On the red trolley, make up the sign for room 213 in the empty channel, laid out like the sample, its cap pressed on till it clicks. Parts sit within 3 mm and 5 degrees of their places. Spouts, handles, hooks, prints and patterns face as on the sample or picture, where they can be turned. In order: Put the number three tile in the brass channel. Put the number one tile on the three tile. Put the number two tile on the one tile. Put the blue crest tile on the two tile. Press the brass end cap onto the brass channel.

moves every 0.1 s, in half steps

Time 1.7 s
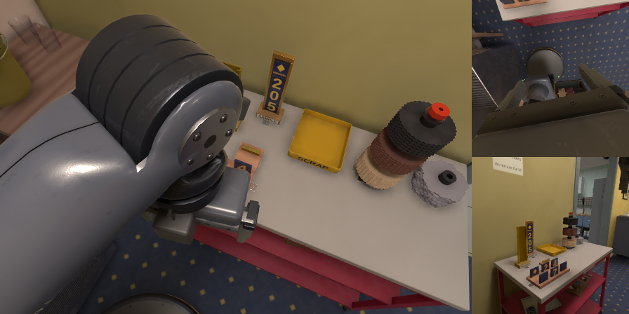C560 R493593275500600500598500481110e436550215

hold
B504499500
B514496500
B528492499
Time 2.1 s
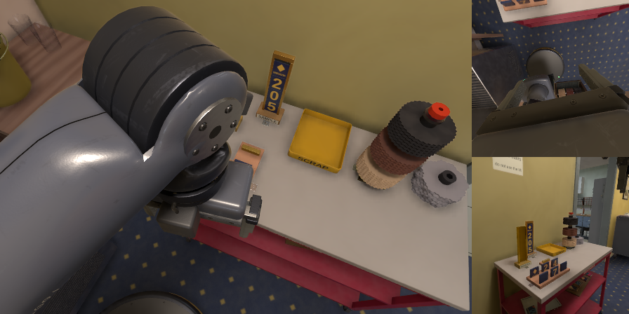C560 R494593278500600500598500481110e437550218

B541488499
B551486499
B556484499
B557484499
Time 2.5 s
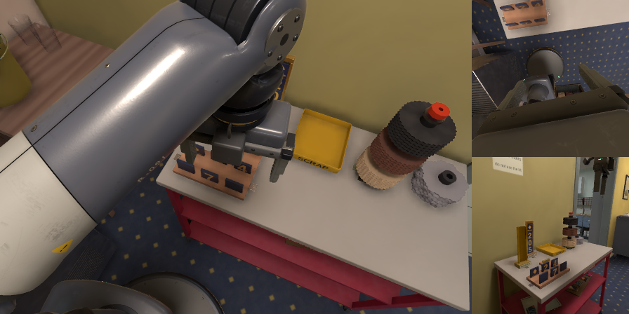C560 R505593299500600500598500480110e447550237

B555484499
B550486499
B540489499
B528492499
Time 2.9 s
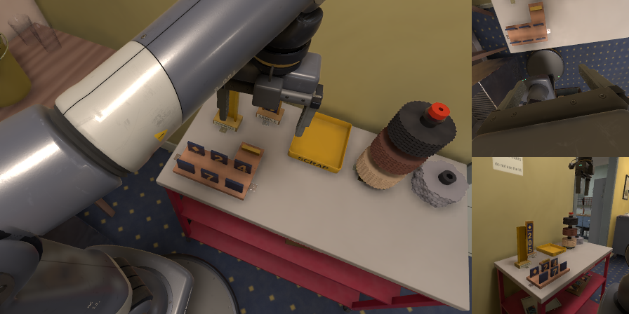C560 R515594318500600499598500480110e457550256

B514496500
hold
hold
hold
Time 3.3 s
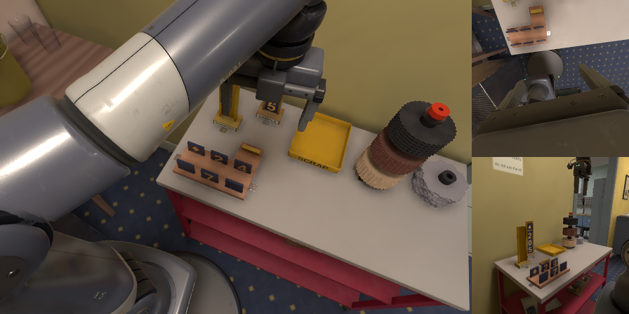C560 R516593319500600500598500480110e459550259

hold
hold
hold
R498502501500498500460
R491514505500488500460
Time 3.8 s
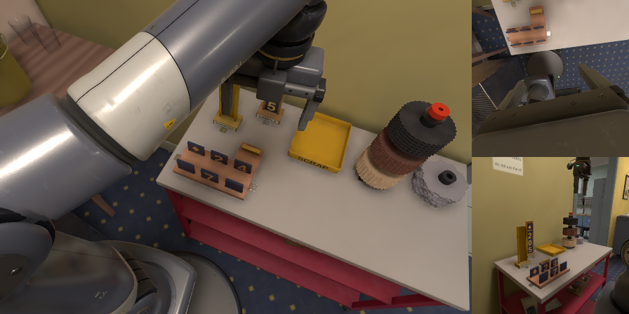C560 R516594319500600500598500481106e459550260

R479530512500474500460
R467552523500450500500
R455572530500428500500
R447582534500414500500
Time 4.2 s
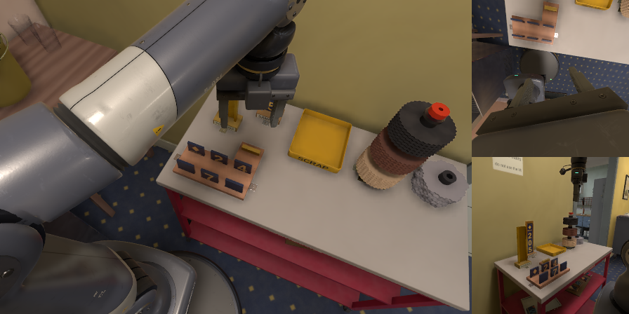C560 R509605324500600499599500516070e457550258

R446584535500406500500
R447586537501402502500
R449584535501404502500
R449584532501404502500
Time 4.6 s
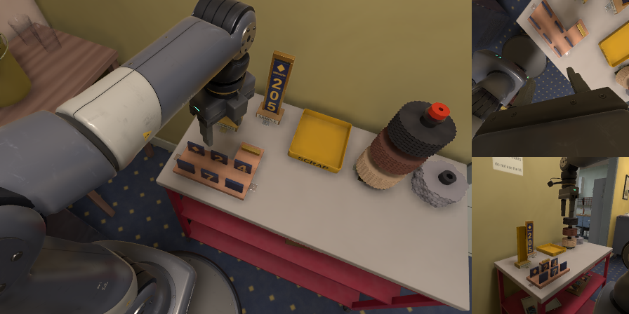C560 R498623331500600499564500577066e458550259

R449588532500402500500
R452586533502404499500
R452588533501402502500
R453588531501404502500
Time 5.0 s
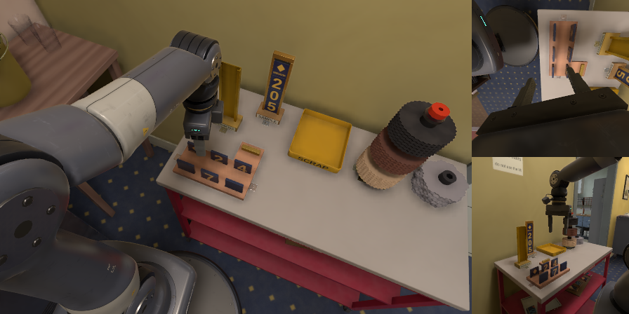C560 R486642338500600499496501600066e460550266

R455590530501404502500
R458588528501404502500
R459590526500404500500
R467584523502412499500
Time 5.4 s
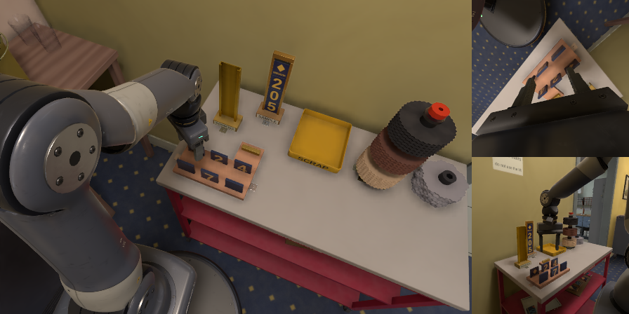C560 R477662345500600499430501572066e462553280

R474576516503426500500
R482562510501448502500
R488550507501470502500
R494538502500486500500
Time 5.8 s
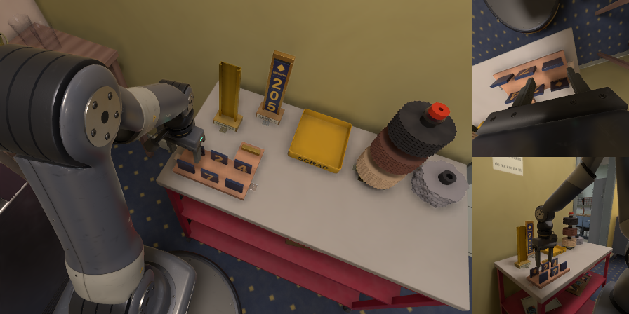C560 R472677348500600500407500538066e463557291

R499524498
R500512500
hold
R500500500
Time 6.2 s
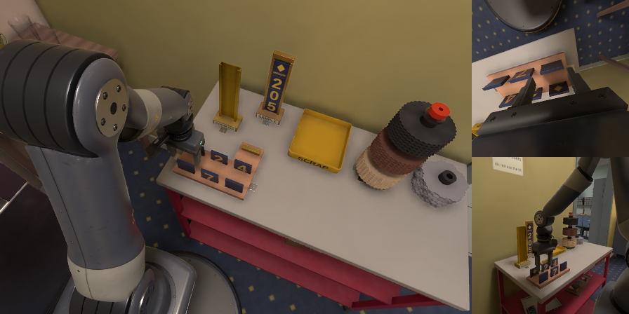C560 R472680348500600500407500536066e463558294

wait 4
R502498499
hold
hold
R500498497
hold
hold
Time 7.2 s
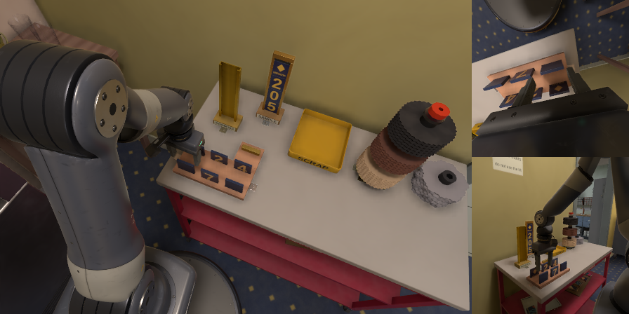C560 R472680348500600500407500536066e463558294

R499512498
R496524495
R496532495
R497534497
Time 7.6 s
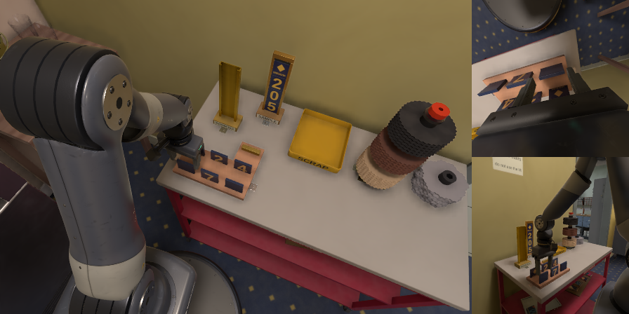C560 R471686347500600500407500536066e464559297

R499528498
R500518500501502502482
R502508499
hold
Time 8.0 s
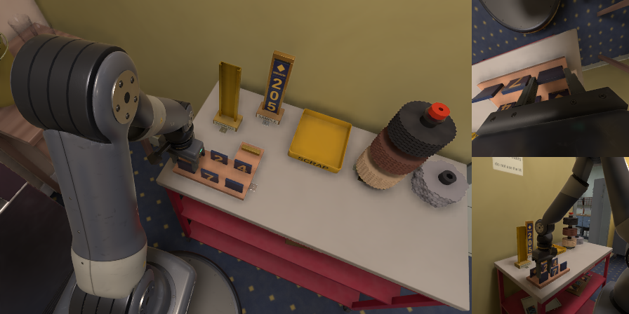C560 R471689347500600500407500537054e464561300

R500500497
R500498497
R502486499
R502470499500500500492
R502446499
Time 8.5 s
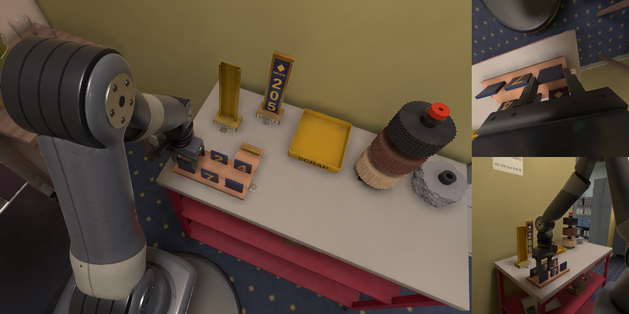C560 R471685347500600500407500537054e464560298

R500426500
R503414503500508500500
R505410506500522500500
R509412511501546502500
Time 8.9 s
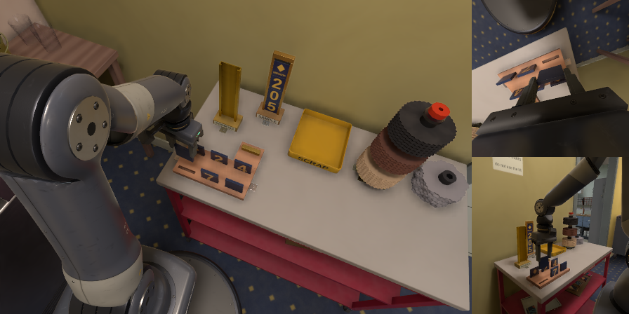C560 R472666348500600501412499548054e462554285

R513412518503566503500
R519416526503582503500
R523422533503592503500
R529428541503598503500
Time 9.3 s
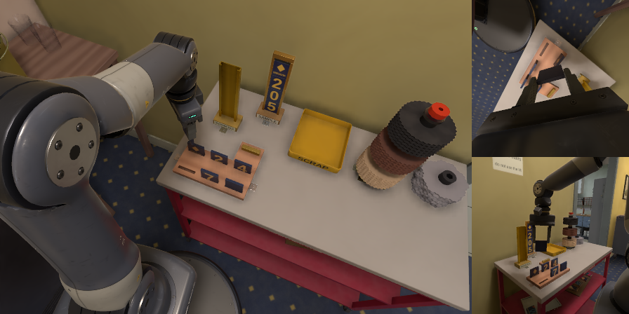C560 R476649355499600504458496591054e461553279

R534432550504598502500
R538438554503598500500
R540444557504598499500
R543450563504598499500
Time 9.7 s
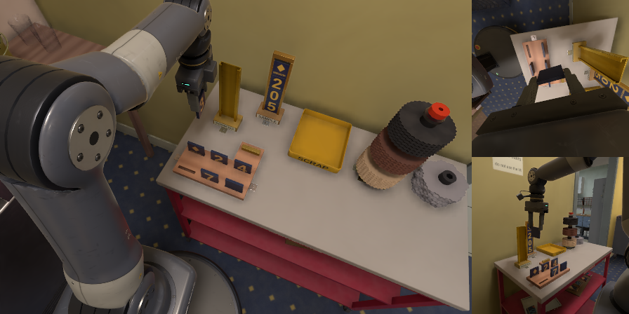C560 R484635367502600506530493595054e463554283

R543456563504596499500
R544464565503596497500
R542468566505598496500
R540476563505598496500
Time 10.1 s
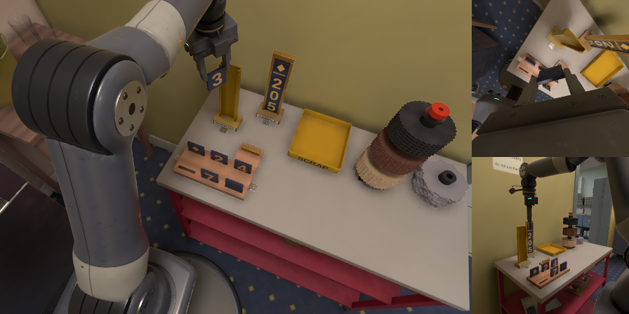C560 R493628382509600505586490551054e467559296

R536480559502598496500
R531486550502596496500
R523492543502590496500
R520496536500576494500
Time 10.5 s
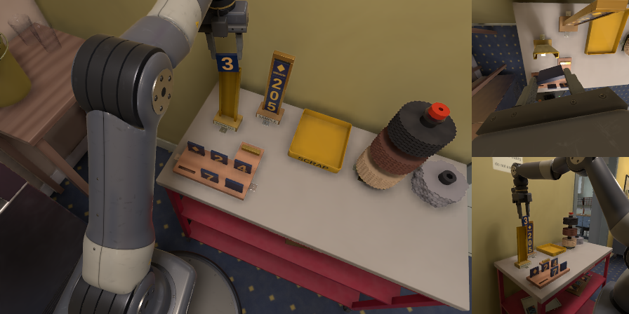C560 R499625393513599498598487484054e471569311

R516500528500556497500
R511500519500532500500
R507500512500514500500
R505500506
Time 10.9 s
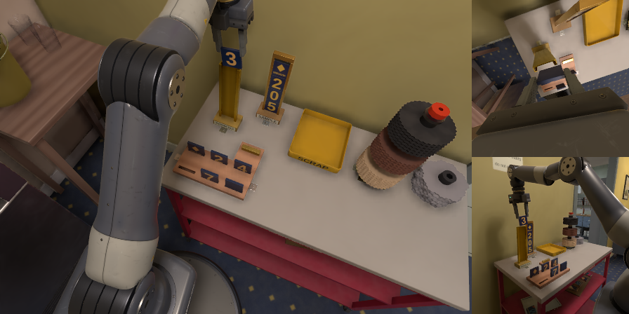C560 R501625397513599495592486464054e473576319

R503498503
hold
hold
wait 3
R499498496
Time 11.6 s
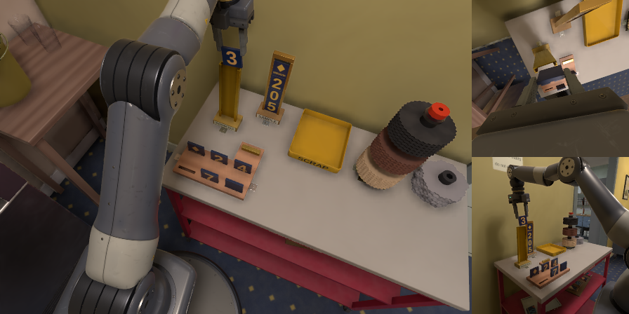C560 R502625398513599495592486464054e474577319

hold
hold
hold
R499498498
R497500503
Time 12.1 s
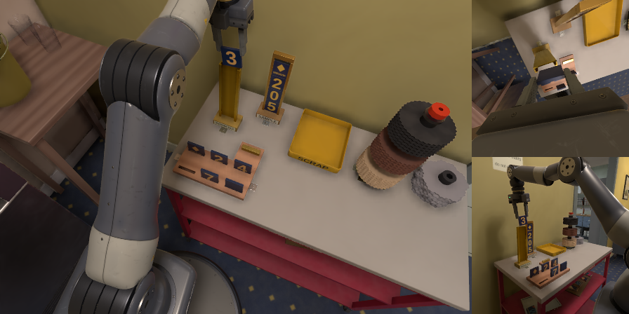C560 R501625398513599495592486464054e473576319

R497502505
R498506501
R500508497
R502508499
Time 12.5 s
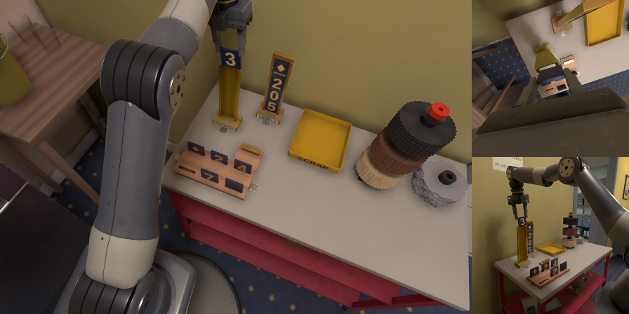C560 R501627398513599495592486464054e473577320

R501506502
R500504506501500502500
R497502505504500505500
R497502503505502509500
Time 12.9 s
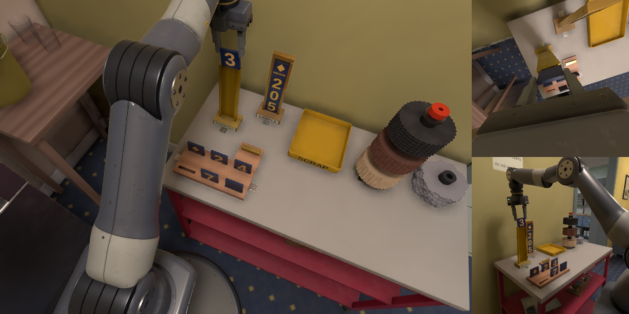C560 R500628400511599496592489464054e474578321

R499502498506500513500
R502506496506500513500
R503506495506500510500
R505504493504500507500
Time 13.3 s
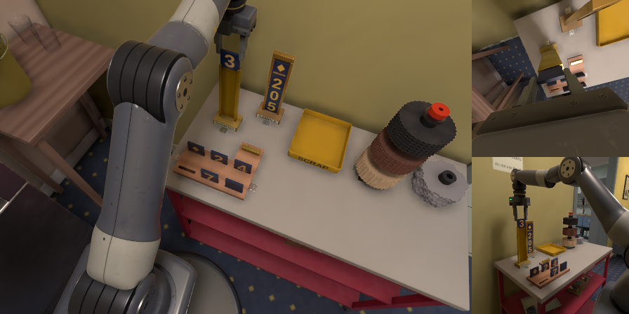C560 R501630399502600500593498463054e476577319

R503502495502500506500
hold
hold
R500512497
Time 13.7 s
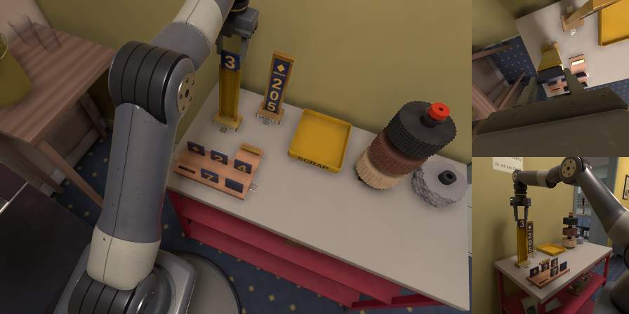C560 R501631399500600500593500463054e477576318

R500526497
R500534497
R500530497500500500512
R500518497
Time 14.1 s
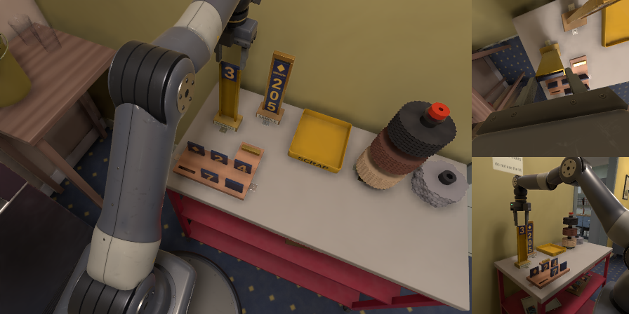C560 R501637399500600500593500463064e477576318

hold
hold
R499496496
R497496487
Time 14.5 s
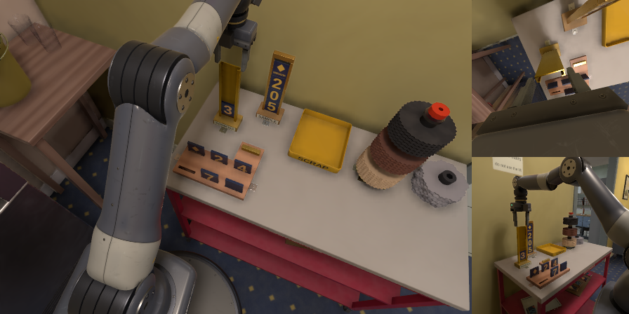C560 R501638399500600500593500463066e477576318

R492496475
R488496458500502500500
R485496442500508500500
R488500429500522500500
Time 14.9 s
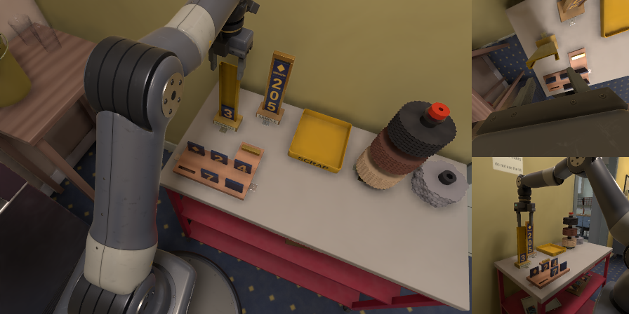C560 R498637389500600500591500459066e474569311

R491506424500540500500
R495514423500562500500
R498520420500580500500
R503524422500588500500
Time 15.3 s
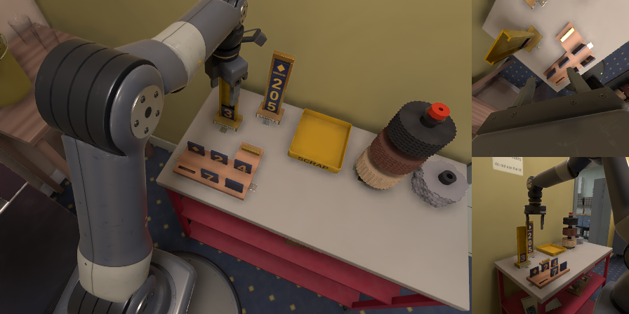C560 R498641372500600500560500420066e471560297

R506528427498590501500
R509532430498592501500
R510536431500594500500
R512540433500594500500
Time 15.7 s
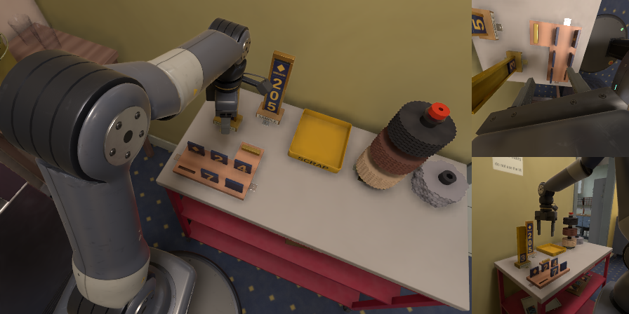C560 R500649357500600500495500400066e470556287

R514544436500594500500
R517548439500594500500
R518550441500592500500
R516554445500592500500
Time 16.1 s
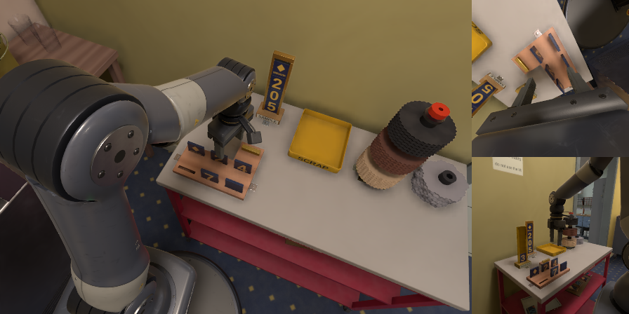C560 R504660344500600500432500427066e470554282

R514556449498594501500
R515558456498592501500
R516558463499592498500
R511554470499590498500
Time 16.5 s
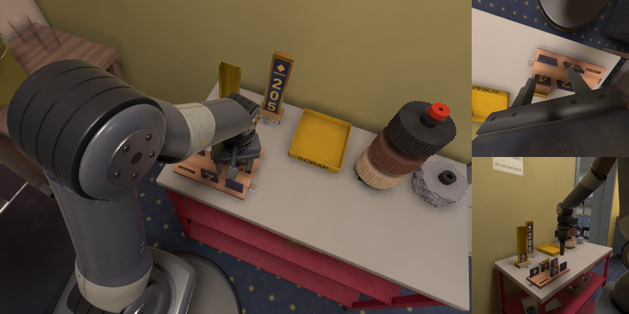C560 R507673335500600500401500488066e474555284

R508550478500586500500
R505542488500570500500
R504534492500550500500
R502524496500528500500
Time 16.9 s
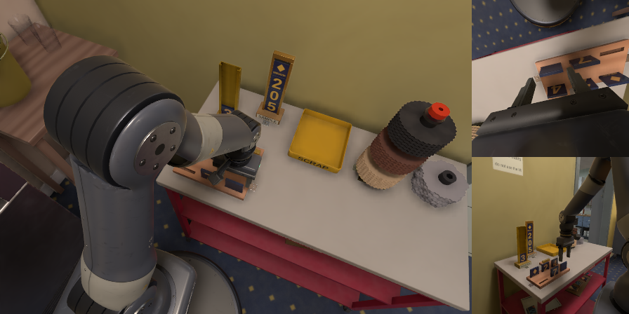C560 R508681333499600500406499534066e478558288

R500516497500512500500
R499508498
R499504498
hold
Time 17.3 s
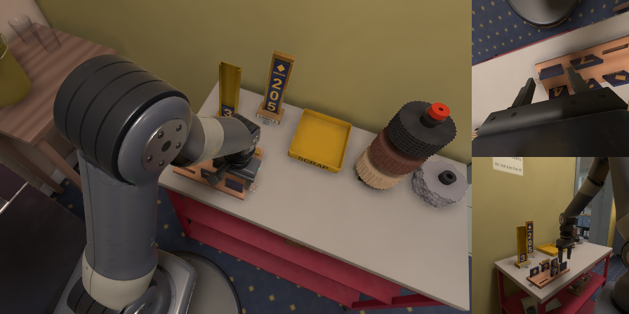C560 R508683333499600500407500536066e479559289

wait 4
R501500502
hold
hold
hold
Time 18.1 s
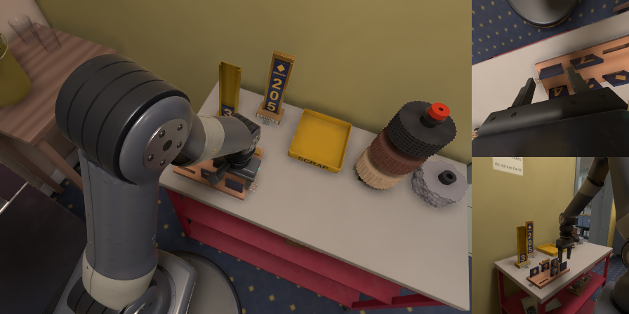C560 R508683333499600500407500536066e479559289

R501506502
R501516504
R501524504
R500524500
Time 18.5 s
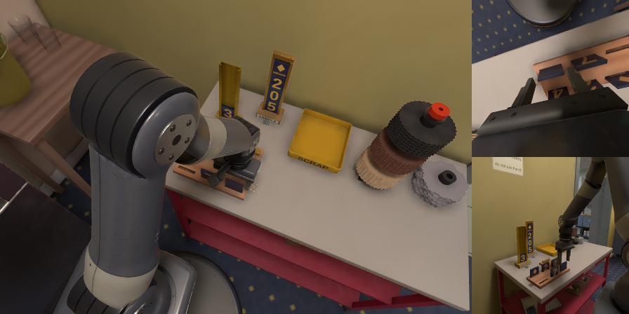C560 R508687334499600500407500536066e481560292

R500518500502500499500
R500512500502500499482
hold
hold
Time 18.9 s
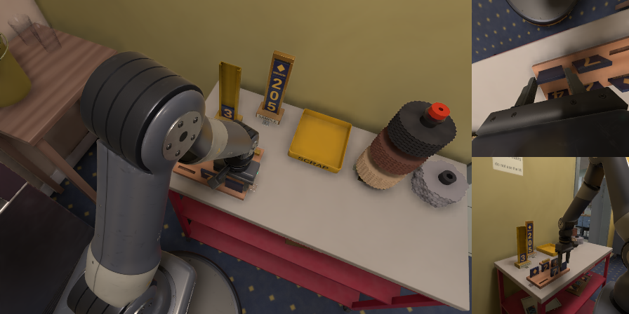C560 R508689334500600500407500536055e482561294

hold
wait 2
R499498498500500500492
R499486498
R502468499
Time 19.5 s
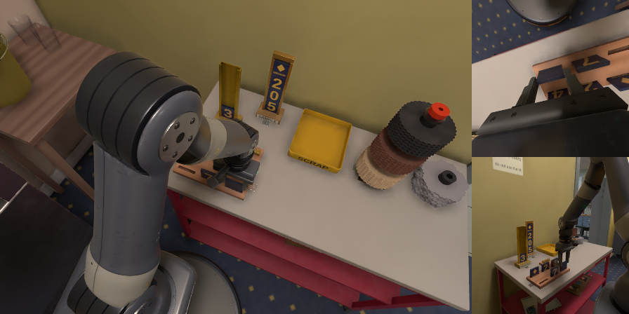C560 R508687334500600500407500536054e481561293

R500442500
R498422501
R497410505500490500500
R496408511498478501500
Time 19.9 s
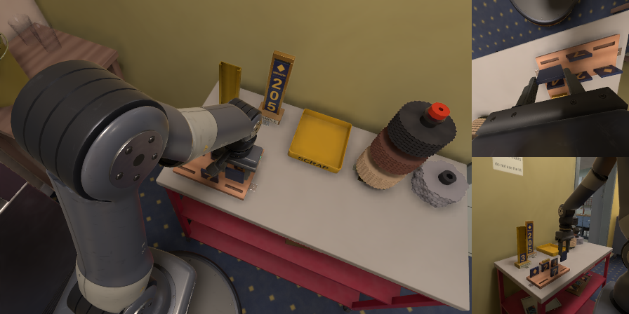C560 R508670335500600500405500531054e474556283

R493410519500456503500
R490412529500434503500
R488418539500418503500
R486424548500408506500
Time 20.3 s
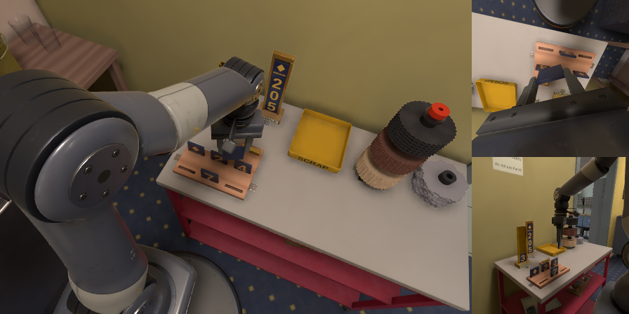C560 R505652342498600500402498480054e469553278

R482432557500404506500
R483438564498402504500
R484444568497402503500
R484446574497400503500
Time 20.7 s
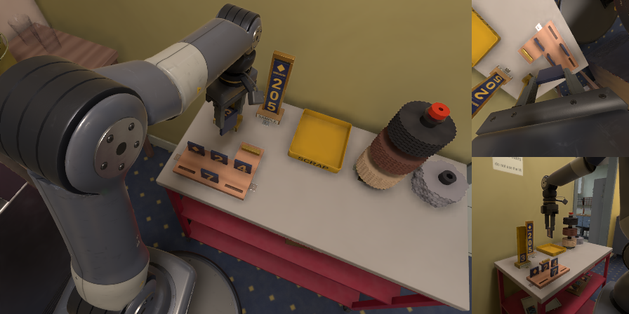C560 R501638356497600495442494419054e470555284

R485454575497402503500
R486458580497404503500
R490464581496404501500
R493468582497404500500
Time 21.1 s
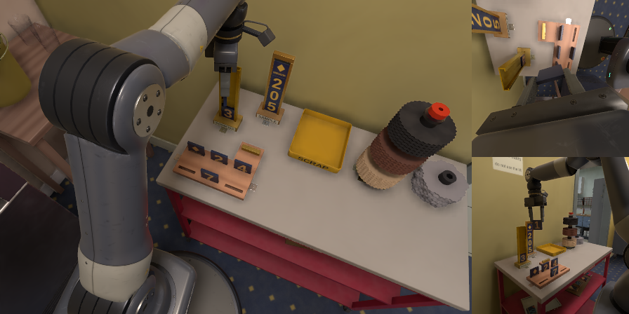C560 R498629374501600491510491401054e471561298

R497474581497402500500
R502480577496400498500
R506486566497404497500
R508490556497410497500
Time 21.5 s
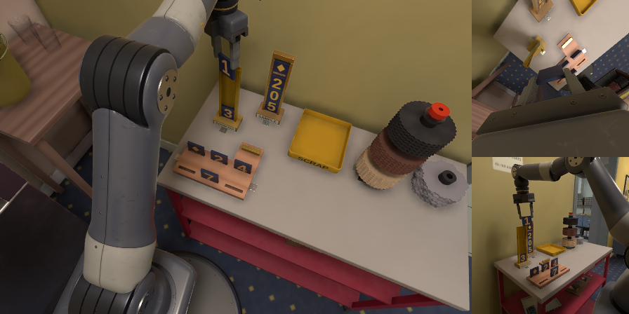C560 R499625390509599491573488433054e472570312

R510494546499424498500
R511498538500442497500
R508500525500466497500
R506500516500486500500
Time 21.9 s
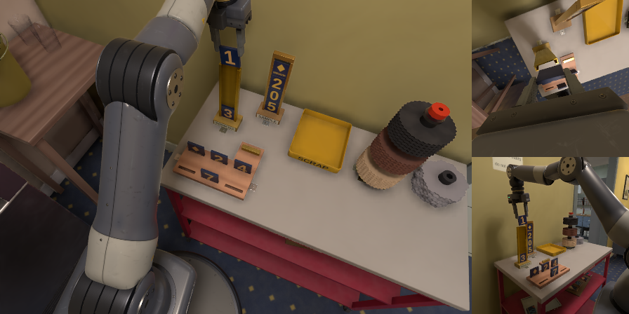C560 R500625398513599494592486463054e473576319

R505500509
hold
R500498497502500499500
hold
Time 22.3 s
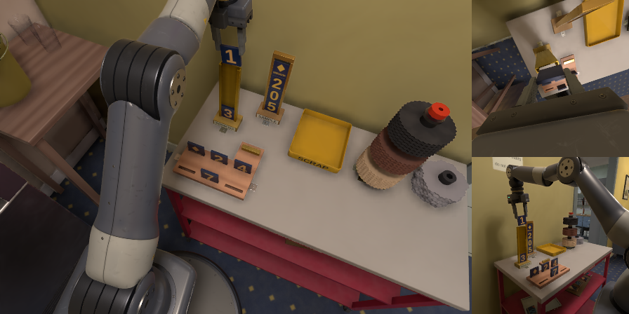C560 R501626398513599495592486464054e473577320

hold
R502498499
hold
hold
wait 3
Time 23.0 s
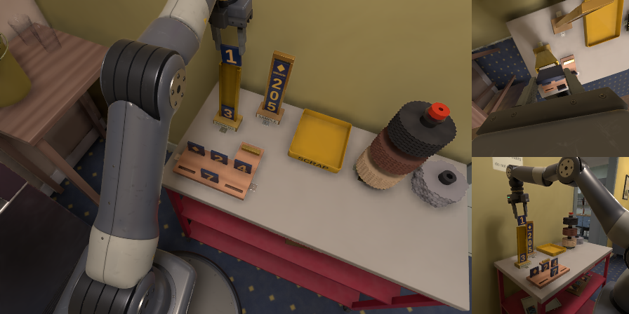C560 R501626399513599495592486464054e473577320

R500496494
hold
hold
hold
R500500497
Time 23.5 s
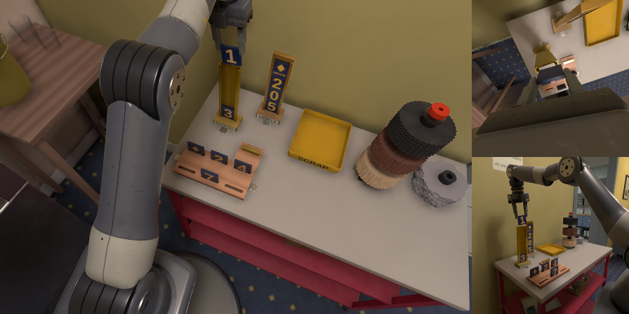C560 R501625398513599495592486464054e473577320

R500504497
R500508497
R500510497498500501500
R500508497
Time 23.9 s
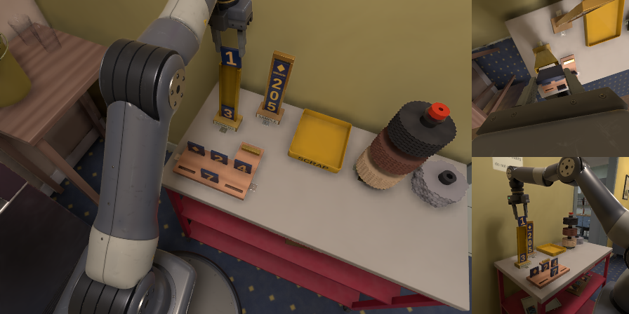C560 R501627398513599494592486464054e473577320

R502508499
R500506503
R500504506501500502500
R497502505504500507500
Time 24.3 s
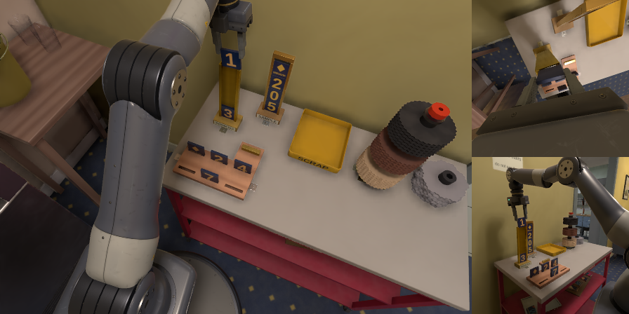C560 R501629399512599494592487464054e474578321

R496502501505500512500
R499504498507500512500
R502508496507500512500
R505508493505500512500
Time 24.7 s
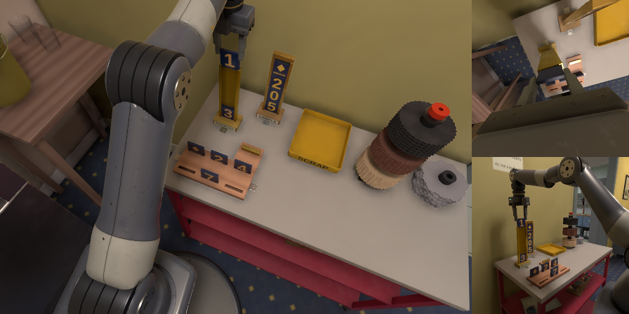C560 R500630399504600498593496464054e476577319

R505504493502500509500
hold
hold
hold
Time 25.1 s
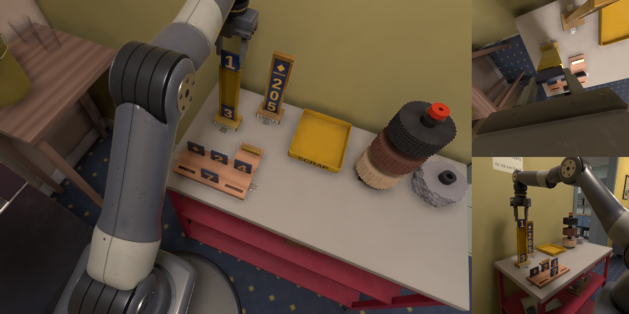C560 R501631399500600499593500464054e477577319

R500512497
R500524497
R500530497
R500528497500500500512
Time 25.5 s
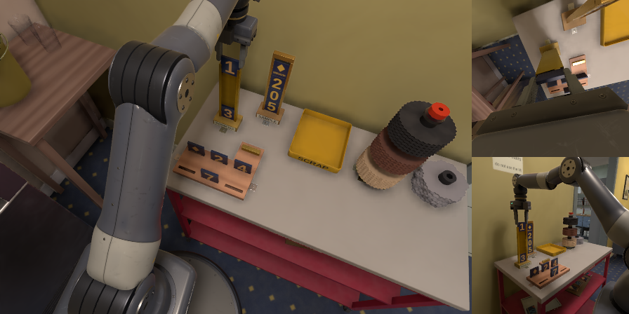C560 R501636399500600499593500464054e477577319

R500518497
hold
hold
R500498494
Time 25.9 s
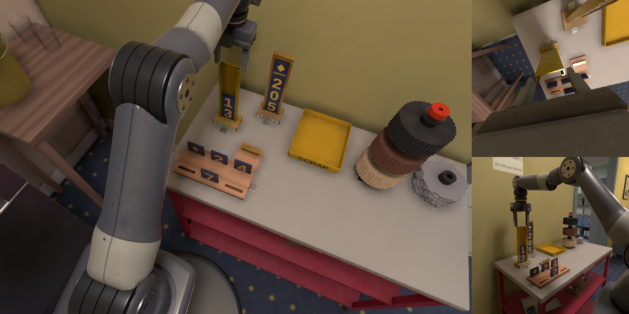C560 R501638399500600499593500464066e477577319

R493496480
R487494459
R478498433
R475508411
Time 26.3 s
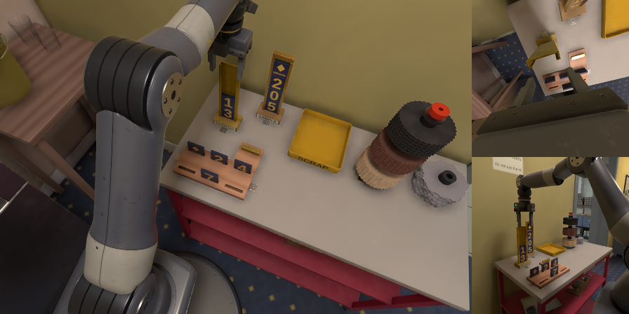C560 R498638388500600499593500464066e474569311

R477524401
R482544403
R491562414500500500500
R495574423
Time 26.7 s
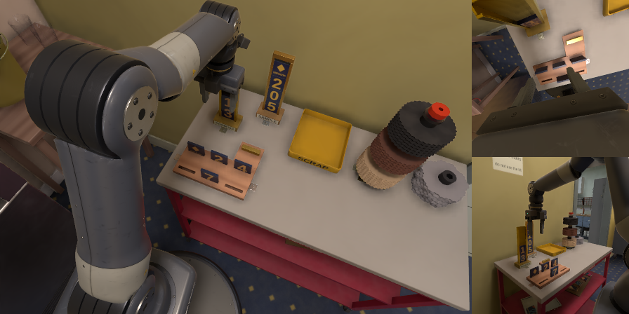C560 R495649369500600500593500464066e470559296

R500586435
R505592446
R506594461
R506592469
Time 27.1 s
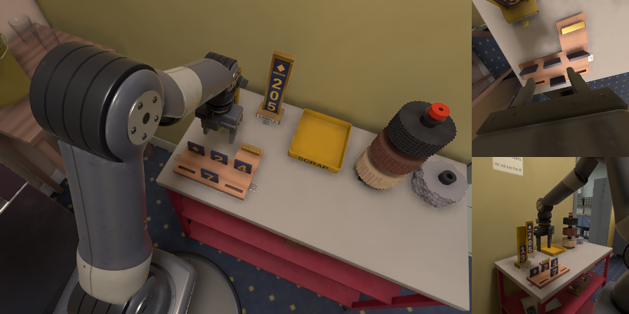C560 R496669358500600499593500464066e471559295

R505580481
R503564487
R500544494
R500528497
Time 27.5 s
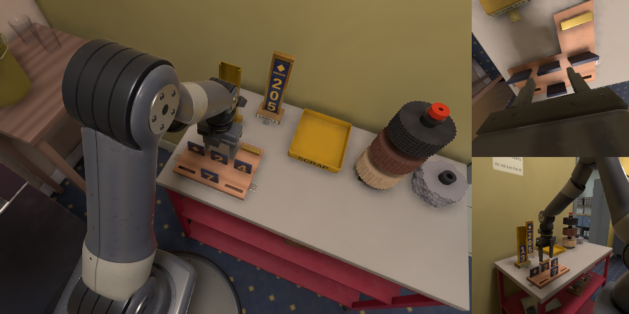C560 R496682356500600499593500464066e475563301

R502514499
hold
R500500500
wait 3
R498508501
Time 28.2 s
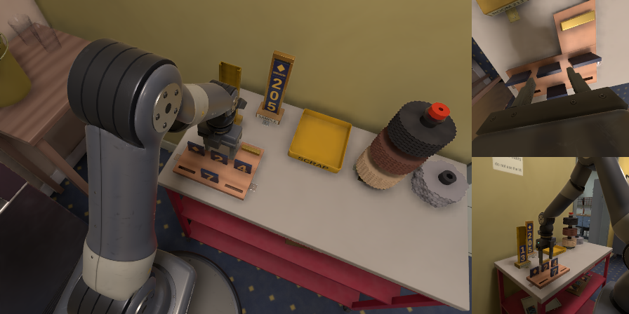C560 R496683356500600499593500464066e475564302

R497516503
R498522504
R498524501
R500520500
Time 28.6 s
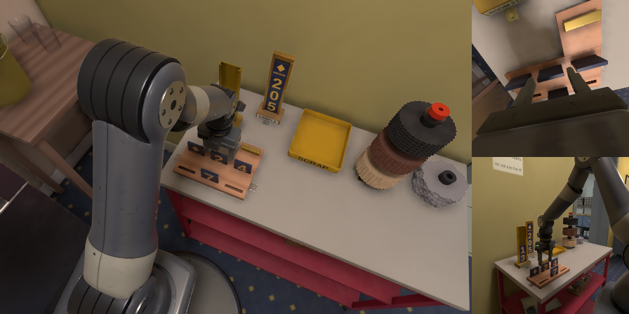C560 R496688357500600499593500464066e476566305

R502512499
R502504499
hold
R499500498502502499482
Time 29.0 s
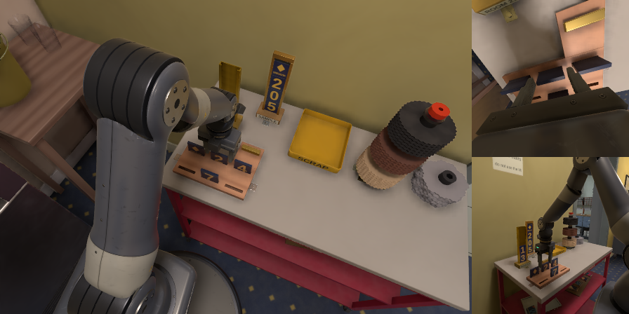C560 R496689357500600499593500464066e476567306

hold
hold
hold
R502494499
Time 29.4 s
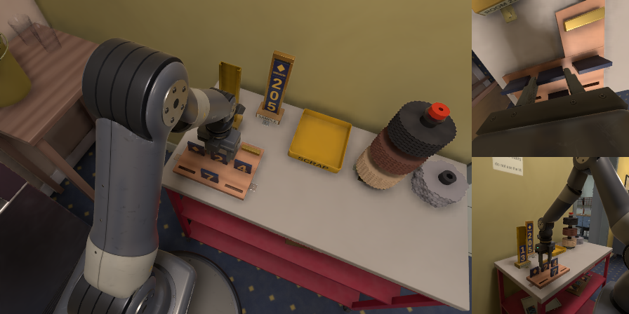C560 R496690357500600500593500463054e476567306

R502480499500498500492
R500460500
R499430498
R500408500
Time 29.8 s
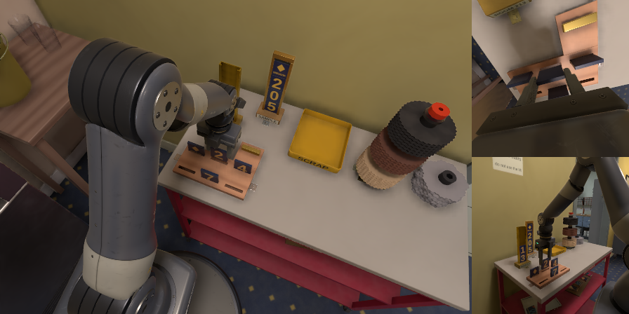C560 R496681357500600500593500464054e474563301

R500396503
R499392508499500498500
R500394516497500497500
R499398524498500494500
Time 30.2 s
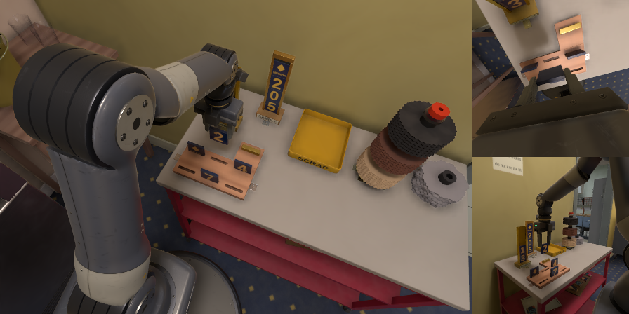C560 R496659359502600499593498464054e470557291

R498402535498500494500
R499406545498500494500
R502414558498500494500
R504422570
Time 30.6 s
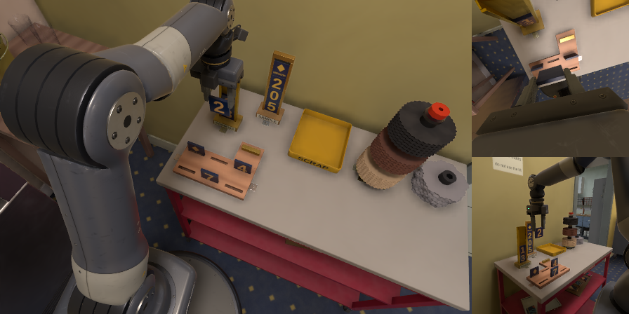C560 R495638369506600498593493464054e468558293

R507438577497500497500
R512452579498500494500
R516468575498500494500
R517478570499500496500
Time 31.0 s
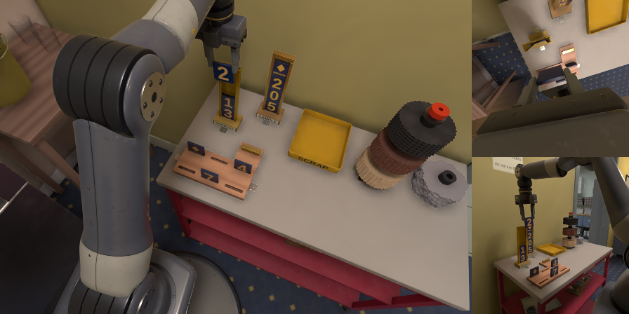C560 R497626386510599496593489464054e471566307

R516490557499500496500
R516496544499500496500
R513500531500500497500
R508500519
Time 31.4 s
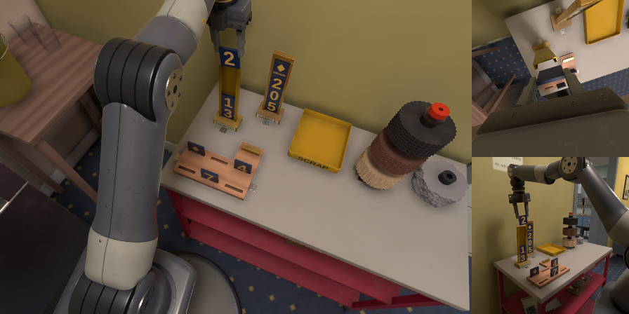C560 R500625397512599495592487464054e473575318

R505500509
R503500503
hold
hold
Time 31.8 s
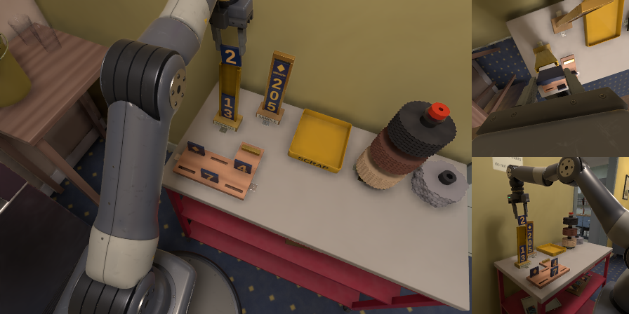C560 R501626398513599495592487464054e473577320

hold
R500500497
R502504499
R500508497502500499500
R500510497
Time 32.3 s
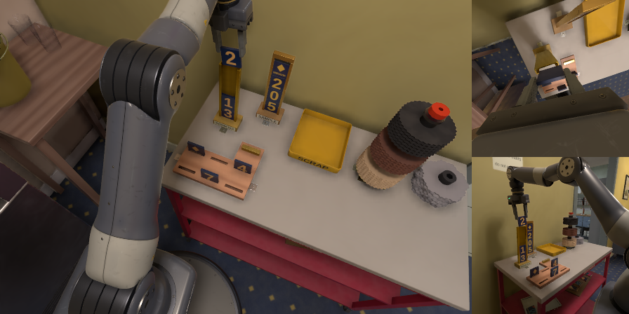C560 R501627398513599495592486464054e473577319

R500508500
R501508502
R500506506
R497502505502500506500
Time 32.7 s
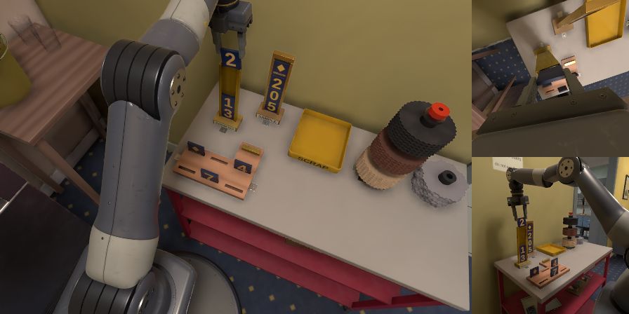C560 R501629400512599495592487464054e473577320

R495502504505500512500
R500502500506500513500
R503504497506500510500
R505506496506500510500
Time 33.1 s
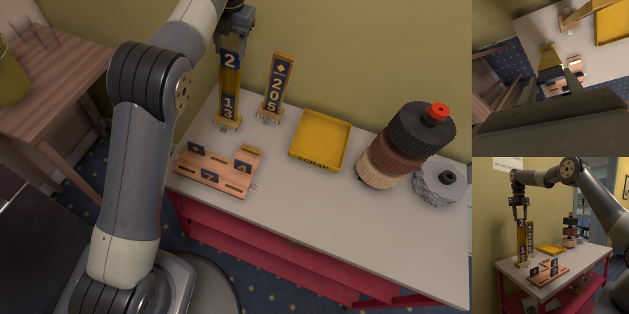C560 R501630400504600498593496463054e475577320

R505504493505500509500
R503502495
R502498496501500502500
hold
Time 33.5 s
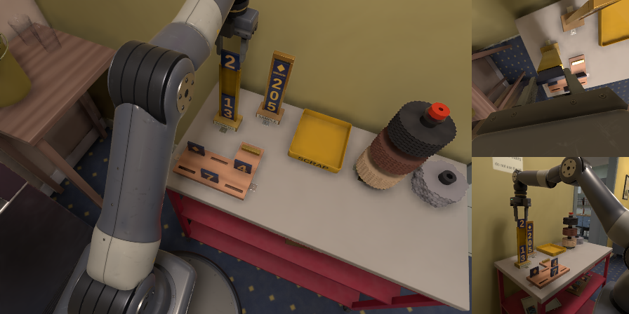C560 R501631399500600500593500463054e477576318

hold
R500512497
R500526497
R500532497
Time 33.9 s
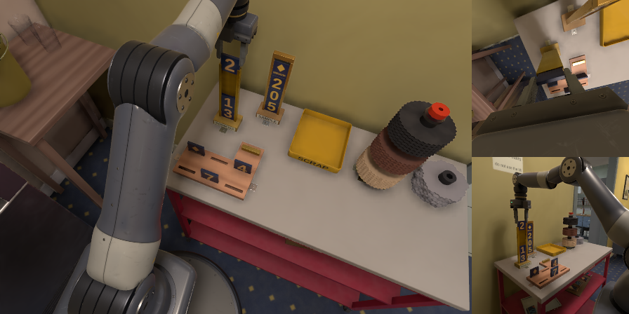C560 R501634399500600500593500463054e477576318

R500528497500500500512
R500516497
hold
hold
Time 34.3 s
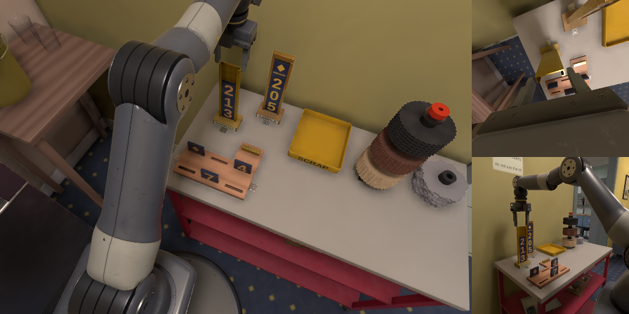C560 R501638399500600500593500463066e477576318

R499498496
R493496480
R483496462
R470498436
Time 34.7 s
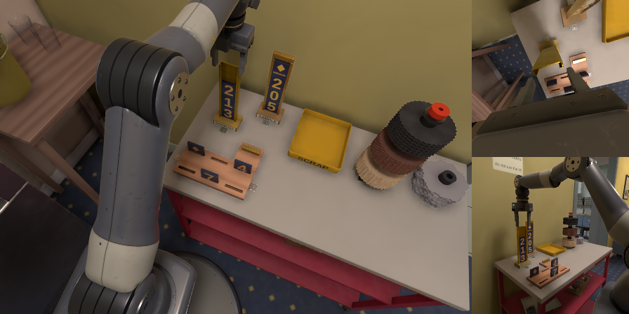C560 R499638394500600500593500463066e475573314

R459508417
R452524412
R449544417
R451562429
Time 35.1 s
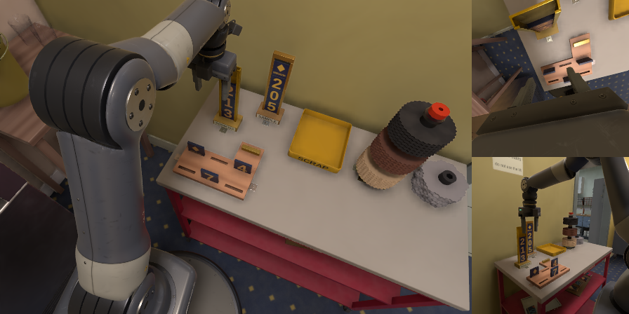C560 R489645376500600501593500463066e469561299

R454574442
R457588452
R465592464
R473596473
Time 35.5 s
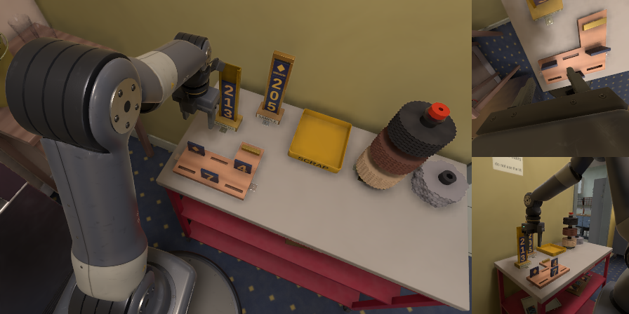C560 R480664366500600500593500463066e466559296

R479592481
R487578487
R492564494
R496544498
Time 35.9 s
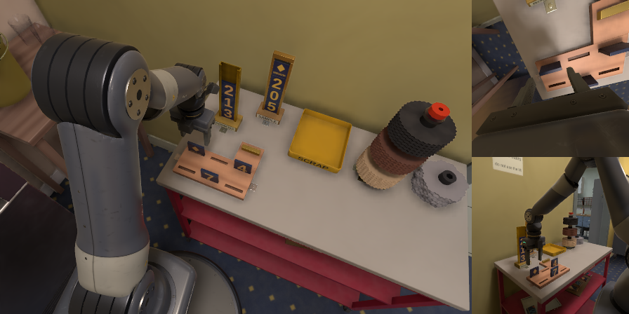C560 R477680364500600500593500463066e466563303

R499530498
R500514497
hold
hold
hold
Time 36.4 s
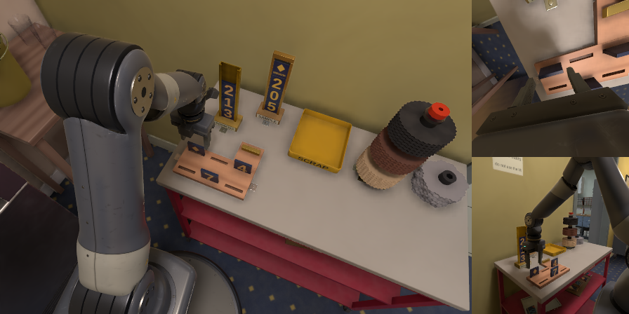C560 R477683364500600500593500463066e467565306

hold
R500500500
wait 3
R502506499
R502516499
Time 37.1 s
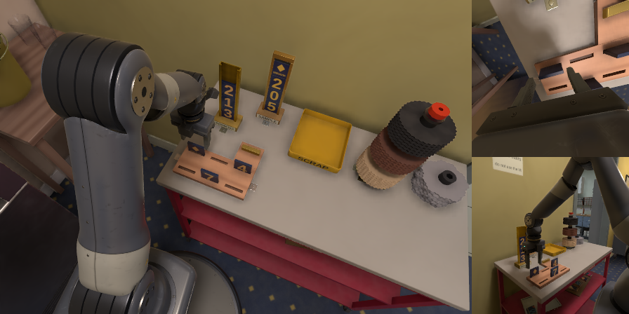C560 R477684364500600500593500463066e467565306

R500524497
R500524497
R500518497
R500512500
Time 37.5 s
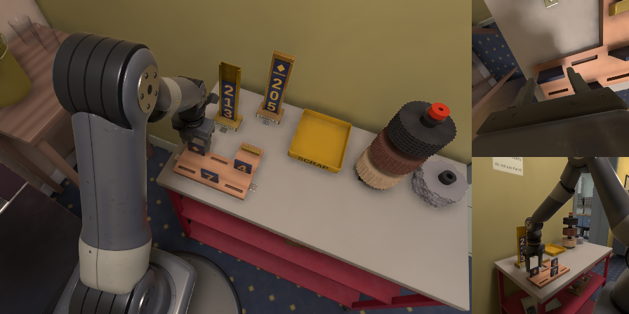C560 R477689364500600500593500463066e467567309

hold
hold
R500498497500500500482
hold
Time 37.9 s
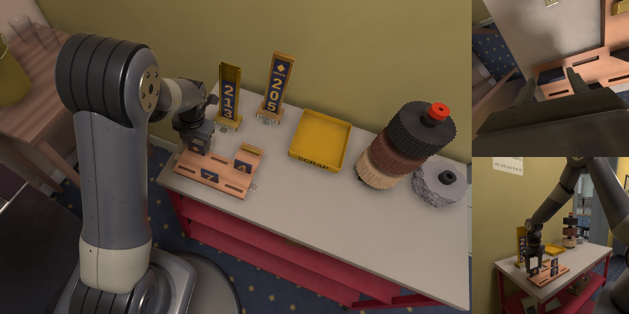C560 R477690364500600500593500463060e467567310

hold
hold
R502496499
R502480499500500500492
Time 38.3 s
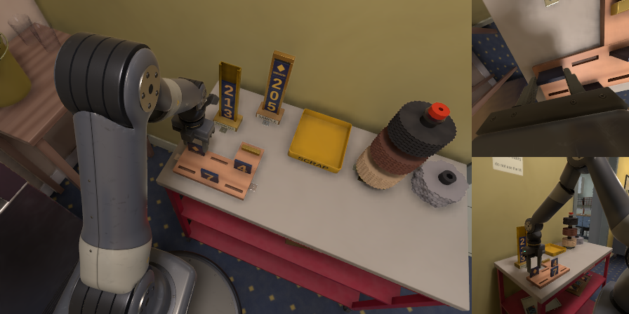C560 R477689364500600500593500463054e467567310

R500460500
R500432500
R502408499
R506396500499500498500
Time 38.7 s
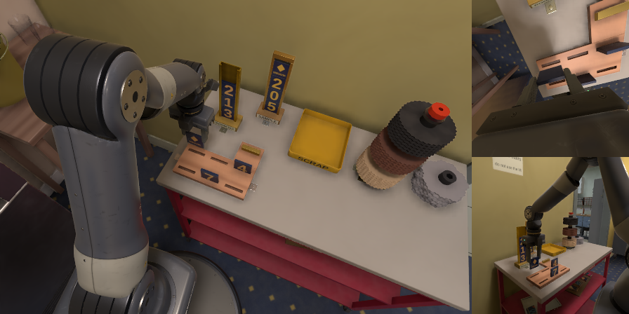C560 R478673364500600500593500463054e466562302

R507394505497500497500
R512398511499500496500
R518398516499498496500
R528400524498498494500
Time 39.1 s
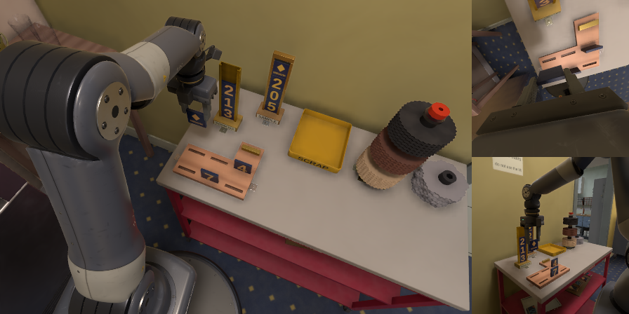C560 R481650368503600499593496464054e464557293

R533406533498500494500
R540416545496500495500
R546422555496500495500
R549438561498500494500
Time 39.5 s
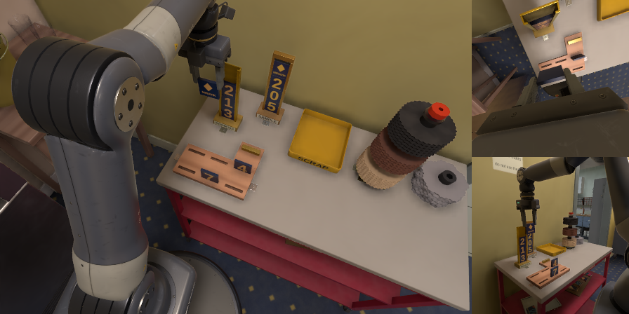C560 R489632378507600497593492464054e466560297

R547450565499500493500
R543466563498500494500
R537480560499500496500
R531490552499500496500
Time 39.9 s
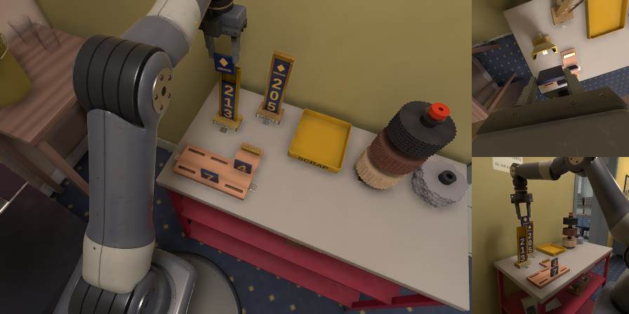C560 R498625392511599495593488464054e471569311

R523496540499500496500
R516500528
R511500519
R505500509502500499500
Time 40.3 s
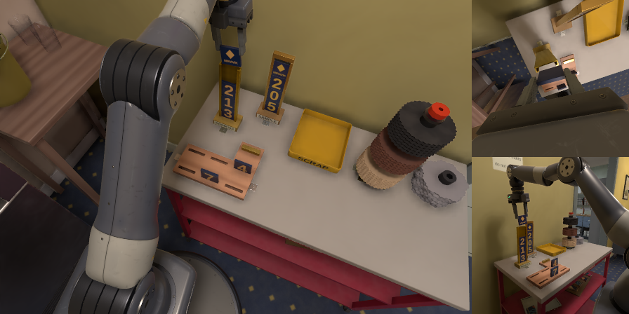C560 R501625398513599495592486464054e473577320

R501500502
R500498500
hold
hold
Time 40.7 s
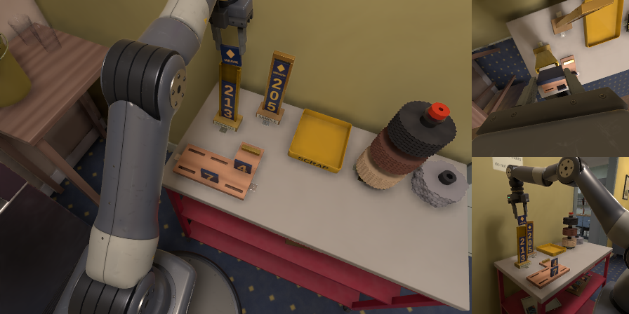C560 R501626399513599495592486464054e473577320

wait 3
R500500497
R500506497
R500508497
R500508497
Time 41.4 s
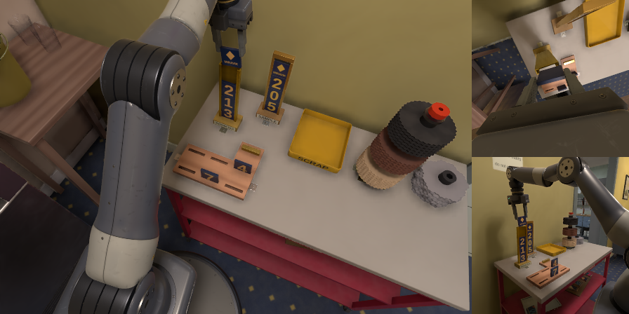C560 R501627399513599495592486464054e473577320

R500510500
R500508503
R500504506501500502500
R498500504502500506500
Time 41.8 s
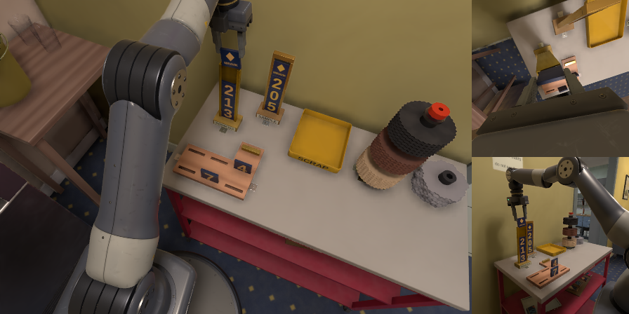C560 R501629400512599495592487464054e474578321

R497502503503500510500
R498504501506500513500
R502506499507500512500
R505506496506500510500
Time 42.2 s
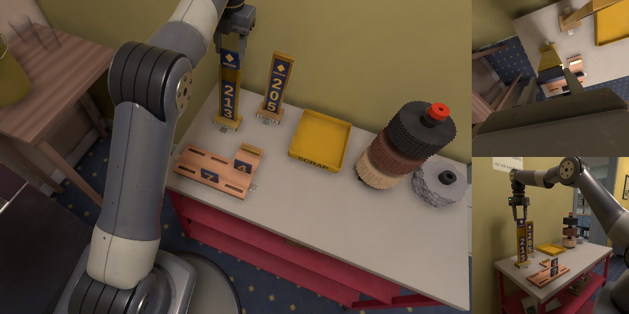C560 R501630400503600498593496463054e476578320

R505506496505500509500
hold
hold
R500498497
hold
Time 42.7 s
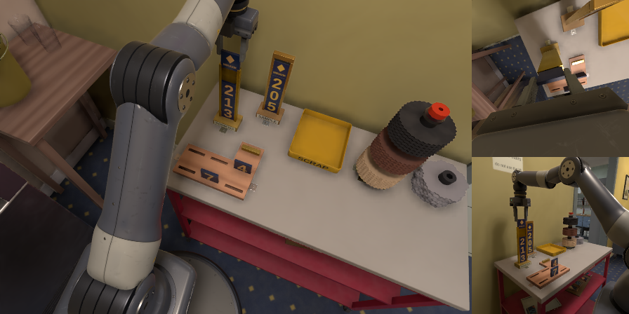C560 R501631400500600500593500463054e477577319

R500500497
R500512497
R500524497
R500530497
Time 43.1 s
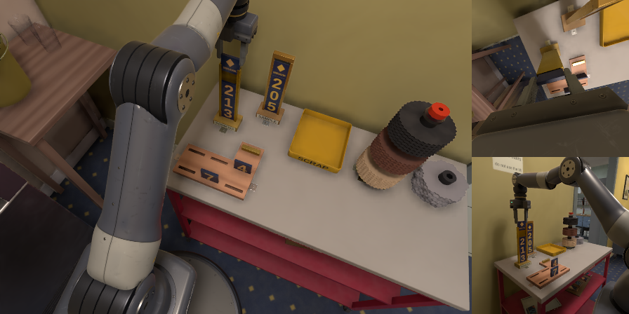C560 R501635400500600500593500463054e477577319

R500528497500500500512
R500516497
hold
hold
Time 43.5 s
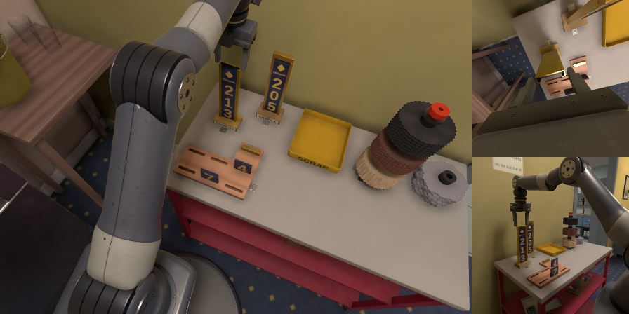C560 R501638400500600500593500463066e477577319

R499498496501500502507
R496498480
R494498458500500500500
R500512435
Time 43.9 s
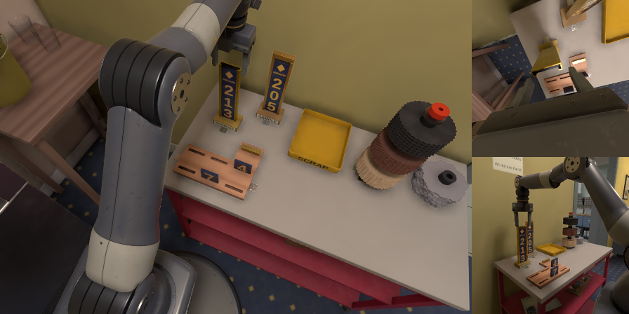C560 R500638394500600500593500463073e476573315

R512534417
R526554418
R536570431
R545582441
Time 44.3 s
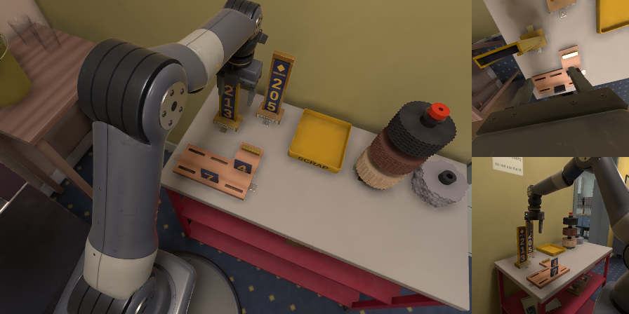C560 R507651378500600500593500463073e476565304

R545586451
R545590460
R543594467
R538594474
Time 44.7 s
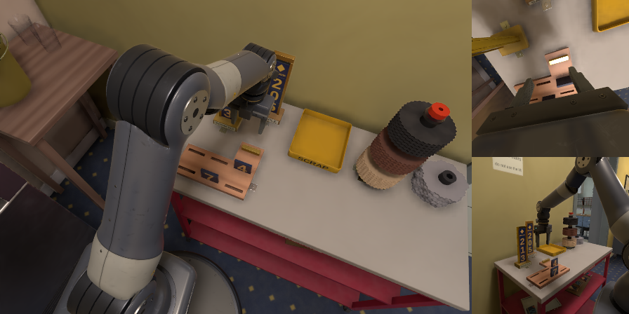C560 R516672370499600500593501463073e482568306

R532590479
R521576485
R512564490
R506544495
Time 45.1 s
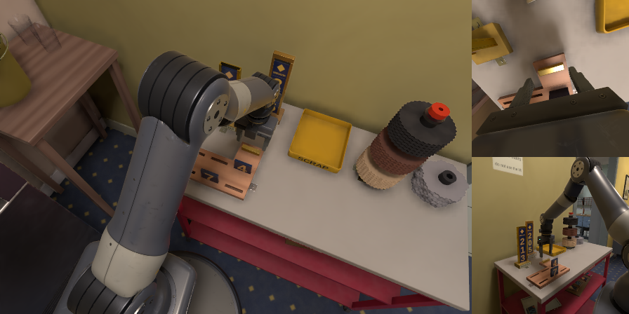C560 R520688367499600500593500463073e488574311

R505530496
R502514499
hold
hold
hold
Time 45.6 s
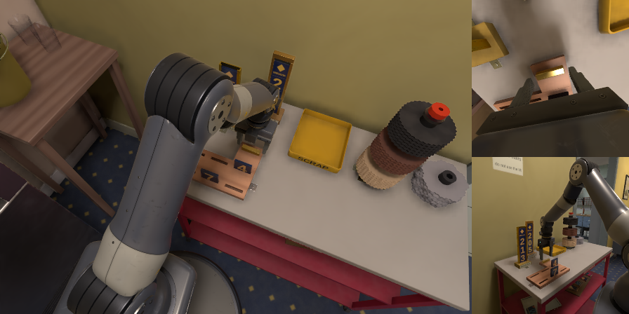C560 R521690367500600500593500463073e490576312

R499512498
R499526498
R499526498
R500518500
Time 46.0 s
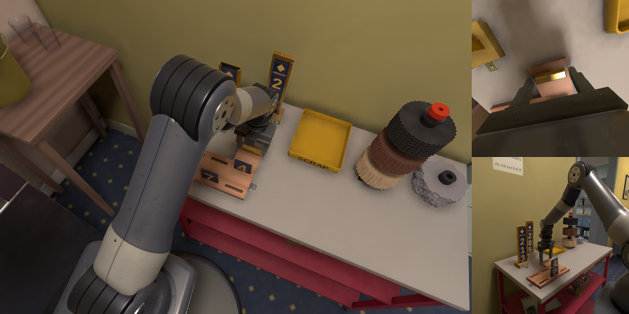C560 R521695367500600500593500463073e491578314

hold
R499502498
hold
R499498498502500499479
hold
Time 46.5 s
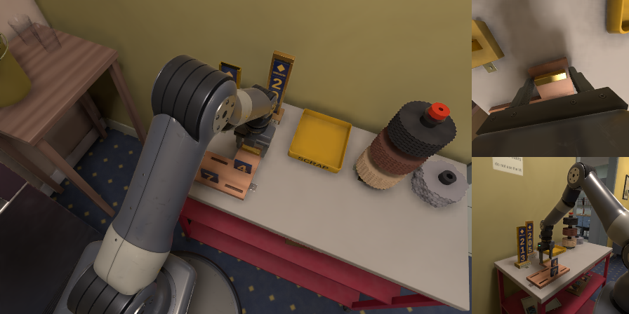C560 R520696367500600500593500463069e491579314

hold
R502500499
hold
hold
R499490498
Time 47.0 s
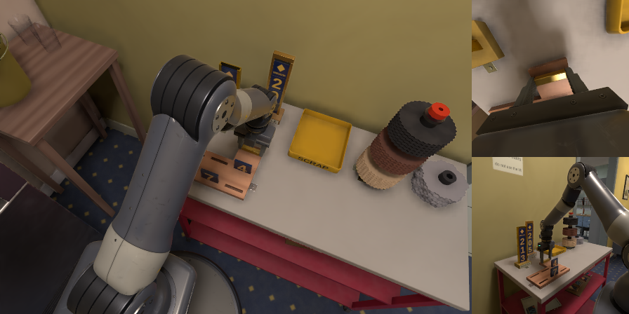C560 R521696367500600500593500463061e491579314

R499474498
R499448498
R500422500
R498404501499500498500
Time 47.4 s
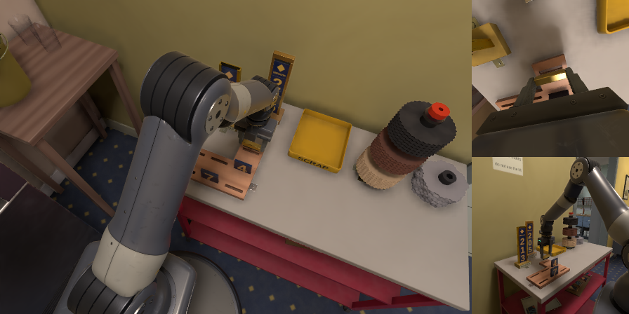C560 R521686368500600500593500463061e488574310

R494398502
R488398507497500497500
R483400514497500497500
R475404521498500494500
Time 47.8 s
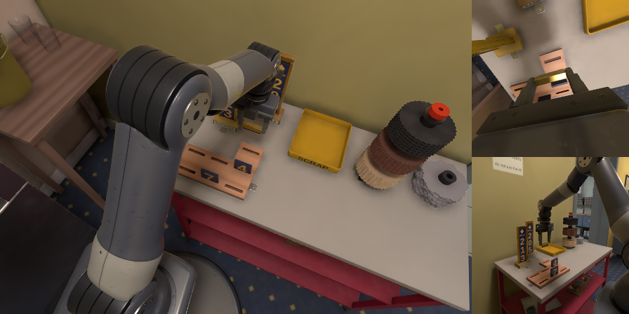C560 R518664369502600499593497463061e482567304

R471408527498500494500
R463412536498500494500
R459422545
R457426552499500496500
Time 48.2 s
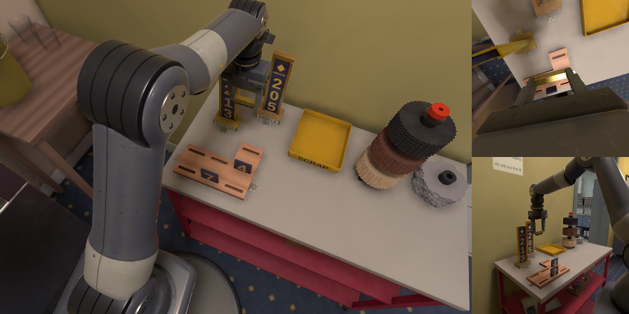C560 R511645377506600498593493463061e476565303

R458436553498500494500
R463450555498498494500
R471462553499498496500
R481474549499500496500
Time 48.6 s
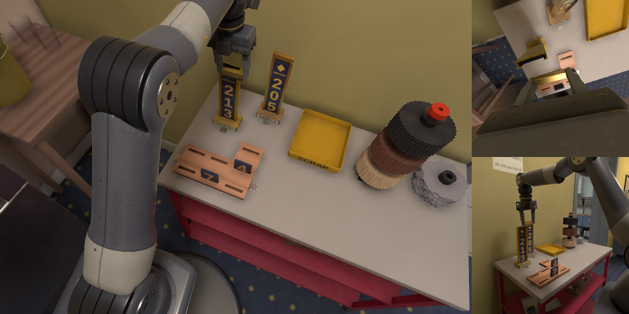C560 R503634389511599496593489464061e473569311

R492484543499500496500
R499494533
R501498523499500498500
R503498513
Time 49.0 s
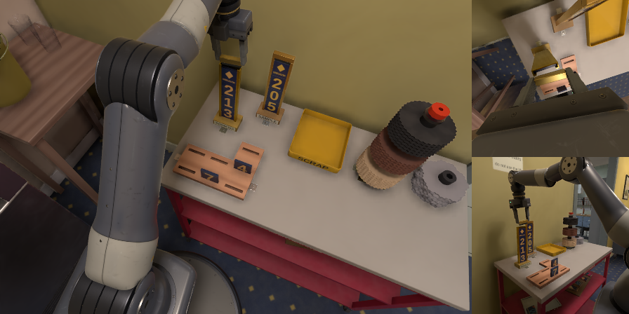C560 R501632397513599495592486464061e473576318

R502498506
R503498500
hold
hold
hold
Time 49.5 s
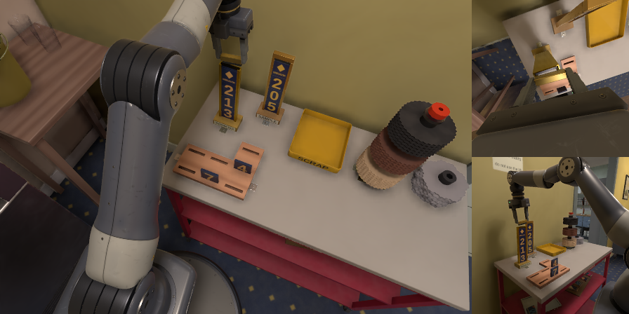C560 R502632398513599495592486464061e474577320

hold
R500504497
R500508497
R500508497
R500508497
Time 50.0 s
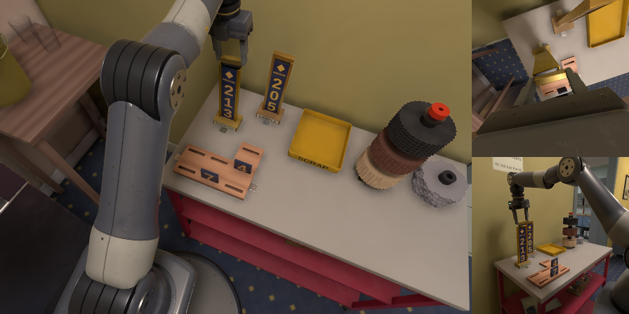C560 R502634398513599495592486464061e474577320

R499508498503500500500
R500506503
R498502507503500503500
R495502507502500509500
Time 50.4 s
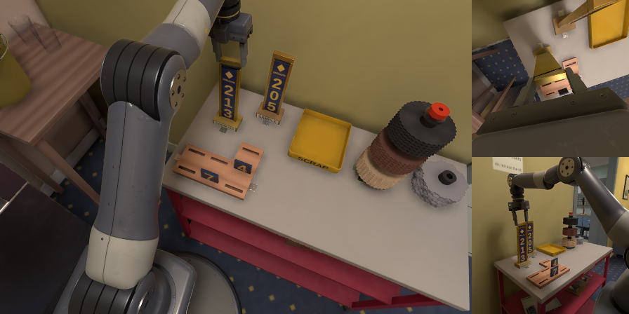C560 R502635399512599496592487464061e474577320

R493502504506500513500
R496504501509500516500
R499504498509500516500
R503502497506500510500
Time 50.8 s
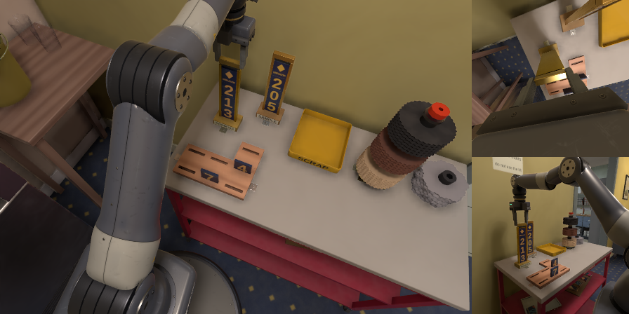C560 R501636399502600499593498463061e476577319

hold
hold
R500504497
R500510497
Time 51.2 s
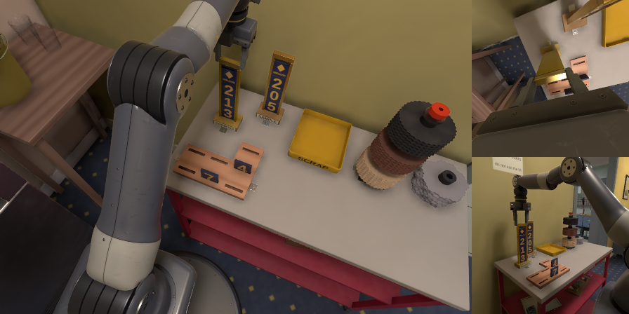C560 R501637399500600501593500463061e476576318

R500514497
R500520497
R500524497
R500528497
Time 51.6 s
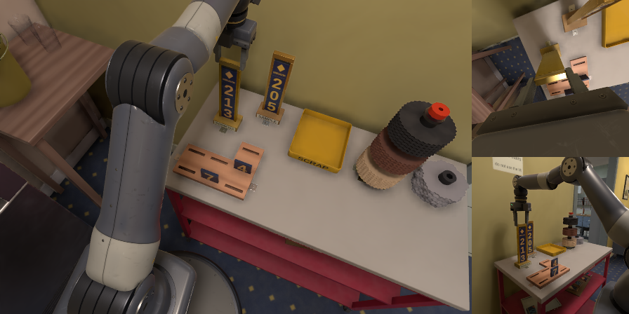C560 R501637399500600501593500463061e476576318

R500530497
hold
hold
R500522497
R500514497
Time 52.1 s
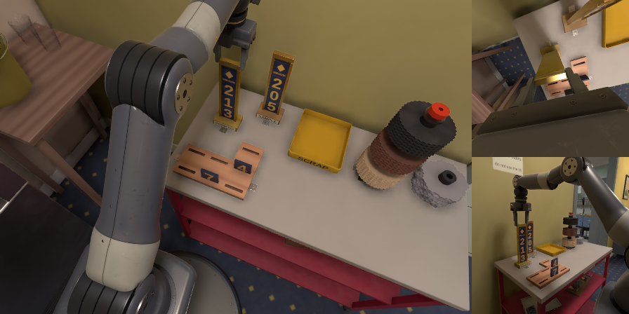C560 R501637399501600501593500463061e476576318

R500508497
R500502497
R500498497
R500496497
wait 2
R500496497498500501512
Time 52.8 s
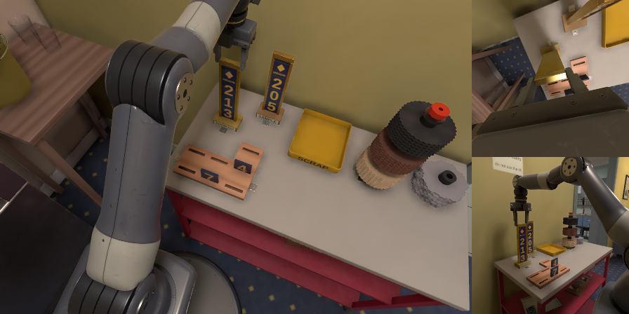C560 R501637399500600501593500463061e476576318

hold
hold
hold
R499492496
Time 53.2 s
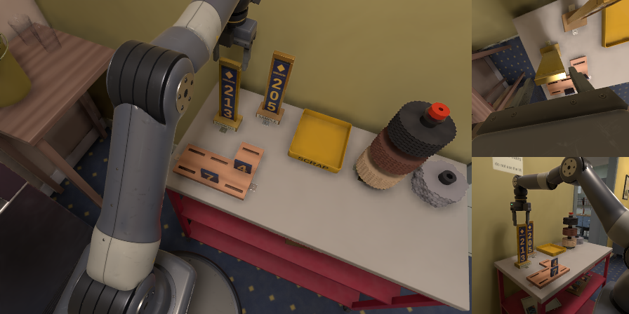C560 R501637399500600501593500463073e476576318

R499478493
R494460484
R486444465
R479442447
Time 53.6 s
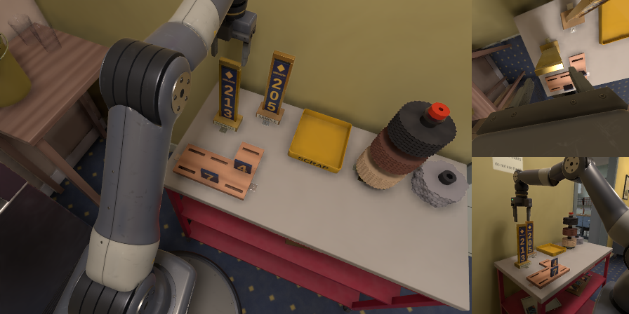C560 R499629396500600501593500463073e475572314

R478454440
R479468444
R480478451
R483486462
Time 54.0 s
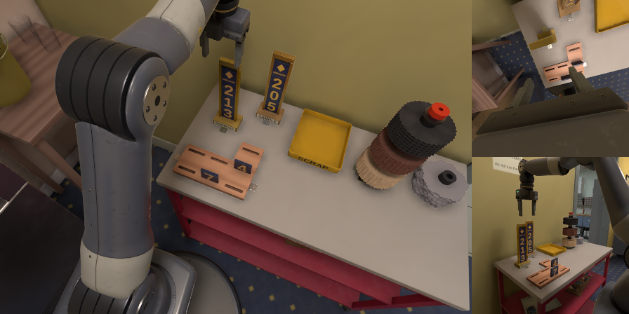C560 R495622384500600501593500463073e471563303

R491492474
R496496485
hold
hold
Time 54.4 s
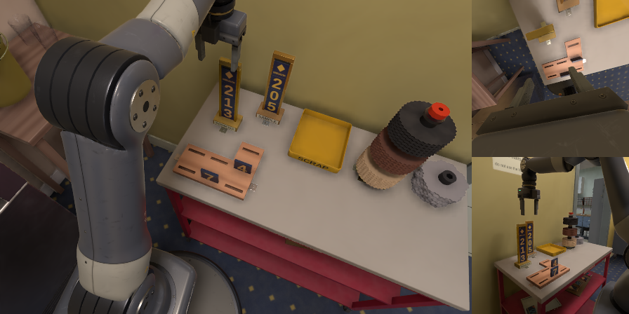C560 R494621380500600501593500463073e470561299

hold
R500498497
hold
hold
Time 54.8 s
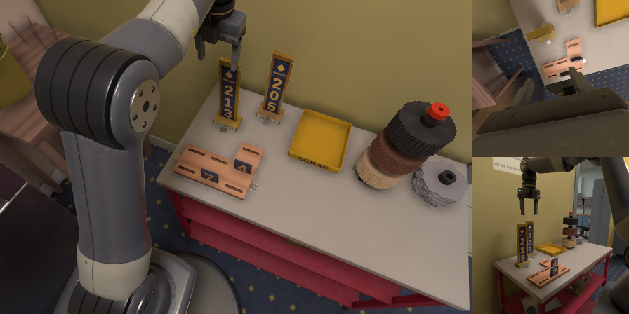C560 R494621380500600501593500463073e470561299

hold
hold
hold
hold
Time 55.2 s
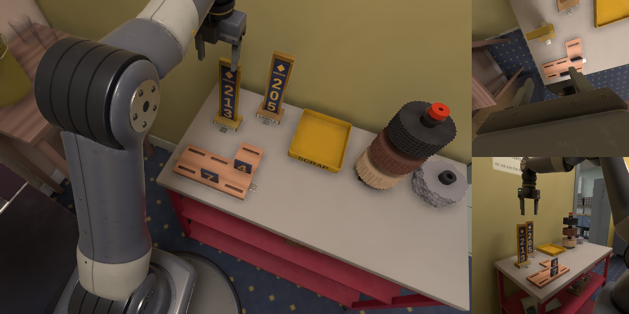C560 R494621380500600501593500463073e470561299

done
